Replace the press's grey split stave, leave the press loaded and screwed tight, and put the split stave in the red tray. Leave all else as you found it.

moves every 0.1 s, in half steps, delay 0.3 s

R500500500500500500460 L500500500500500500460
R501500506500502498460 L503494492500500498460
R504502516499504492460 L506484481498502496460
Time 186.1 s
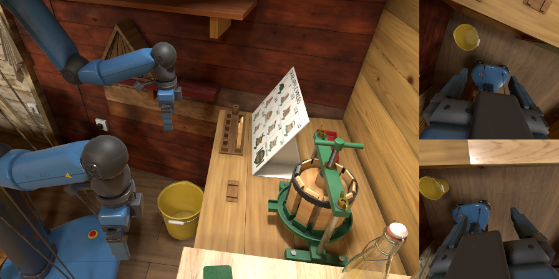C538 R454639342500600500503500400094e381604363 L465639454500600500503500400094e389600470

R512504531496508484500 L514468462495504491460
R520506548493512477460 L524452441494506487462
R521508562491514471470 L530438426492508483500
R523508564490516467500 L531434420492510481500
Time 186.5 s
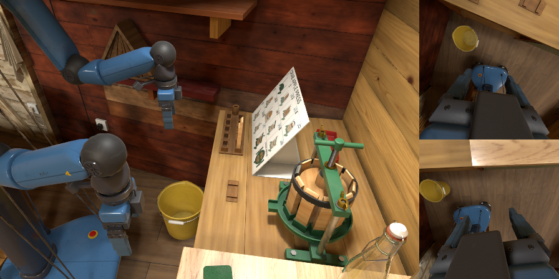C538 R455639344504600499500499400080e380605364 L466636451502600499502499400071e390600470

R524508566492516467500 L533432418492510481500
R524508566492516467500 L533434418490510481500
R524508566492516467500 L535436416490510481500
R524506566492516467500 L535440414490510481500
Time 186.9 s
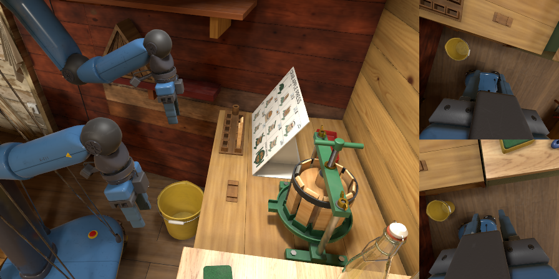C538 R460641357525596490488493401043e370607369 L473623434515599493495494400040e394597464

R524506566492518467500 L536446409490510479500
R523506564490518467500 L536452407489510477500
R523506564490516467500 L536460405489510477500
R521506564492516467500 L536466407490510479500
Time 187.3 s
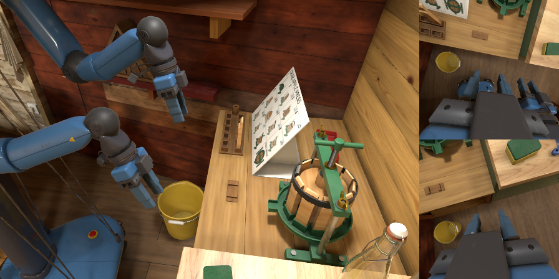C538 R465642372546586480474491404043e361609372 L480609415528595484486488402040e399591456

R521504564492516467500 L530474424490508483500
R522504566492516469500 L520482449492506487500
R519504564492516469500 L511490475
R517502562492516469500
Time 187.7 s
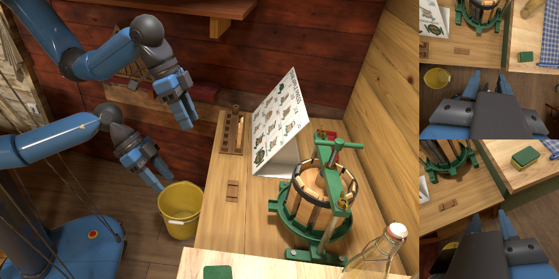C538 R470644386562570466459493409043e360609374 L488601395541587475476483404040e403586448

R514502551493512475500
R510500533496508482500
R504500518
R501500506500500498500 L500500498
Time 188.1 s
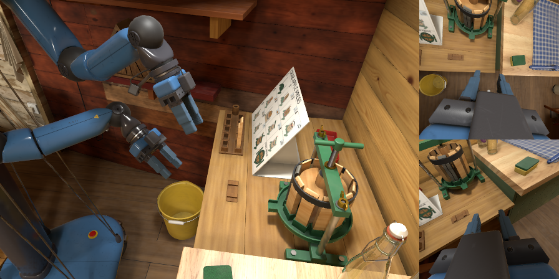C538 R475645400572552454447498415043e366608380 L490599390544585472474482405040e403584445

hold
R500500498500500500500
hold
B501500500
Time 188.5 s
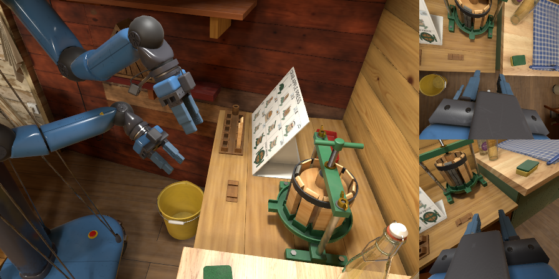C538 R475645403574547452445500416043e369607384 L490599390544585472474482405040e403584445

B504499501
B508497503
B512495504
B516494504
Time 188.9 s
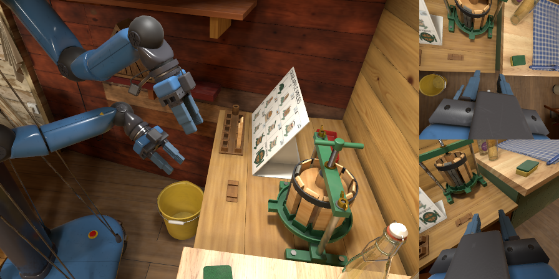C538 R476645403574547452445500416043e369607383 L490599390544585472474482405040e404584445

B520493505
B523491506
B525490508
B528490508
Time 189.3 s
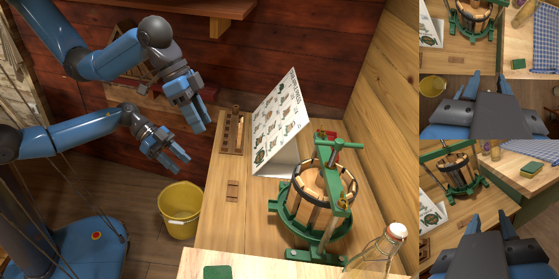C538 R482645403574547453446500416043e375607382 L496599390545585472475482405040e408584444

B531489509
B533488509
B534487510
R502500500 B535487510
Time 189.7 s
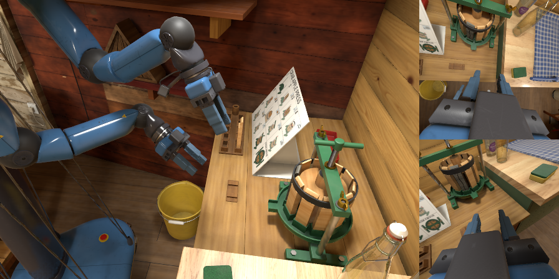C538 R494645402576547454448500414043e387607379 L509599389545585473477482404040e419584442

B535487510
B536487510
B536487510
B535487510
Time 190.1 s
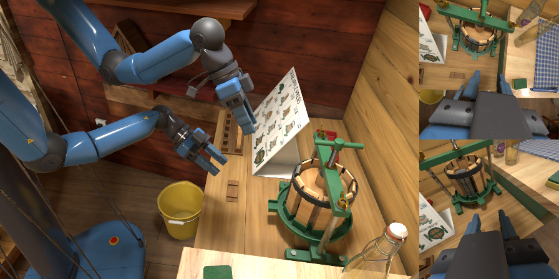C538 R511645402577547457451500413043e403607376 L526599390546585475480482404040e434584440

B533488510
B532489509
B530489509
B527490508
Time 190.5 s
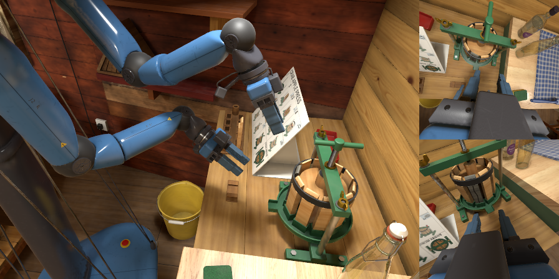C538 R527645403578547459454500411043e421607373 L543599391547585476483482403040e449584438

B524491507
B522492506
B518493505
B514494504
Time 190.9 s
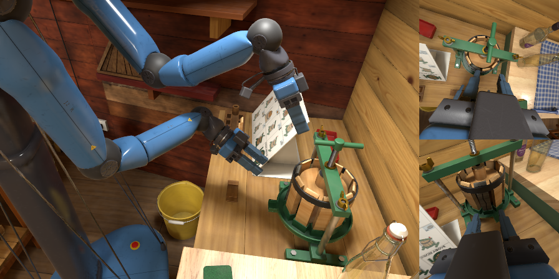C538 R541645403579547461456500410043e436607371 L557599392547585477486482403040e462584436

B511496503
B507498502
hold
hold
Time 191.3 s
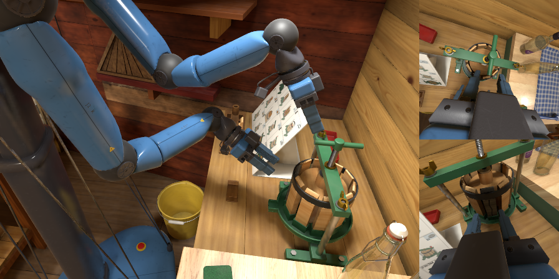C538 R549645404580547462457500410043e445607370 L565599392548585478487482402040e470584436

hold
hold
hold
hold
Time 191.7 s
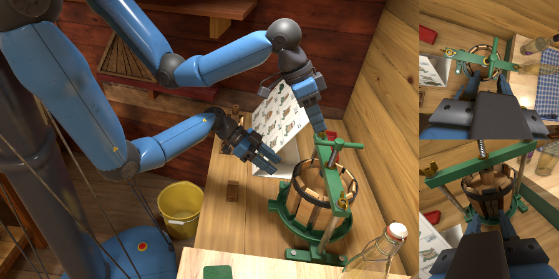C538 R549645404580547462457500410043e447607370 L566599393548585478487482402040e472584436

hold
hold
hold
R504504494 L500506498
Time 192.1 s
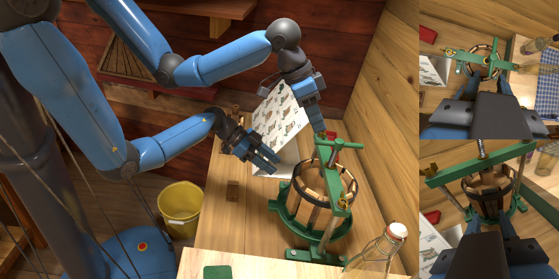C538 R549645404580547462457500410043e447607370 L566599393548585478487482402040e472584436

R514510488 L506518492
R525518481500502500500 L512534486
R533524475 L518544483
R535524477 L520546485
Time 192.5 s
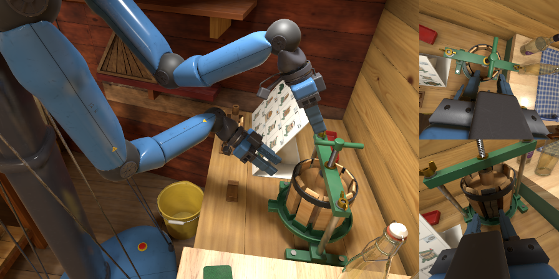C538 R550646403580547462457500410043e447607370 L566600392548585478487482402040e472584436

R531520481 L518540489
R524514487 L512526492498500498500
R518510491 L506514496
R512506492 L502506498
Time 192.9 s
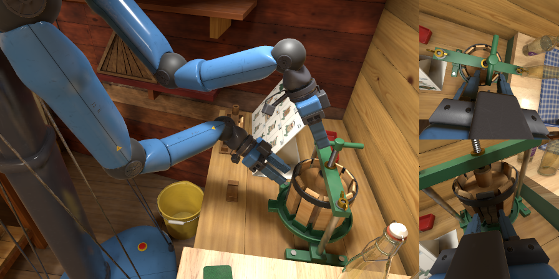C538 R557651398579547462456500410043e450606370 L570610389548585478487482402040e473583435

R508504496
R504502498
hold
hold
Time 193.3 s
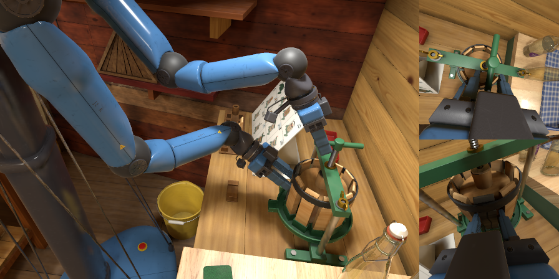C538 R561653396579547462457500410043e453605371 L572613388548585478487481403040e473582434

R500500500500500500460 L500500500500500500472
R500500500500500500460
R500500500500500500460
R500500500500500500463
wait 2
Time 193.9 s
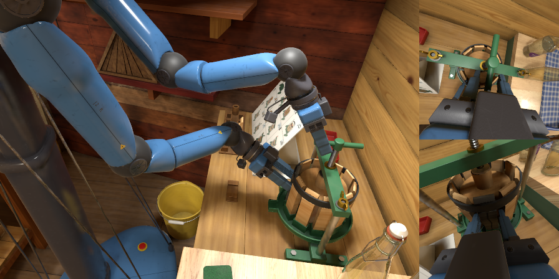C538 R561653396580547462457500410037e453605371 L572613388548585478487481403035e473582434

L500500500500498500500
L500498498498494502495
L500500494492488504500
L498500490488478506500
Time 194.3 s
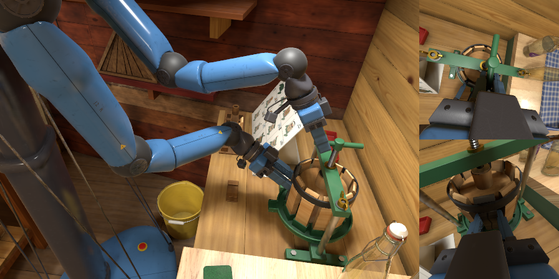C538 R561653396580547462457500410035e453605371 L572613388548585478487481403017e473582434

L498504486484470508500
L500504484482468507500
L500504486482468509500
L502504486482468509500
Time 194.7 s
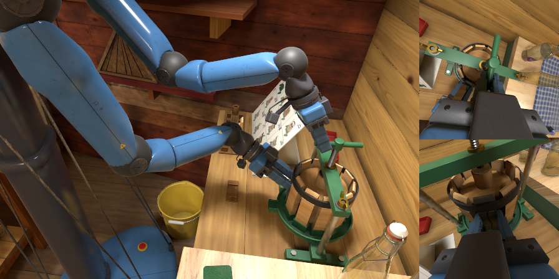C538 R561653396580547461457500410035e453605372 L572612387548585478500475403015e473582434

L502504486482468509500
L504504486482468507500
L504502486482468507500
L506502486482468509500
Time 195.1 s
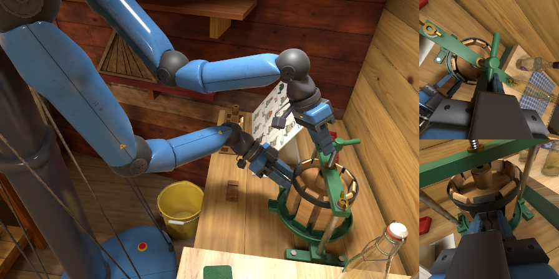C538 R561653396580547462457500410035e453605371 L572612384548585478524463410014e474581432

L506502486482468509500
L508502486482470509500
L510502486482470509500
L510502486482470507500
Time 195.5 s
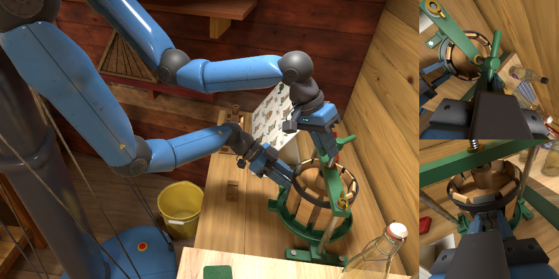C538 R561653396580547462457500410035e453605371 L573612382549585478547454425014e475579431

L512502488482470507500
L512502488480470507500
L514502490480470507500
L514502490482470507500
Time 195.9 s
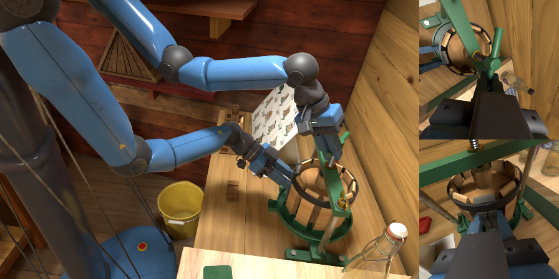C538 R561653396580547462457500410035e453605371 L575612379548585479566449445014e477576429

L514502492482470507500
L512502494486476508500
L510500496490484506522
L506500496494492502500
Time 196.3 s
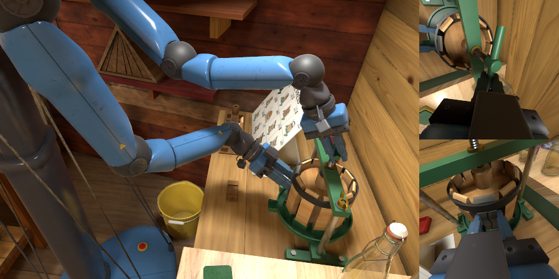C538 R561653396580547462457500410035e453605371 L578612377549585478579447470014e479573428

L502500498
hold
hold
hold
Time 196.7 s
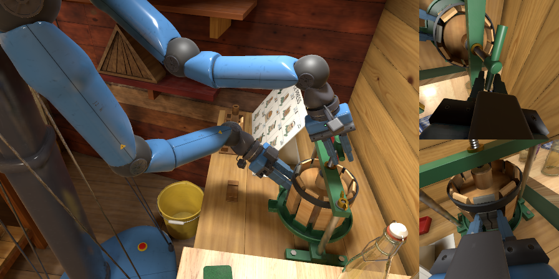C538 R561653396580547462457500410035e453605371 L579613377548585478583448482030e481570427

hold
L500500500
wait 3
L494488502
L486476508
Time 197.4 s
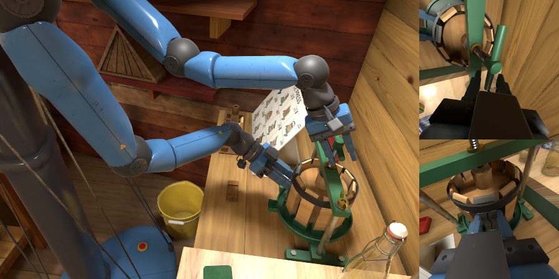C538 R561653396580547462457500410035e453605371 L579613377548585478583448482036e481570427

L475466521502502498500
L471460539506506498524
L474472565512512494500
L478490589518516491500
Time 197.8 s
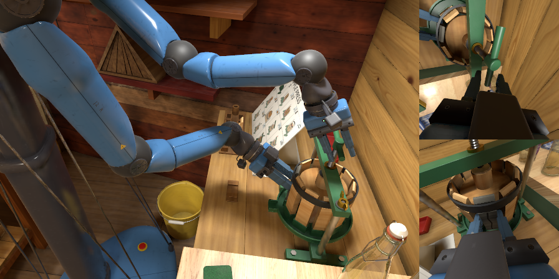C538 R561653396580547462457500410035e453605371 L577609378549585478583447482036e480572428

R500496500 L479500605522520489500
R500490500 L481502610522520489500
R502482500502500502500 L481502610524520489500
R502476500 L481502608524520489500
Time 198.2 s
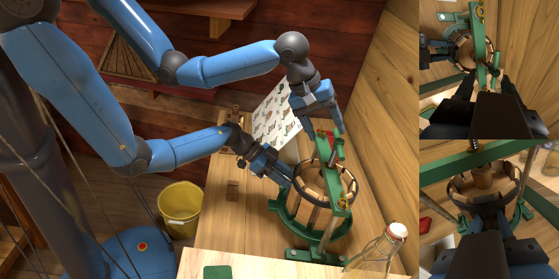C538 R561653396580547462457500410035e453605371 L572604394552584481577445468060e474581434

R500474498500500502500 L479502605522520489500
R500472498 L477504605522522489500
R500476500 L475508601524522487500
R500482500500502502500 L473512595524520487500
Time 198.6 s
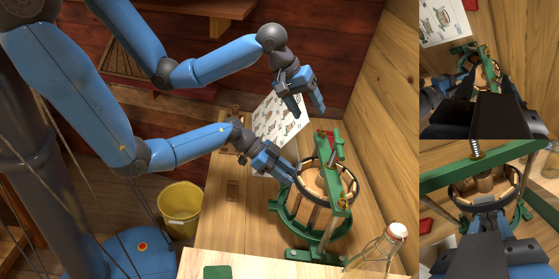C538 R562649396579548462457500410035e453605371 L568604417557581487566446447060e467591445

R498488502506502510500 L468518589522520489500
R494494502509500518500 L464522583522520489500
R492498504511500522500 L458528577524520487500
R492498504511500522500 L454534571524520487500
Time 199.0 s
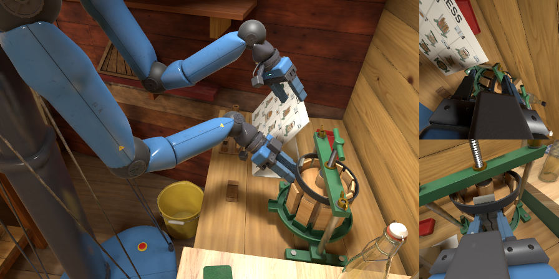C538 R562645396577551462456500410035e453606371 L562606439563577491550451429060e457598454

R490502504511500524500 L450542565522520487500
R488508504513500528500 L444548558522522487500
R490516506513500526500 L441552550524522489500
R492522504509500520500 L437558546524520489500
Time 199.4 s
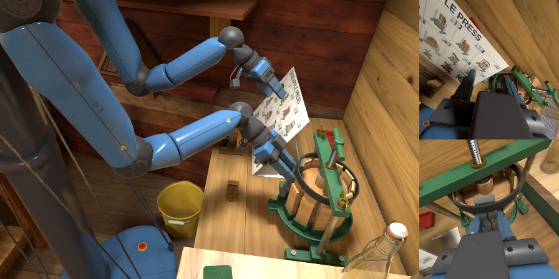C538 R560645397567566467456500410035e454605371 L553613456569572494533461414060e442605461

R494528502506500512500 L433564540524520487500
R496530502504500506500 L431566538524522487500
R492532504 L431566536524522487500
R486534506 L431566536522520487500
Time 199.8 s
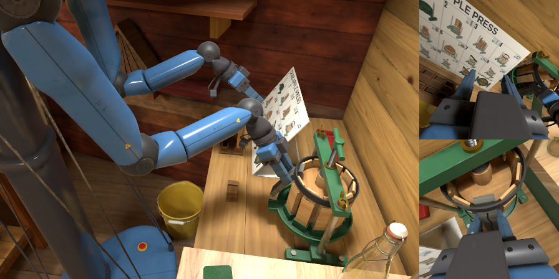C538 R558650398555579473456500410035e458604371 L539626467574567494515475404060e422609463

R482536507 L439570532520518489500
R480534509 L449572527518516491500
R464514517502500504500 L463574519512512494500
R443494524504500508500 L478578511508506496500
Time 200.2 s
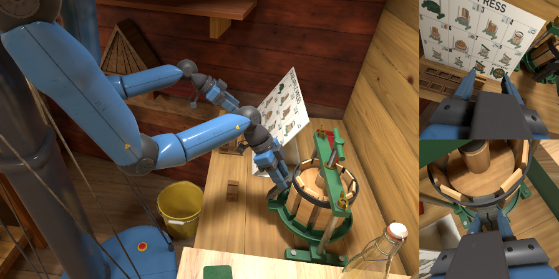C538 R556657399553581474456500410035e458604371 L524641475580560493497491400060e402608459

R433482522504498508500 L488578506
R430482512504494510500 L494572502
R430482490504490512500 L498552500
R431484466502484514500 L498532500
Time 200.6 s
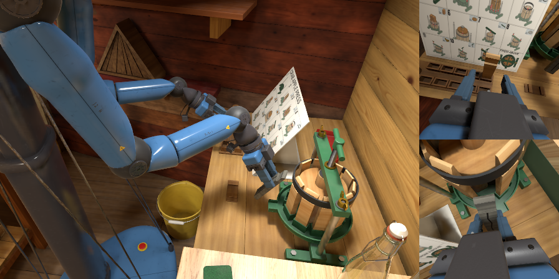C538 R547659403551583476457500410035e454605370 L518658479582557491490500401060e397607455

R430486442502478514500 L498514500
R428486428504476516500 L500504498
R426486422504474516500 L500500498
R426486422502472516500
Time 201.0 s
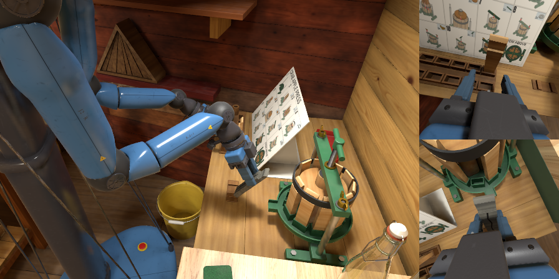C538 R531655399545588483466499406035e443608363 L517668479582557492490500401060e399607456

R428486424502474516500
R428486424502474516500
R430486424502474516500
R436488432502476514500
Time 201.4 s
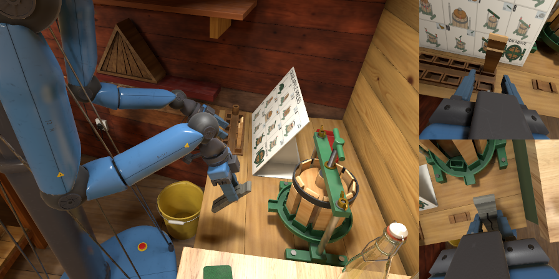C538 R515652382536593493486499401035e425609351 L517668479582557492490500401060e399608456

R451490449500482510500
R471494467500490506500
R488498486500496504500
R496500496
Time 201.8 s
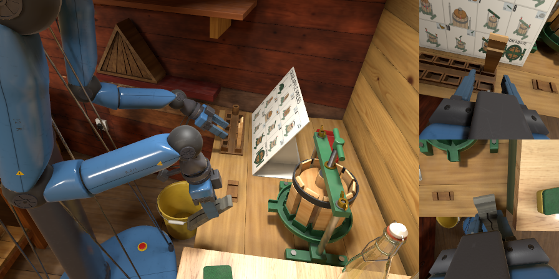C538 R500649367527596502505500400035e409606350 L517668479582557492490500401060e399608456

hold
hold
L510506498500502500500
L520514495500504500500
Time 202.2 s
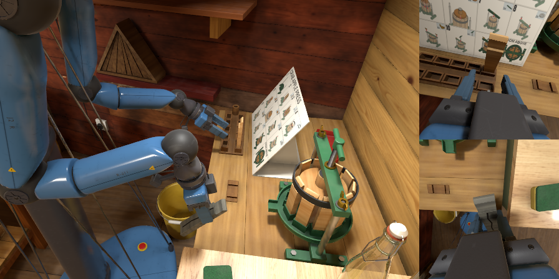C538 R498649364524597502508500400035e405605352 L517668479582557492490500400060e399608456

L532522493500506500500
L540526493
L536524495502502502500
L526518497
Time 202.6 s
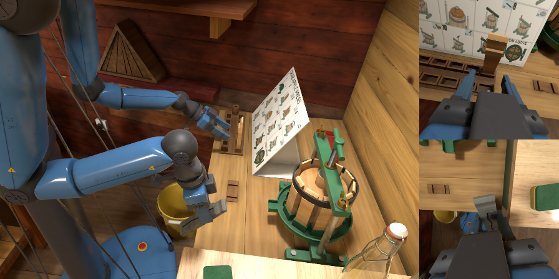C538 R498649364524597502508500400035e405605352 L520670478582557490488500401060e402608457

L516512496500502500500
L510506498
L504502500
hold
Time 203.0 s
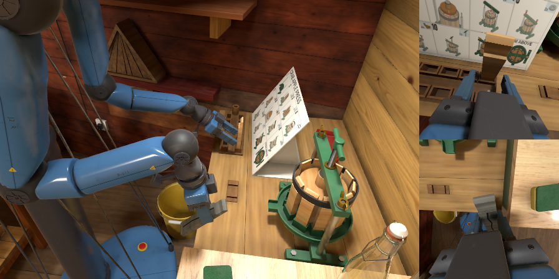C538 R498649364524597502508500400035e405605352 L527675477581558489486501401060e410609460

hold
L500500500500500500460
L500500500500500500460
L500500500500500500460
hold
L500500500500500500460
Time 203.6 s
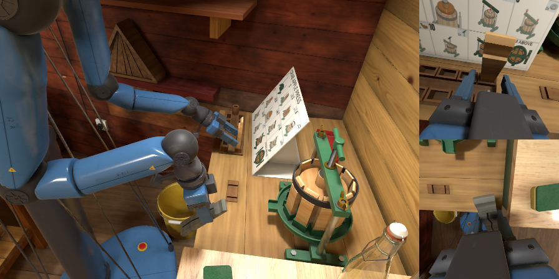C538 R498649364524597502508500400035e405605352 L528676477581557489486500401060e412609461

L500500500500500500460
L500500500500500500490
L500500500500500500490
L500498500500500500490
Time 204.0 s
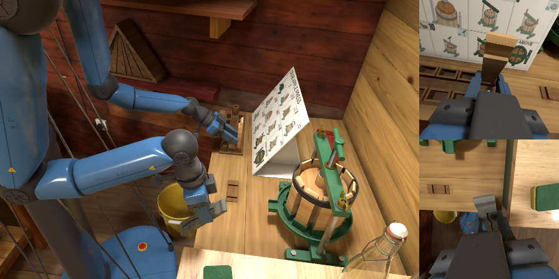C538 R498649364524597502508500400035e405605352 L528676477581557489486500401035e412609461

L500492500
L500482500
L500470500
L500458498
L498452494
L500456482500502502500
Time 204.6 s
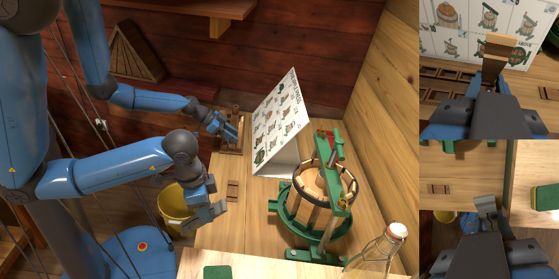C538 R498649364524597502508500400035e405605352 L528674477581557489486500401035e411609461

L503470458502506508500
L506484432504510512500
L506496412506512516500
L507502402506512518500
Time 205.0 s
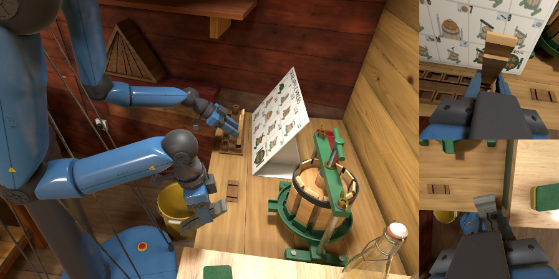C538 R498649364524597502508500400035e405605352 L528665475580558488485500401035e408609460

L507504398506514518500
L507502396503514520500
L505504396503514520500
L505504398505516520500
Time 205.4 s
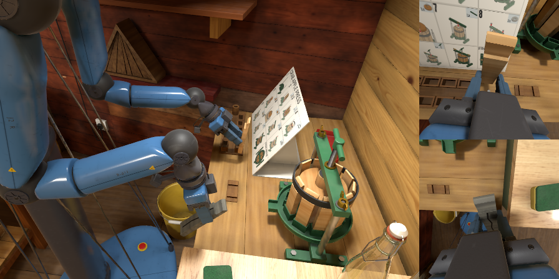C538 R498649364524597502508500400035e405605352 L529663457572568485477502403035e409609462

L505504398505516520500
L507504398503514520500
L509504404503512518500
L514506414504512516500
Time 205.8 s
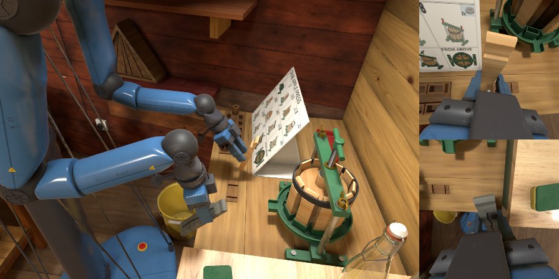C538 R498649364524597502508500400035e405605352 L531664435559578481467502406035e418609461

L526510433502508510500
L535512455502504506500
L531510475
L522506489
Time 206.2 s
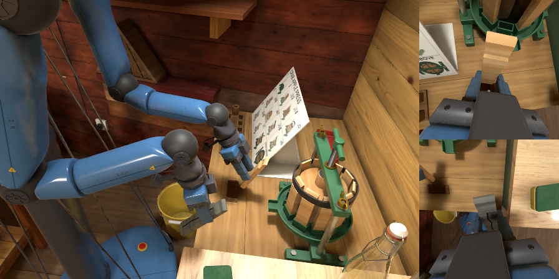C538 R498649364524597502508500400035e405605352 L533666414546586479458501409035e432607455

L510504496
hold
L500498500
hold
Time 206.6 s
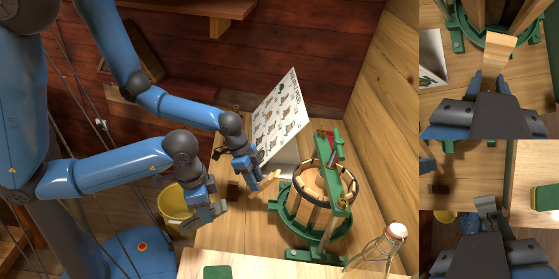C538 R498649364524597502508500400035e405605352 L539668407543588479456500410035e441604450

hold
hold
L510500498498500500500
L520498493
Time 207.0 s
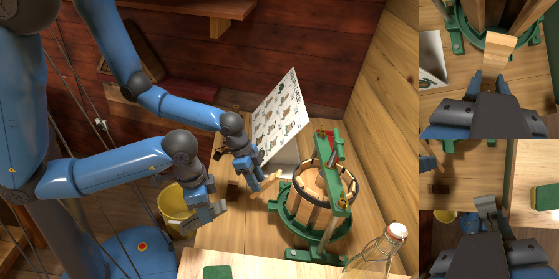C538 R498649364524597502508500400035e405605352 L540668406544588479456500410035e442604450

L530498487
L536500483
L536502483
L530498485
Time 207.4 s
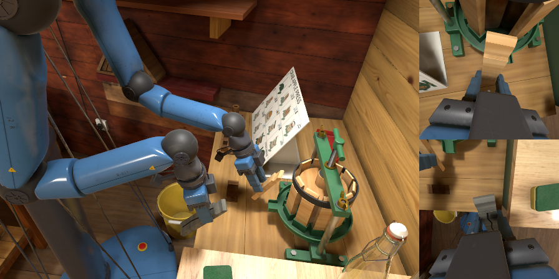C538 R498649364524597502508500400035e405605352 L542668406543587478456500410035e444603449

L524484489
L518468493
L514462492
L514462492
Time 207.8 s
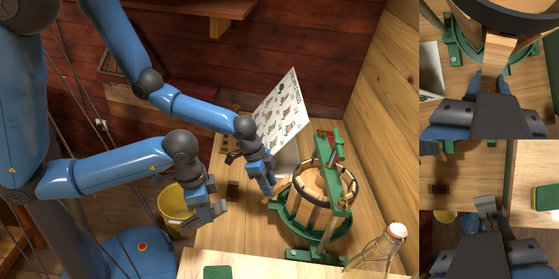C538 R498649364524597502508500400035e405605352 L550669402543587478456500410035e453599446

L510464494498500498500
L504468498498500496500
L506470496494500488500
L512472494491500482500
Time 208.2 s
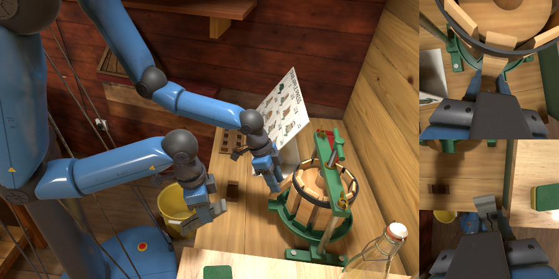C538 R498649364524597502508500400035e405605352 L553661400544587478456500410035e455598444

L516480492489500476500
L518488493487500472500
L516496492487500472500
L516500492487500474500
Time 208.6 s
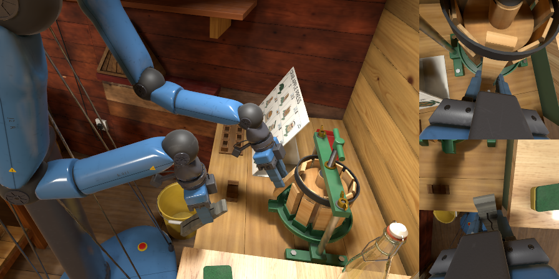C538 R498649364524597502508500400035e405605352 L555655399550583475456499410035e453599446

L516500492489500478500
L514500492492500484500
L508498496494500490500
L502498498496500494500
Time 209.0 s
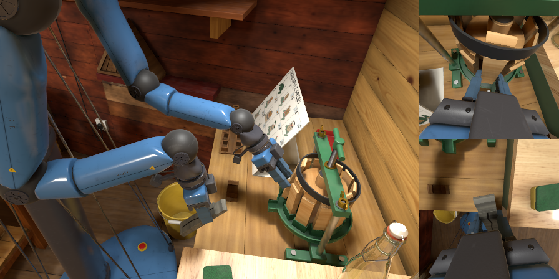C538 R498649364524597502508500400035e405605352 L559654397566568468456500410035e448601448

hold
hold
hold
hold
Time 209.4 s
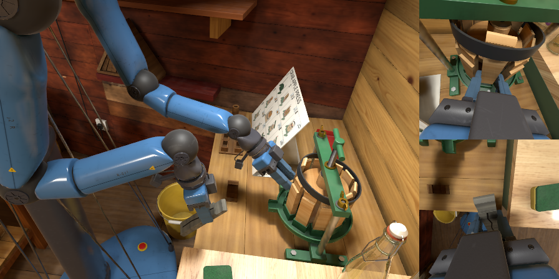C538 R498649364524597502508500400035e405605352 L561654397571561465456499410035e448602448

hold
L498496500
hold
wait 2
L498504500
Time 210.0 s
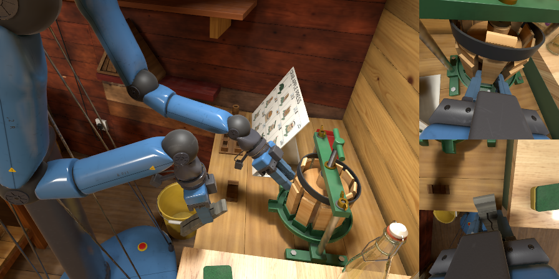C538 R498649364524597502508500400035e405605352 L561654396571561465456499410035e447602448

L498508502500498498500
L498512502500498496500
L496516502498500496500
L494522502498500496500
L494530502498500496500
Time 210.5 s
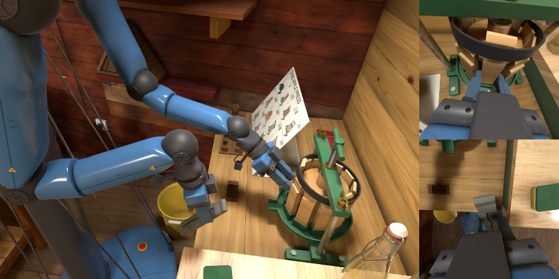C538 R498649364524597502508500400035e405605352 L561655397572560465457500410035e447602448

L494536502498500498500
L496540502
L496544502
L496548502506500514500
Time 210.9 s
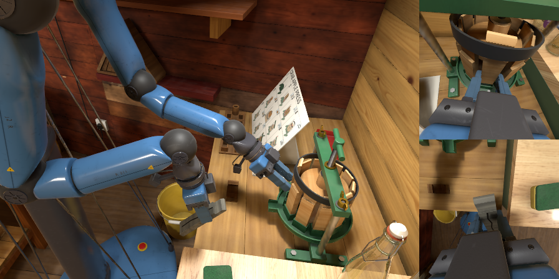C538 R497648364525597502508500400035e405605352 L561656397576554464457500410035e446602448

L496552502508500516500
L496552502
L496550502506502514500
hold
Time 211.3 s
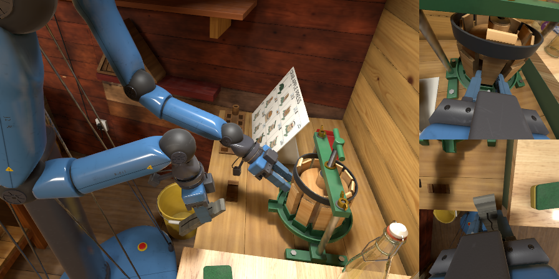C538 R497648364525597502508500400035e405605352 L561656397578551463457500410035e446602448

hold
L498534500
L502522498508500516500
L504508498
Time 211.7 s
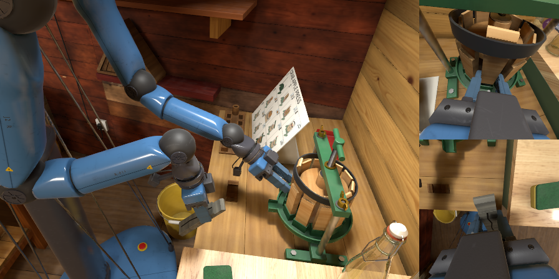C538 R497648364525597502508500400035e405605352 L561657397577552463457500410035e447602448

L504496498506500512500
L500488498
L498486500
L494488502500500502500
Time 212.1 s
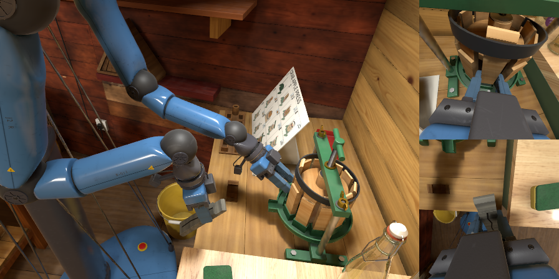C538 R498649364524597502508500400035e405605352 L561657396574557465457500410035e447602448

L492494504
hold
hold
hold
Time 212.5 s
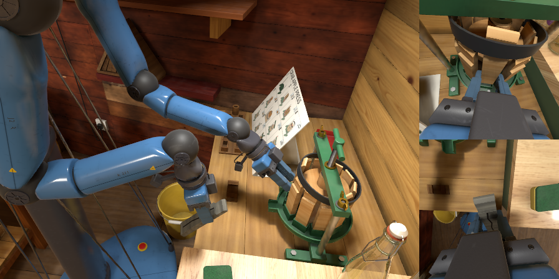C538 R498649364524597502508500400035e405605352 L561655396572561466457500410035e447602448

hold
L498504502500502498500
L496512502
L496516502498500496500
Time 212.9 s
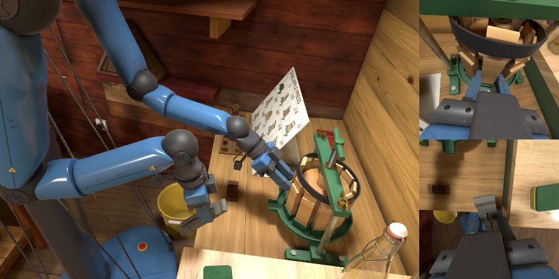C538 R498649364524597502508500400035e405605352 L561655397572561466457500410035e447602448

L498516500498500494500
L498518500498500494500
L498518502496500494500
L496516502496500494500
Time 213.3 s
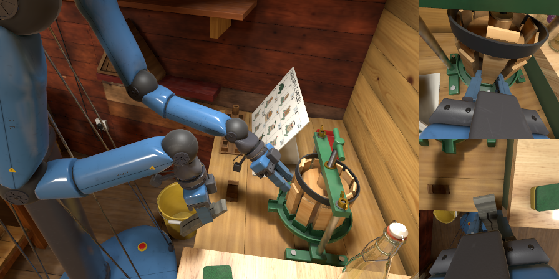C538 R498649364524597502508500400035e405605352 L560657397572560465456500410035e447602448

L496514502498500496500
L498510500
L500508500502500502500
L502506500502500504500
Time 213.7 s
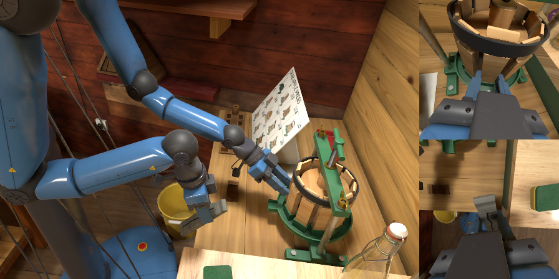C538 R498649364524597502508500400035e405605352 L560661397575556464456500410035e447602448

L502506500
hold
hold
L500502500
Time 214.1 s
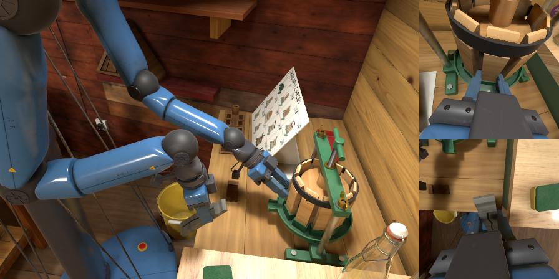C538 R498649364524597502508500400035e405605352 L560664397574557464456500410035e448602448

hold
L500502500502500502514
L500502500502500502505
L500502500500500500500
hold
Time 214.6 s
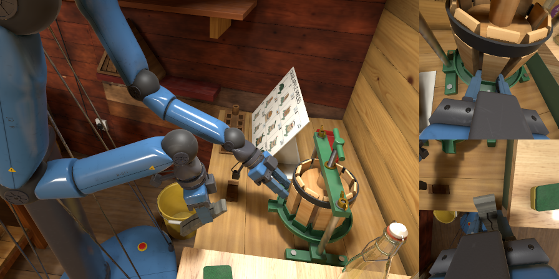C538 R498649364524597502508500400035e405605352 L560664397574557464456500410035e448601447

hold
hold
L498498500
L492494504
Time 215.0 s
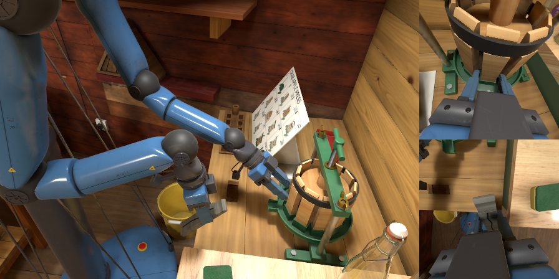C538 R498649364524597502508500400035e405605352 L560664397574557464456500410040e449601447

L486488508
L476478511
L466470515498498502500
L468462513494492504500
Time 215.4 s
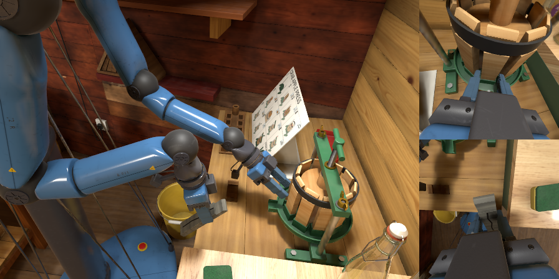C538 R498649364524597502508500400035e405605352 L559664398574557464456500410040e447602448

L476456509490486508500
L486452502486482512500
L494450498482476513500
L496450496482474515500
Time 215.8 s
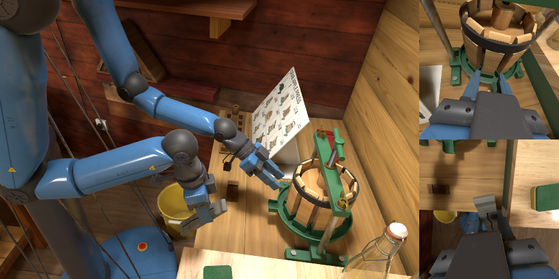C538 R498649364524597502508500400035e405605352 L553656400574558466460496408040e439605452

L496450494482474515500
L496450494480474515500
L494450496480474515500
L494448496482474515500
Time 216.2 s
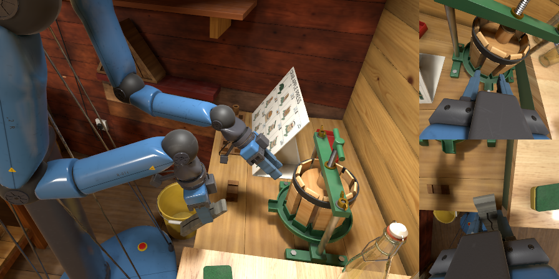C538 R498649364524597502508500400035e405605352 L551645400573562471478480404040e436606452

L496448496482474515500
L498450494480476515500
L496452494480476515500
L498452492482474515500
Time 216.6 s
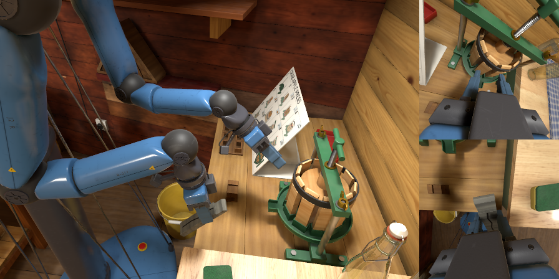C538 R498649364524597502508500400035e405605352 L550634399571566476501465406040e437605450

L500452492482474515500
L506454490482474515500
L512460486480474517500
L518462483480474517500
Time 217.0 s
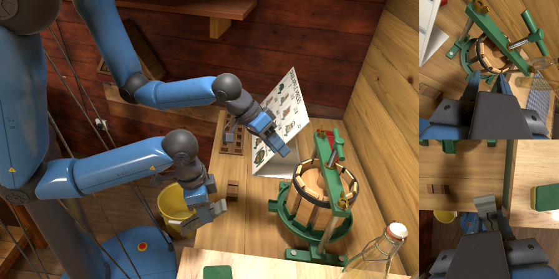C538 R498649364524597502508500400035e405605352 L549623398567571479524453415040e442604447

L523466481482474515500
L527468477482476515500
L533470475480476515500
L539474473480474515500
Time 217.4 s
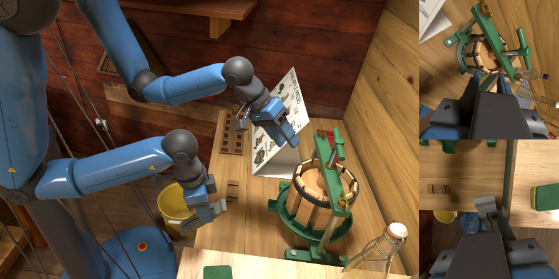C538 R498649364524597502508500400035e405605352 L552614394562576481546445430040e450600443

L543478471482474515500
L545478469482474515500
L547478467480474515500
L545480469482476513500
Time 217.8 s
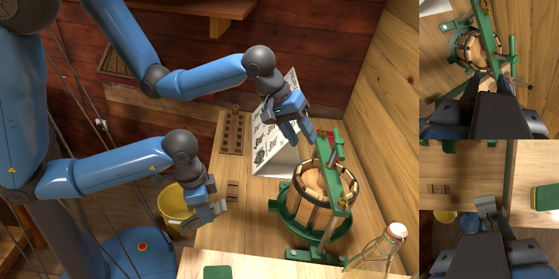C538 R498649364524597502508500400035e405605352 L560609389556581480565443450040e461593437

L541482473484478514500
L529486479488484510500
L518490487492490506500
L508494494
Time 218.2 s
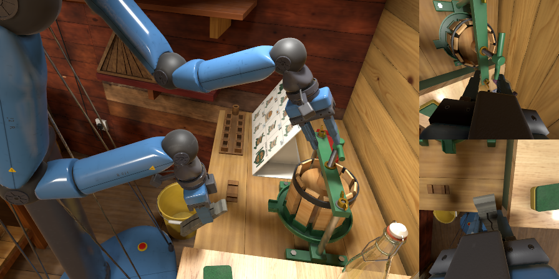C538 R498649364524597502508500400035e405605352 L570604382550584479579446471040e472581431

hold
hold
L508512496498498500500
L520526491
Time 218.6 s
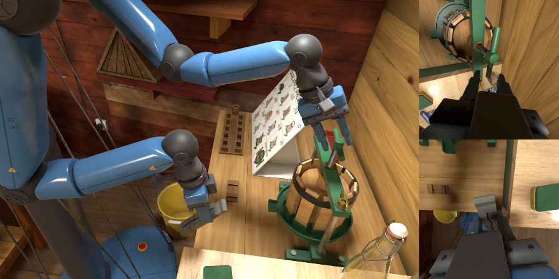C538 R498649364524597502508500400035e405605352 L574603379548585478583448479040e478575428

L526534489498498500500
L526536489
L518530490
L510518494
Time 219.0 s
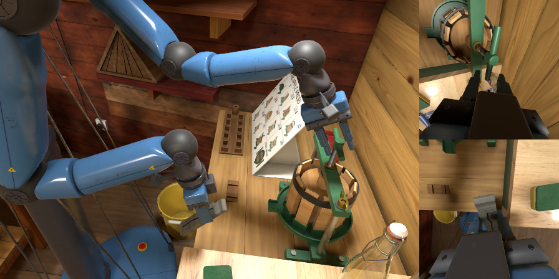C538 R498649364524597502508500400035e405605352 L577606378548585478583448481040e479573428

hold
L500500500
L498500500498500500473
hold
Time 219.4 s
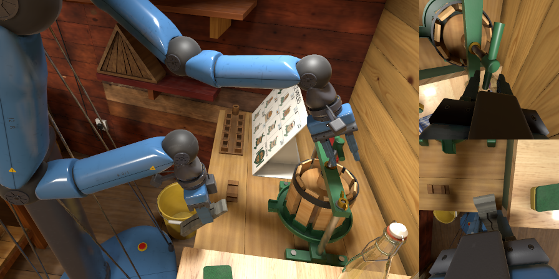C538 R498649364524597502508500400035e405605352 L580612376548585478583448481040e481569427

hold
hold
L500500500
hold
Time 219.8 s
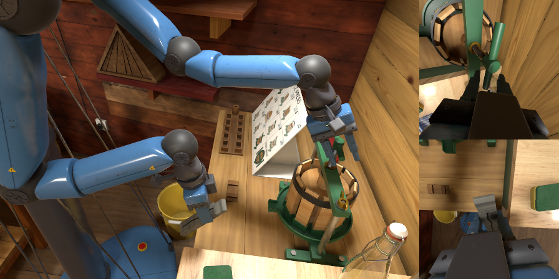C538 R498649364524597502508500400035e405605352 L580612376548584477583447482040e481569427

L502498500502502498500
L502498500506508496500
L498498500508514496500
L494498504512522494500
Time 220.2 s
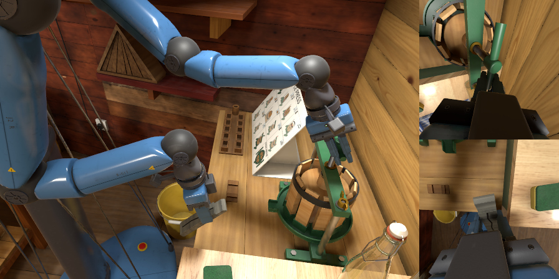C538 R497649364524597502508500400035e405605352 L580613376548585477583448482014e481570427

L490498506518530491500
L490496508520534491500
L490496508520534491500
L492496510520534489500
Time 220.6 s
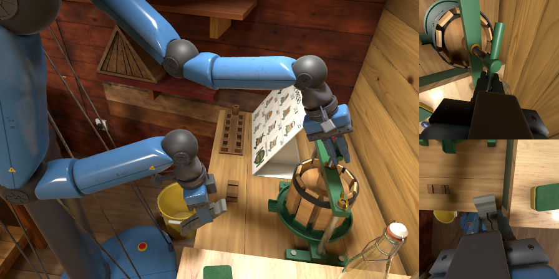C538 R498649364524597502508500400035e405605352 L578613377548585477579447469015e480571427

L494494510520534489500
L494494510520532491500
L496496512520532491497
L496496512520534489500
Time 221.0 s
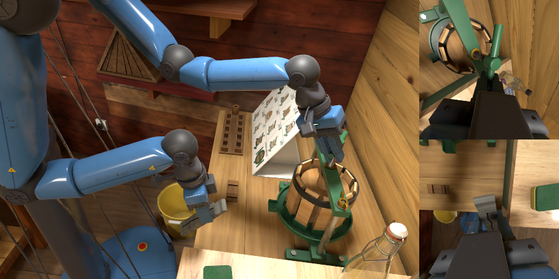C538 R498649364524597502508500400035e405605352 L575613378548585477564448443015e477575429

L498496512520534489500
L500498510520534489500
L502498510520534489500
L502498510520534489500
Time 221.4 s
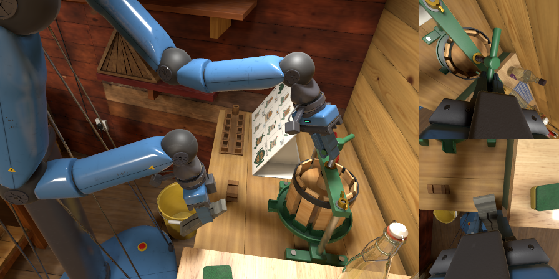C538 R498649364524597502508500400035e405605352 L573613381548585477545454424014e476578430

L502500510520534489500
L504500510520534489500
L504502510520534489500
L506502508518532489500
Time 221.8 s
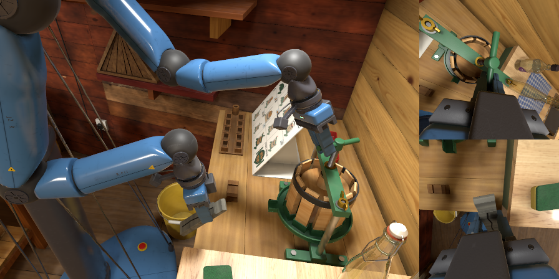C538 R498649364524597502508500400035e405605352 L572612384548585477522463410014e475580432

L506502508516530488500
L506504506514526490500
L506504504512522492500
L506504504510520492500
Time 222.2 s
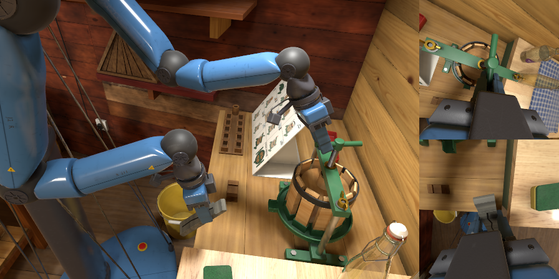C538 R497649364524597502508500400035e405605352 L572612387548585477499475403015e474581433

L506504504510520492500
L506504502508516494500
L506504502506512496500
hold
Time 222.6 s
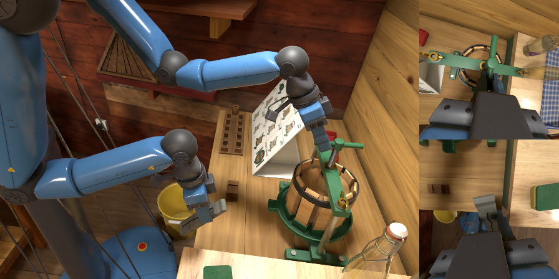C538 R497649364524597502508500400035e405605352 L572612388548585477484483403015e474582434

hold
L504504498494494500520
L502502494488484502500
L496494496492490502500
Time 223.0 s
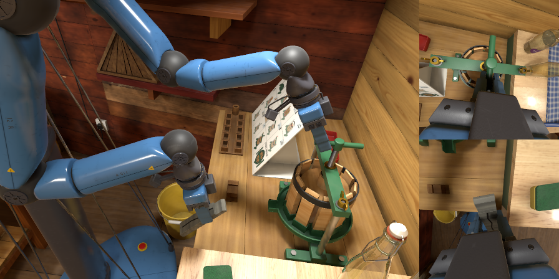C538 R497649364524597502508500400035e405605352 L572612388548585478479487403016e474581434

L486482502
R500498498502504502500 L472470515500500500500
R500498498502512502500 L457470531
R502498500504522504500 L443494550502498502500
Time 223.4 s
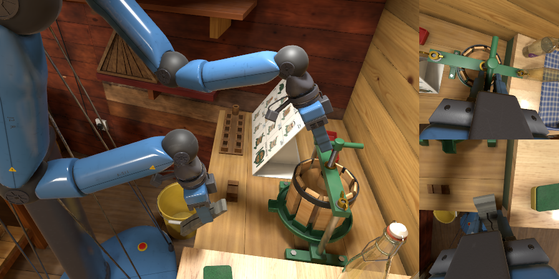C538 R498649364524597502508500400035e405605352 L572611388548585478488481403031e473582434

R504498502508530506500 L434522566504496504500
R506496502510534506500 L432538574506496504500
R506498500510534506500 L432542574506496506500
R506498500510536506500 L430544574506494506500
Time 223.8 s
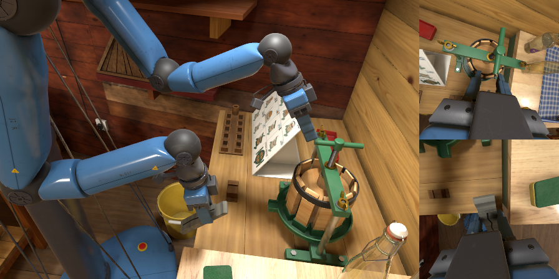C538 R498649364522598502496503400035e407605352 L561608396548585479489482402036e468588438

R506498498510536506500 L428544574506494504500
R504496498510536506500 L428542576506494504500
R504496500510536506500 L430542576506496506500
R506498502510536506500 L430542576504496506500
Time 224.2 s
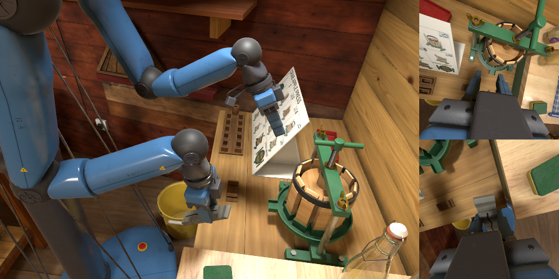C538 R500648364518598504469510406035e411606353 L546617412546587484493485401036e454599447

R508498500510536506500 L428542576504494506500
R506498500510536506500 L430542574506494504500
R506496500510536506500 L430542572506494504500
R506496500510534506500 L428542574506494506500
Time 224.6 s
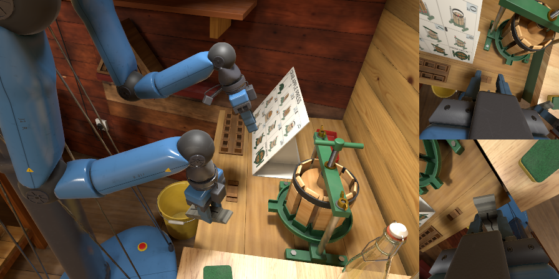C538 R501648364515599507443514419035e414607354 L530626429543589488497488401036e437606455

R506496500512534506500 L428542574506496506500
R506498500510536506500 L430542574506496504500
R508498500510536506500 L430542574506494504500
R508496500510536506500 L430540572506494504500
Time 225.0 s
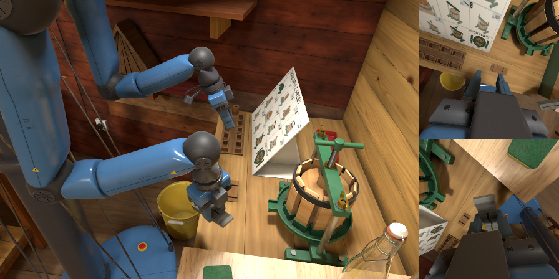C538 R502647364513599511423517439035e417608355 L515635445540591493501492400036e419609461

R506496500510536506500 L430540572506496504500
R506498500510534506500 L432538570506496504500
R506498500510532506500 L438536564504494504500
R504496500508524504500 L455528549504496504500
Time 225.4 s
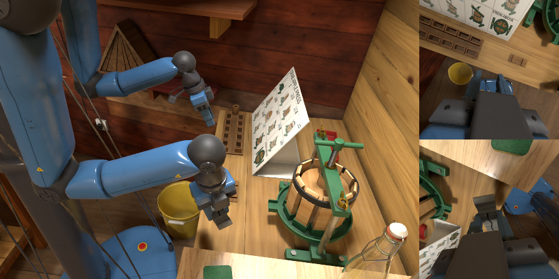C538 R504647364511598515408516464035e420608356 L499644462538593498505496400036e401608462

R504498500504514502500 L471518531
L486508514502498502500
R502500500500502500500 L498502504
hold
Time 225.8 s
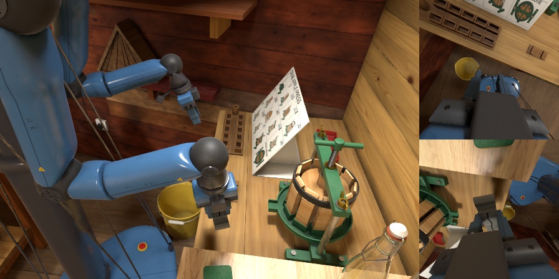C538 R505646364511597519402514485035e421608356 L487651474535594501507499400036e390605457

L500500500
hold
R498498500 B500500504
B501499511
B502499519
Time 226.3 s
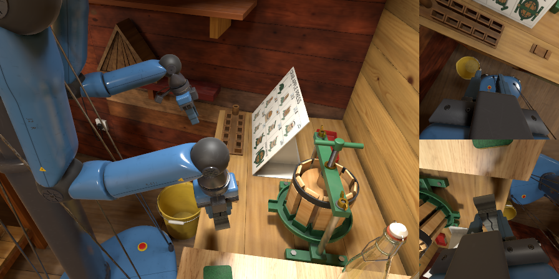C538 R506646364512597519402514487035e421608356 L487652475534594502508499400036e389605456

B503499526
B503498534
B503498541
B504498547
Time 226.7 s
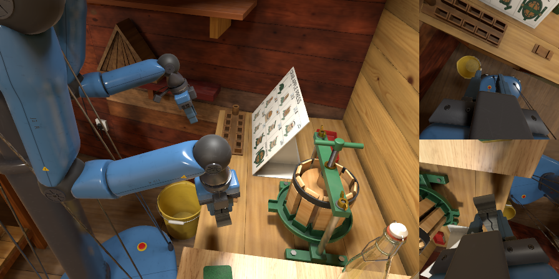C538 R507646367511597520402514484035e423608356 L484652478534594503511499401036e388605455

B505497554
B506497560
B506497565
B506497569
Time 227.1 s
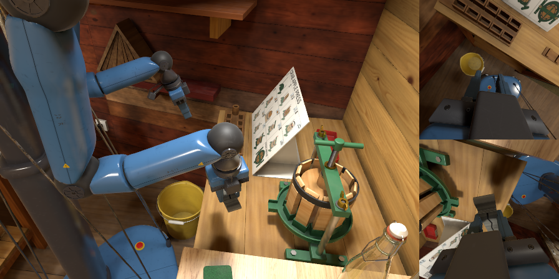C538 R513646380508597521405514472035e431608359 L477652486534594507523499403036e383605452

B506496573
B507496576
B508496579
B508496581
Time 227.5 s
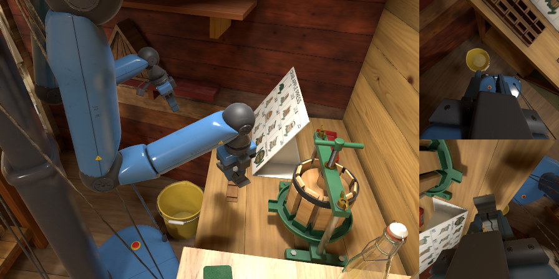C538 R518646400504597522412514454035e442608364 L462652498532594514542499409036e377605446

B507496581
B507496582
B508496581
B508496580
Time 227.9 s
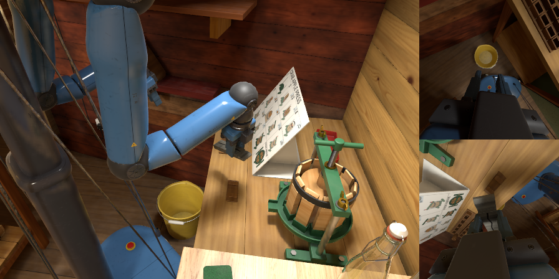C538 R520646427499597522426514434035e455608373 L442652508527594521563499422036e372605438

B507497578
B506497574
B506497571
B506496568
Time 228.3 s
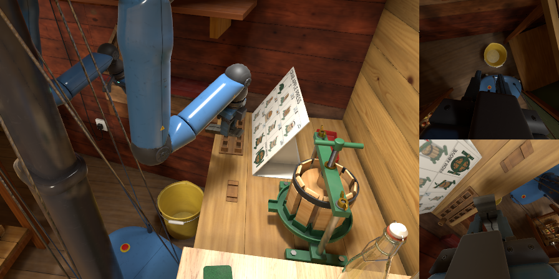C538 R514646454493597521445514418035e465608386 L419652514521594527580499440036e369605428

B506497563
B506497557
B505497551
B504498545
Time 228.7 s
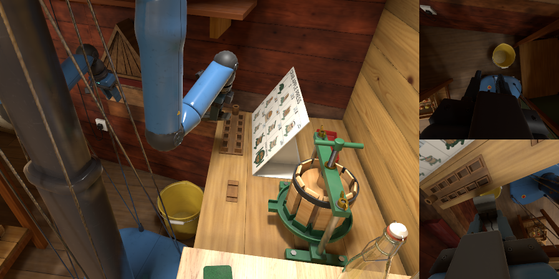C538 R504646476489597519464514408035e470608399 L397652513515594531591499459036e368605418

B503499539
B503498531
B502498523
B501499515
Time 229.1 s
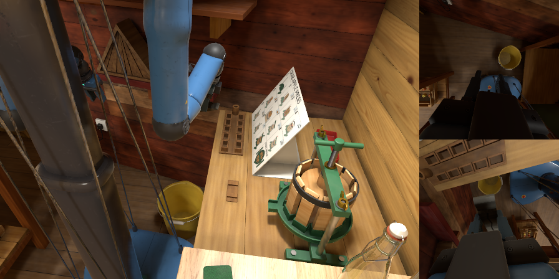C538 R494646491486597517480514403035e473608409 L383652510510594533597499474036e368605412

B500500508
hold
hold
R502498500
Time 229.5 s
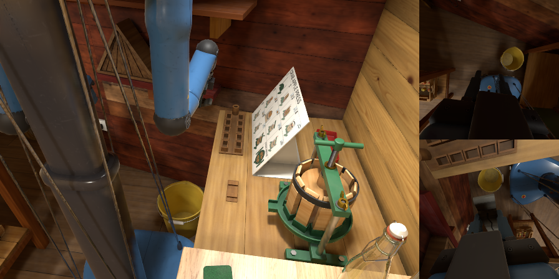C538 R488646497485597516487514402035e474608414 L376652508507594534598499482036e369605409

R512492499502504500500
R526484496504510501500
R550470492507520503500
R570458492509528502500
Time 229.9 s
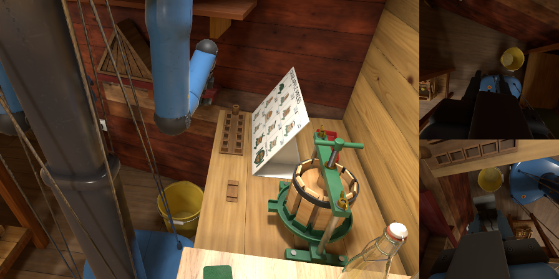C538 R488646497484597516488514402035e474608414 L375652508507594534598499482036e369605408

R582450491511532502500
R587448487513534501500
R589446487513534501500
R588448489511534502500
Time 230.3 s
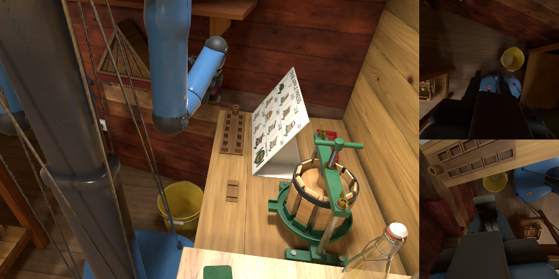C538 R498640496486596523474519405035e472608415 L375652508507594534598499482036e369605408

R590448489511536502500
R590450489511536502500
R592452488511534502500
R593458486511534504500
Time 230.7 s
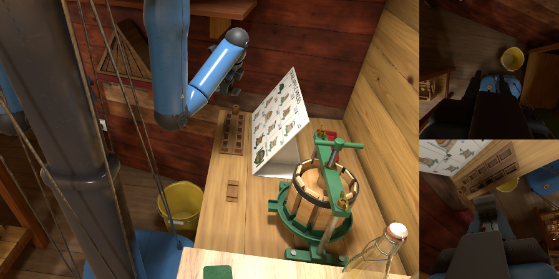C538 R517628493492593535450527417035e473609421 L375652508507594534598499482036e369605408

R595462486509536504500
R595468486507536504500
R595472486507534504500
R595478484508534506500
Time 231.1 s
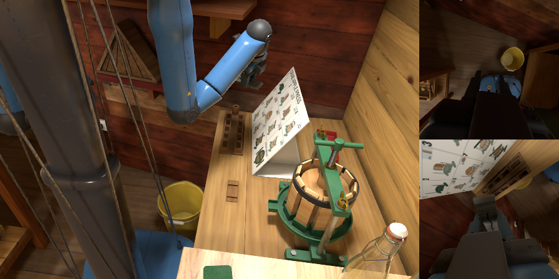C538 R538618490500590544430532436035e481609428 L375652508507594534598499482036e369605408

R599482483506536507500
R601486482504536507500
R601490482504536509500
R601492482504536509500
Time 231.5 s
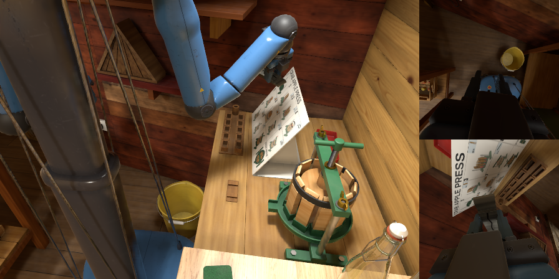C538 R559612487508587548414531459035e494607432 L375652508507594534598499482036e369605408

R599496483504534507500
R595500484502532508500
R589508485502530510500
R581518487500528510500
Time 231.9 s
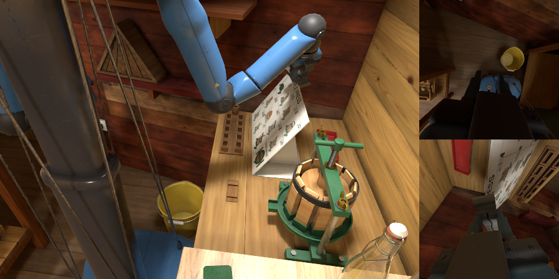C538 R581610483515586548404525485035e509603435 L375652508507594534598499482036e369605408

R572530491500524510500
R564538493498520509500
R556550493496516511500
R550560496496512511500
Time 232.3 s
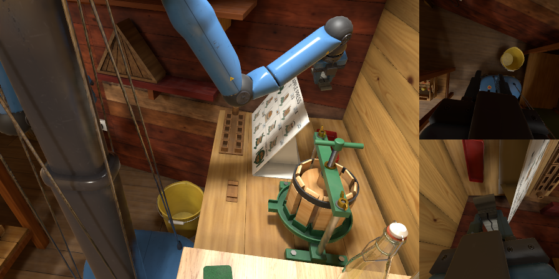C538 R601612479519587545402517508035e521597436 L375652508507594534598499482036e369605408

R543568498496510511500
R537574501495508512500
R533578502495506514500
R532578503495506512500
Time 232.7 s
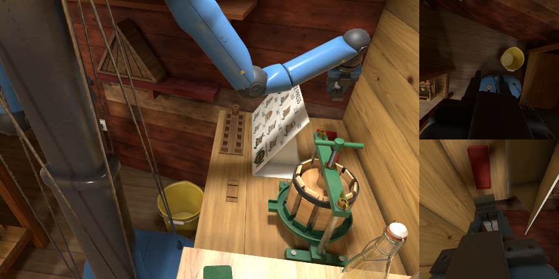C538 R614623478516589542402508520035e529592437 L375652508507594534598499482036e369605408

R529570501494506510500
R525558502496504509500
R521548501496502507500
R515538503497502505500
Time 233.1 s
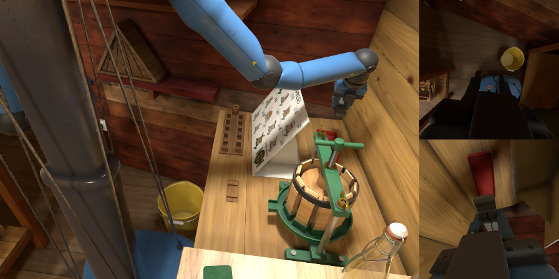C538 R622639478509592538403499526035e539584438 L375652508507594534598499482036e369605408

R507524503499502502500
hold
hold
hold
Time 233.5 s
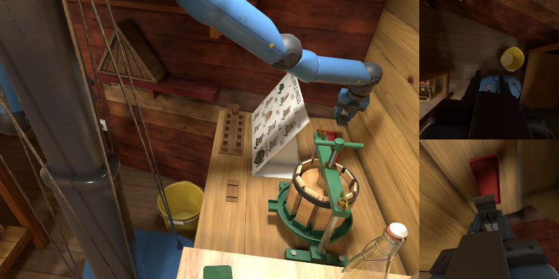C538 R627650478504594535404494529035e551569441 L375652508507594534598499482036e369605408

hold
hold
hold
hold
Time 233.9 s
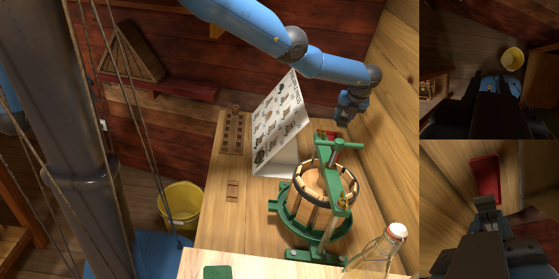C538 R627651478504594535405494529035e552566442 L375652508507594534598499482036e369605408

R498502500e511488502 L500502500
R498512500e509498502 L500512500e500512500
R500524500e506520501 L500526500e500528500
R500540500e515512505 L500540500e500538500
R502544501500500500500e517506504 L500544500e500538498
R502546500e509526502 L500546500e500542498
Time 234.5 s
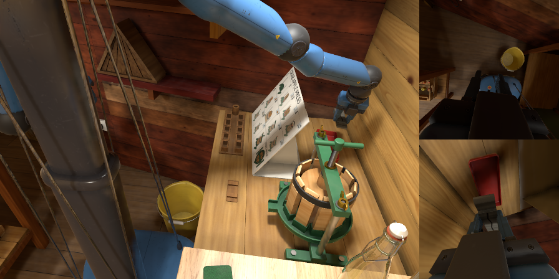C538 R627653478504594535405493529035e553565442 L375653508507594534598499482036e369606408

R500544500e500542500 L498544499e500544500
R502540500e500544500 L498542499e500542500
R500542500e500544500 L500542500e500542500
R500542500e500544500 L500542500e500542500
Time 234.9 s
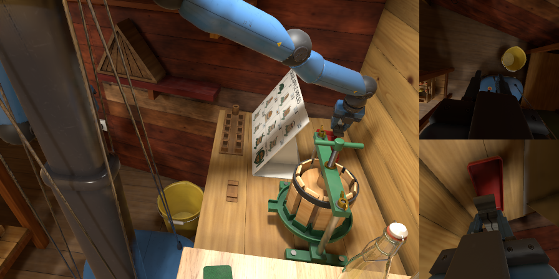C538 R627663478504594534405494529035e556570442 L376663508507594534598499482036e369614408

R500538500e496550499 L500538500e500542500
R502528500e483572496 L500528500e500540502
R500514500e485550497 L500514500e500524502
Re496514499
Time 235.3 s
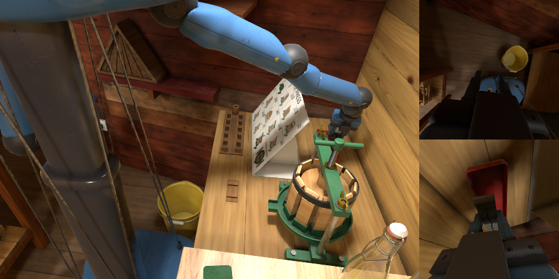C538 R627672478504594535405493529035e556580442 L375673508507594534598499482036e369624408

hold
hold
hold
R500506500 L500500500
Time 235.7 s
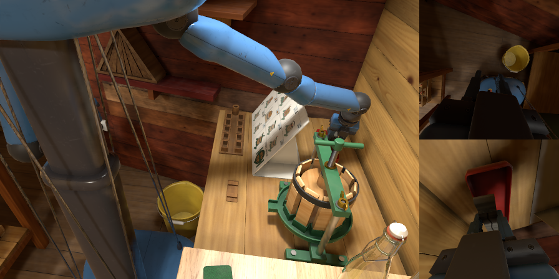C538 R627676478504594535405493529035e553589442 L375676508507594534598499482036e369630408

R496514499e524458505
R491520498500502500500e513478503
R487522497e493520497
R485524495e489526496
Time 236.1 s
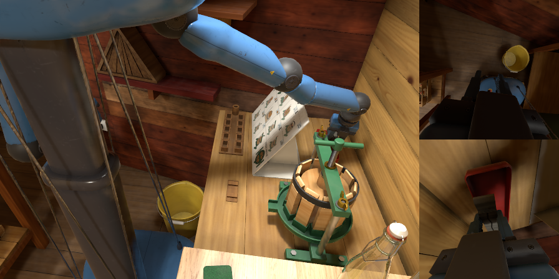C538 R627677478504594535405493529035e554587442 L375676508507594534598499482036e369629408

R487522497500500500500e493514497
R491516498e500502500
R491512498500500500514e506494501
R496506499500500500508e504494501
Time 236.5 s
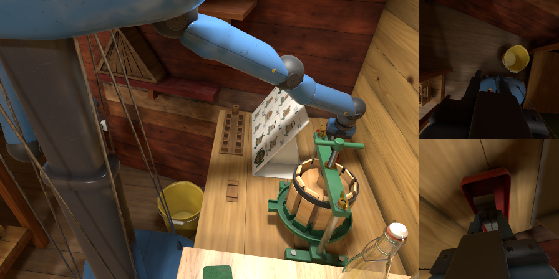C538 R625682477504594534405493530035e554587442 L375676508507594534598499482036e369629408

hold
hold
hold
hold
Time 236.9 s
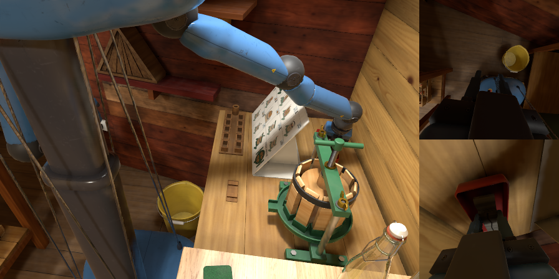C538 R623685477504594534405493530035e555587442 L375676508507594534598499482036e369629408

R500498500
R506488501
R513476503e491516498
R519462504e494512499
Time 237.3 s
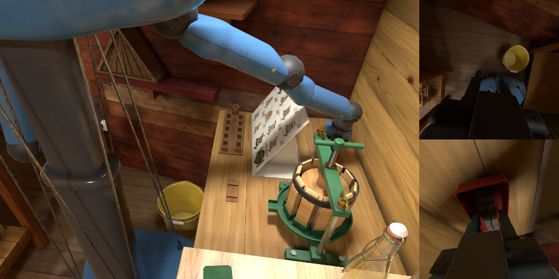C538 R623685477504594534405493530043e555587442 L375676508507594534598499482036e369630408

R522454505e515476503
R529440508e515478503
R530430507e507488503
R530428507e509482502
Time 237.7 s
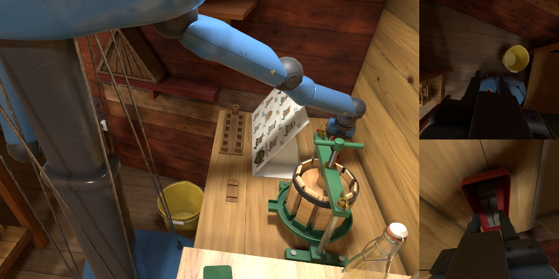C538 R626680477504594534405493530043e554587442 L375676508507594534598499482036e369629408

R526434506
R515454505
R507478503
hold
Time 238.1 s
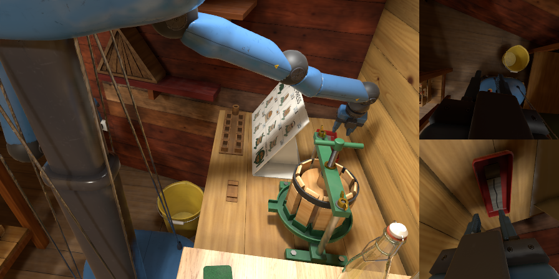C538 R633665479504594534405493530043e557582443 L375676508507594534598499482036e369629408

hold
hold
hold
hold
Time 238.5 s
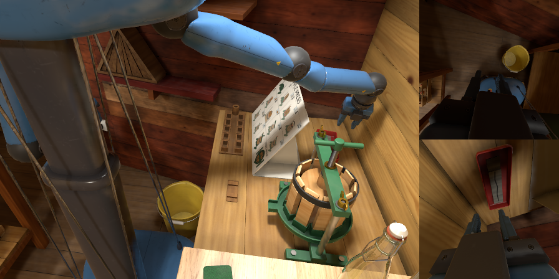C538 R635659480504594534405493530043e558580443 L375676508507594534598499482036e369630408

hold
hold
hold
hold
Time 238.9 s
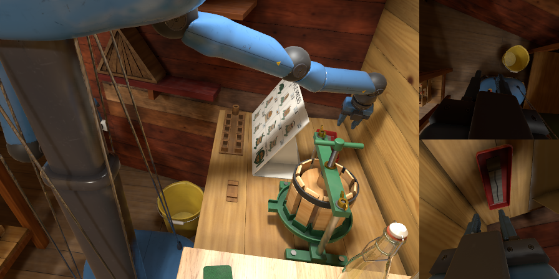C538 R635659480504594534405493530043e558580443 L375676508507594534598499482036e369630408

hold
hold
hold
hold
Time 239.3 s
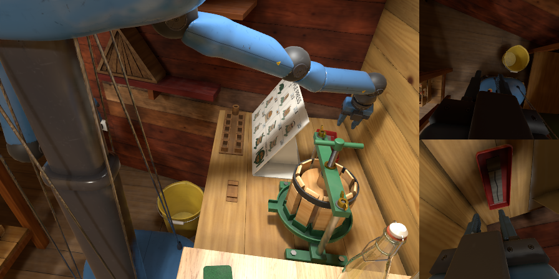C538 R635659480504594534405493530043e558580443 L375676508507594534598499482036e369630408

done
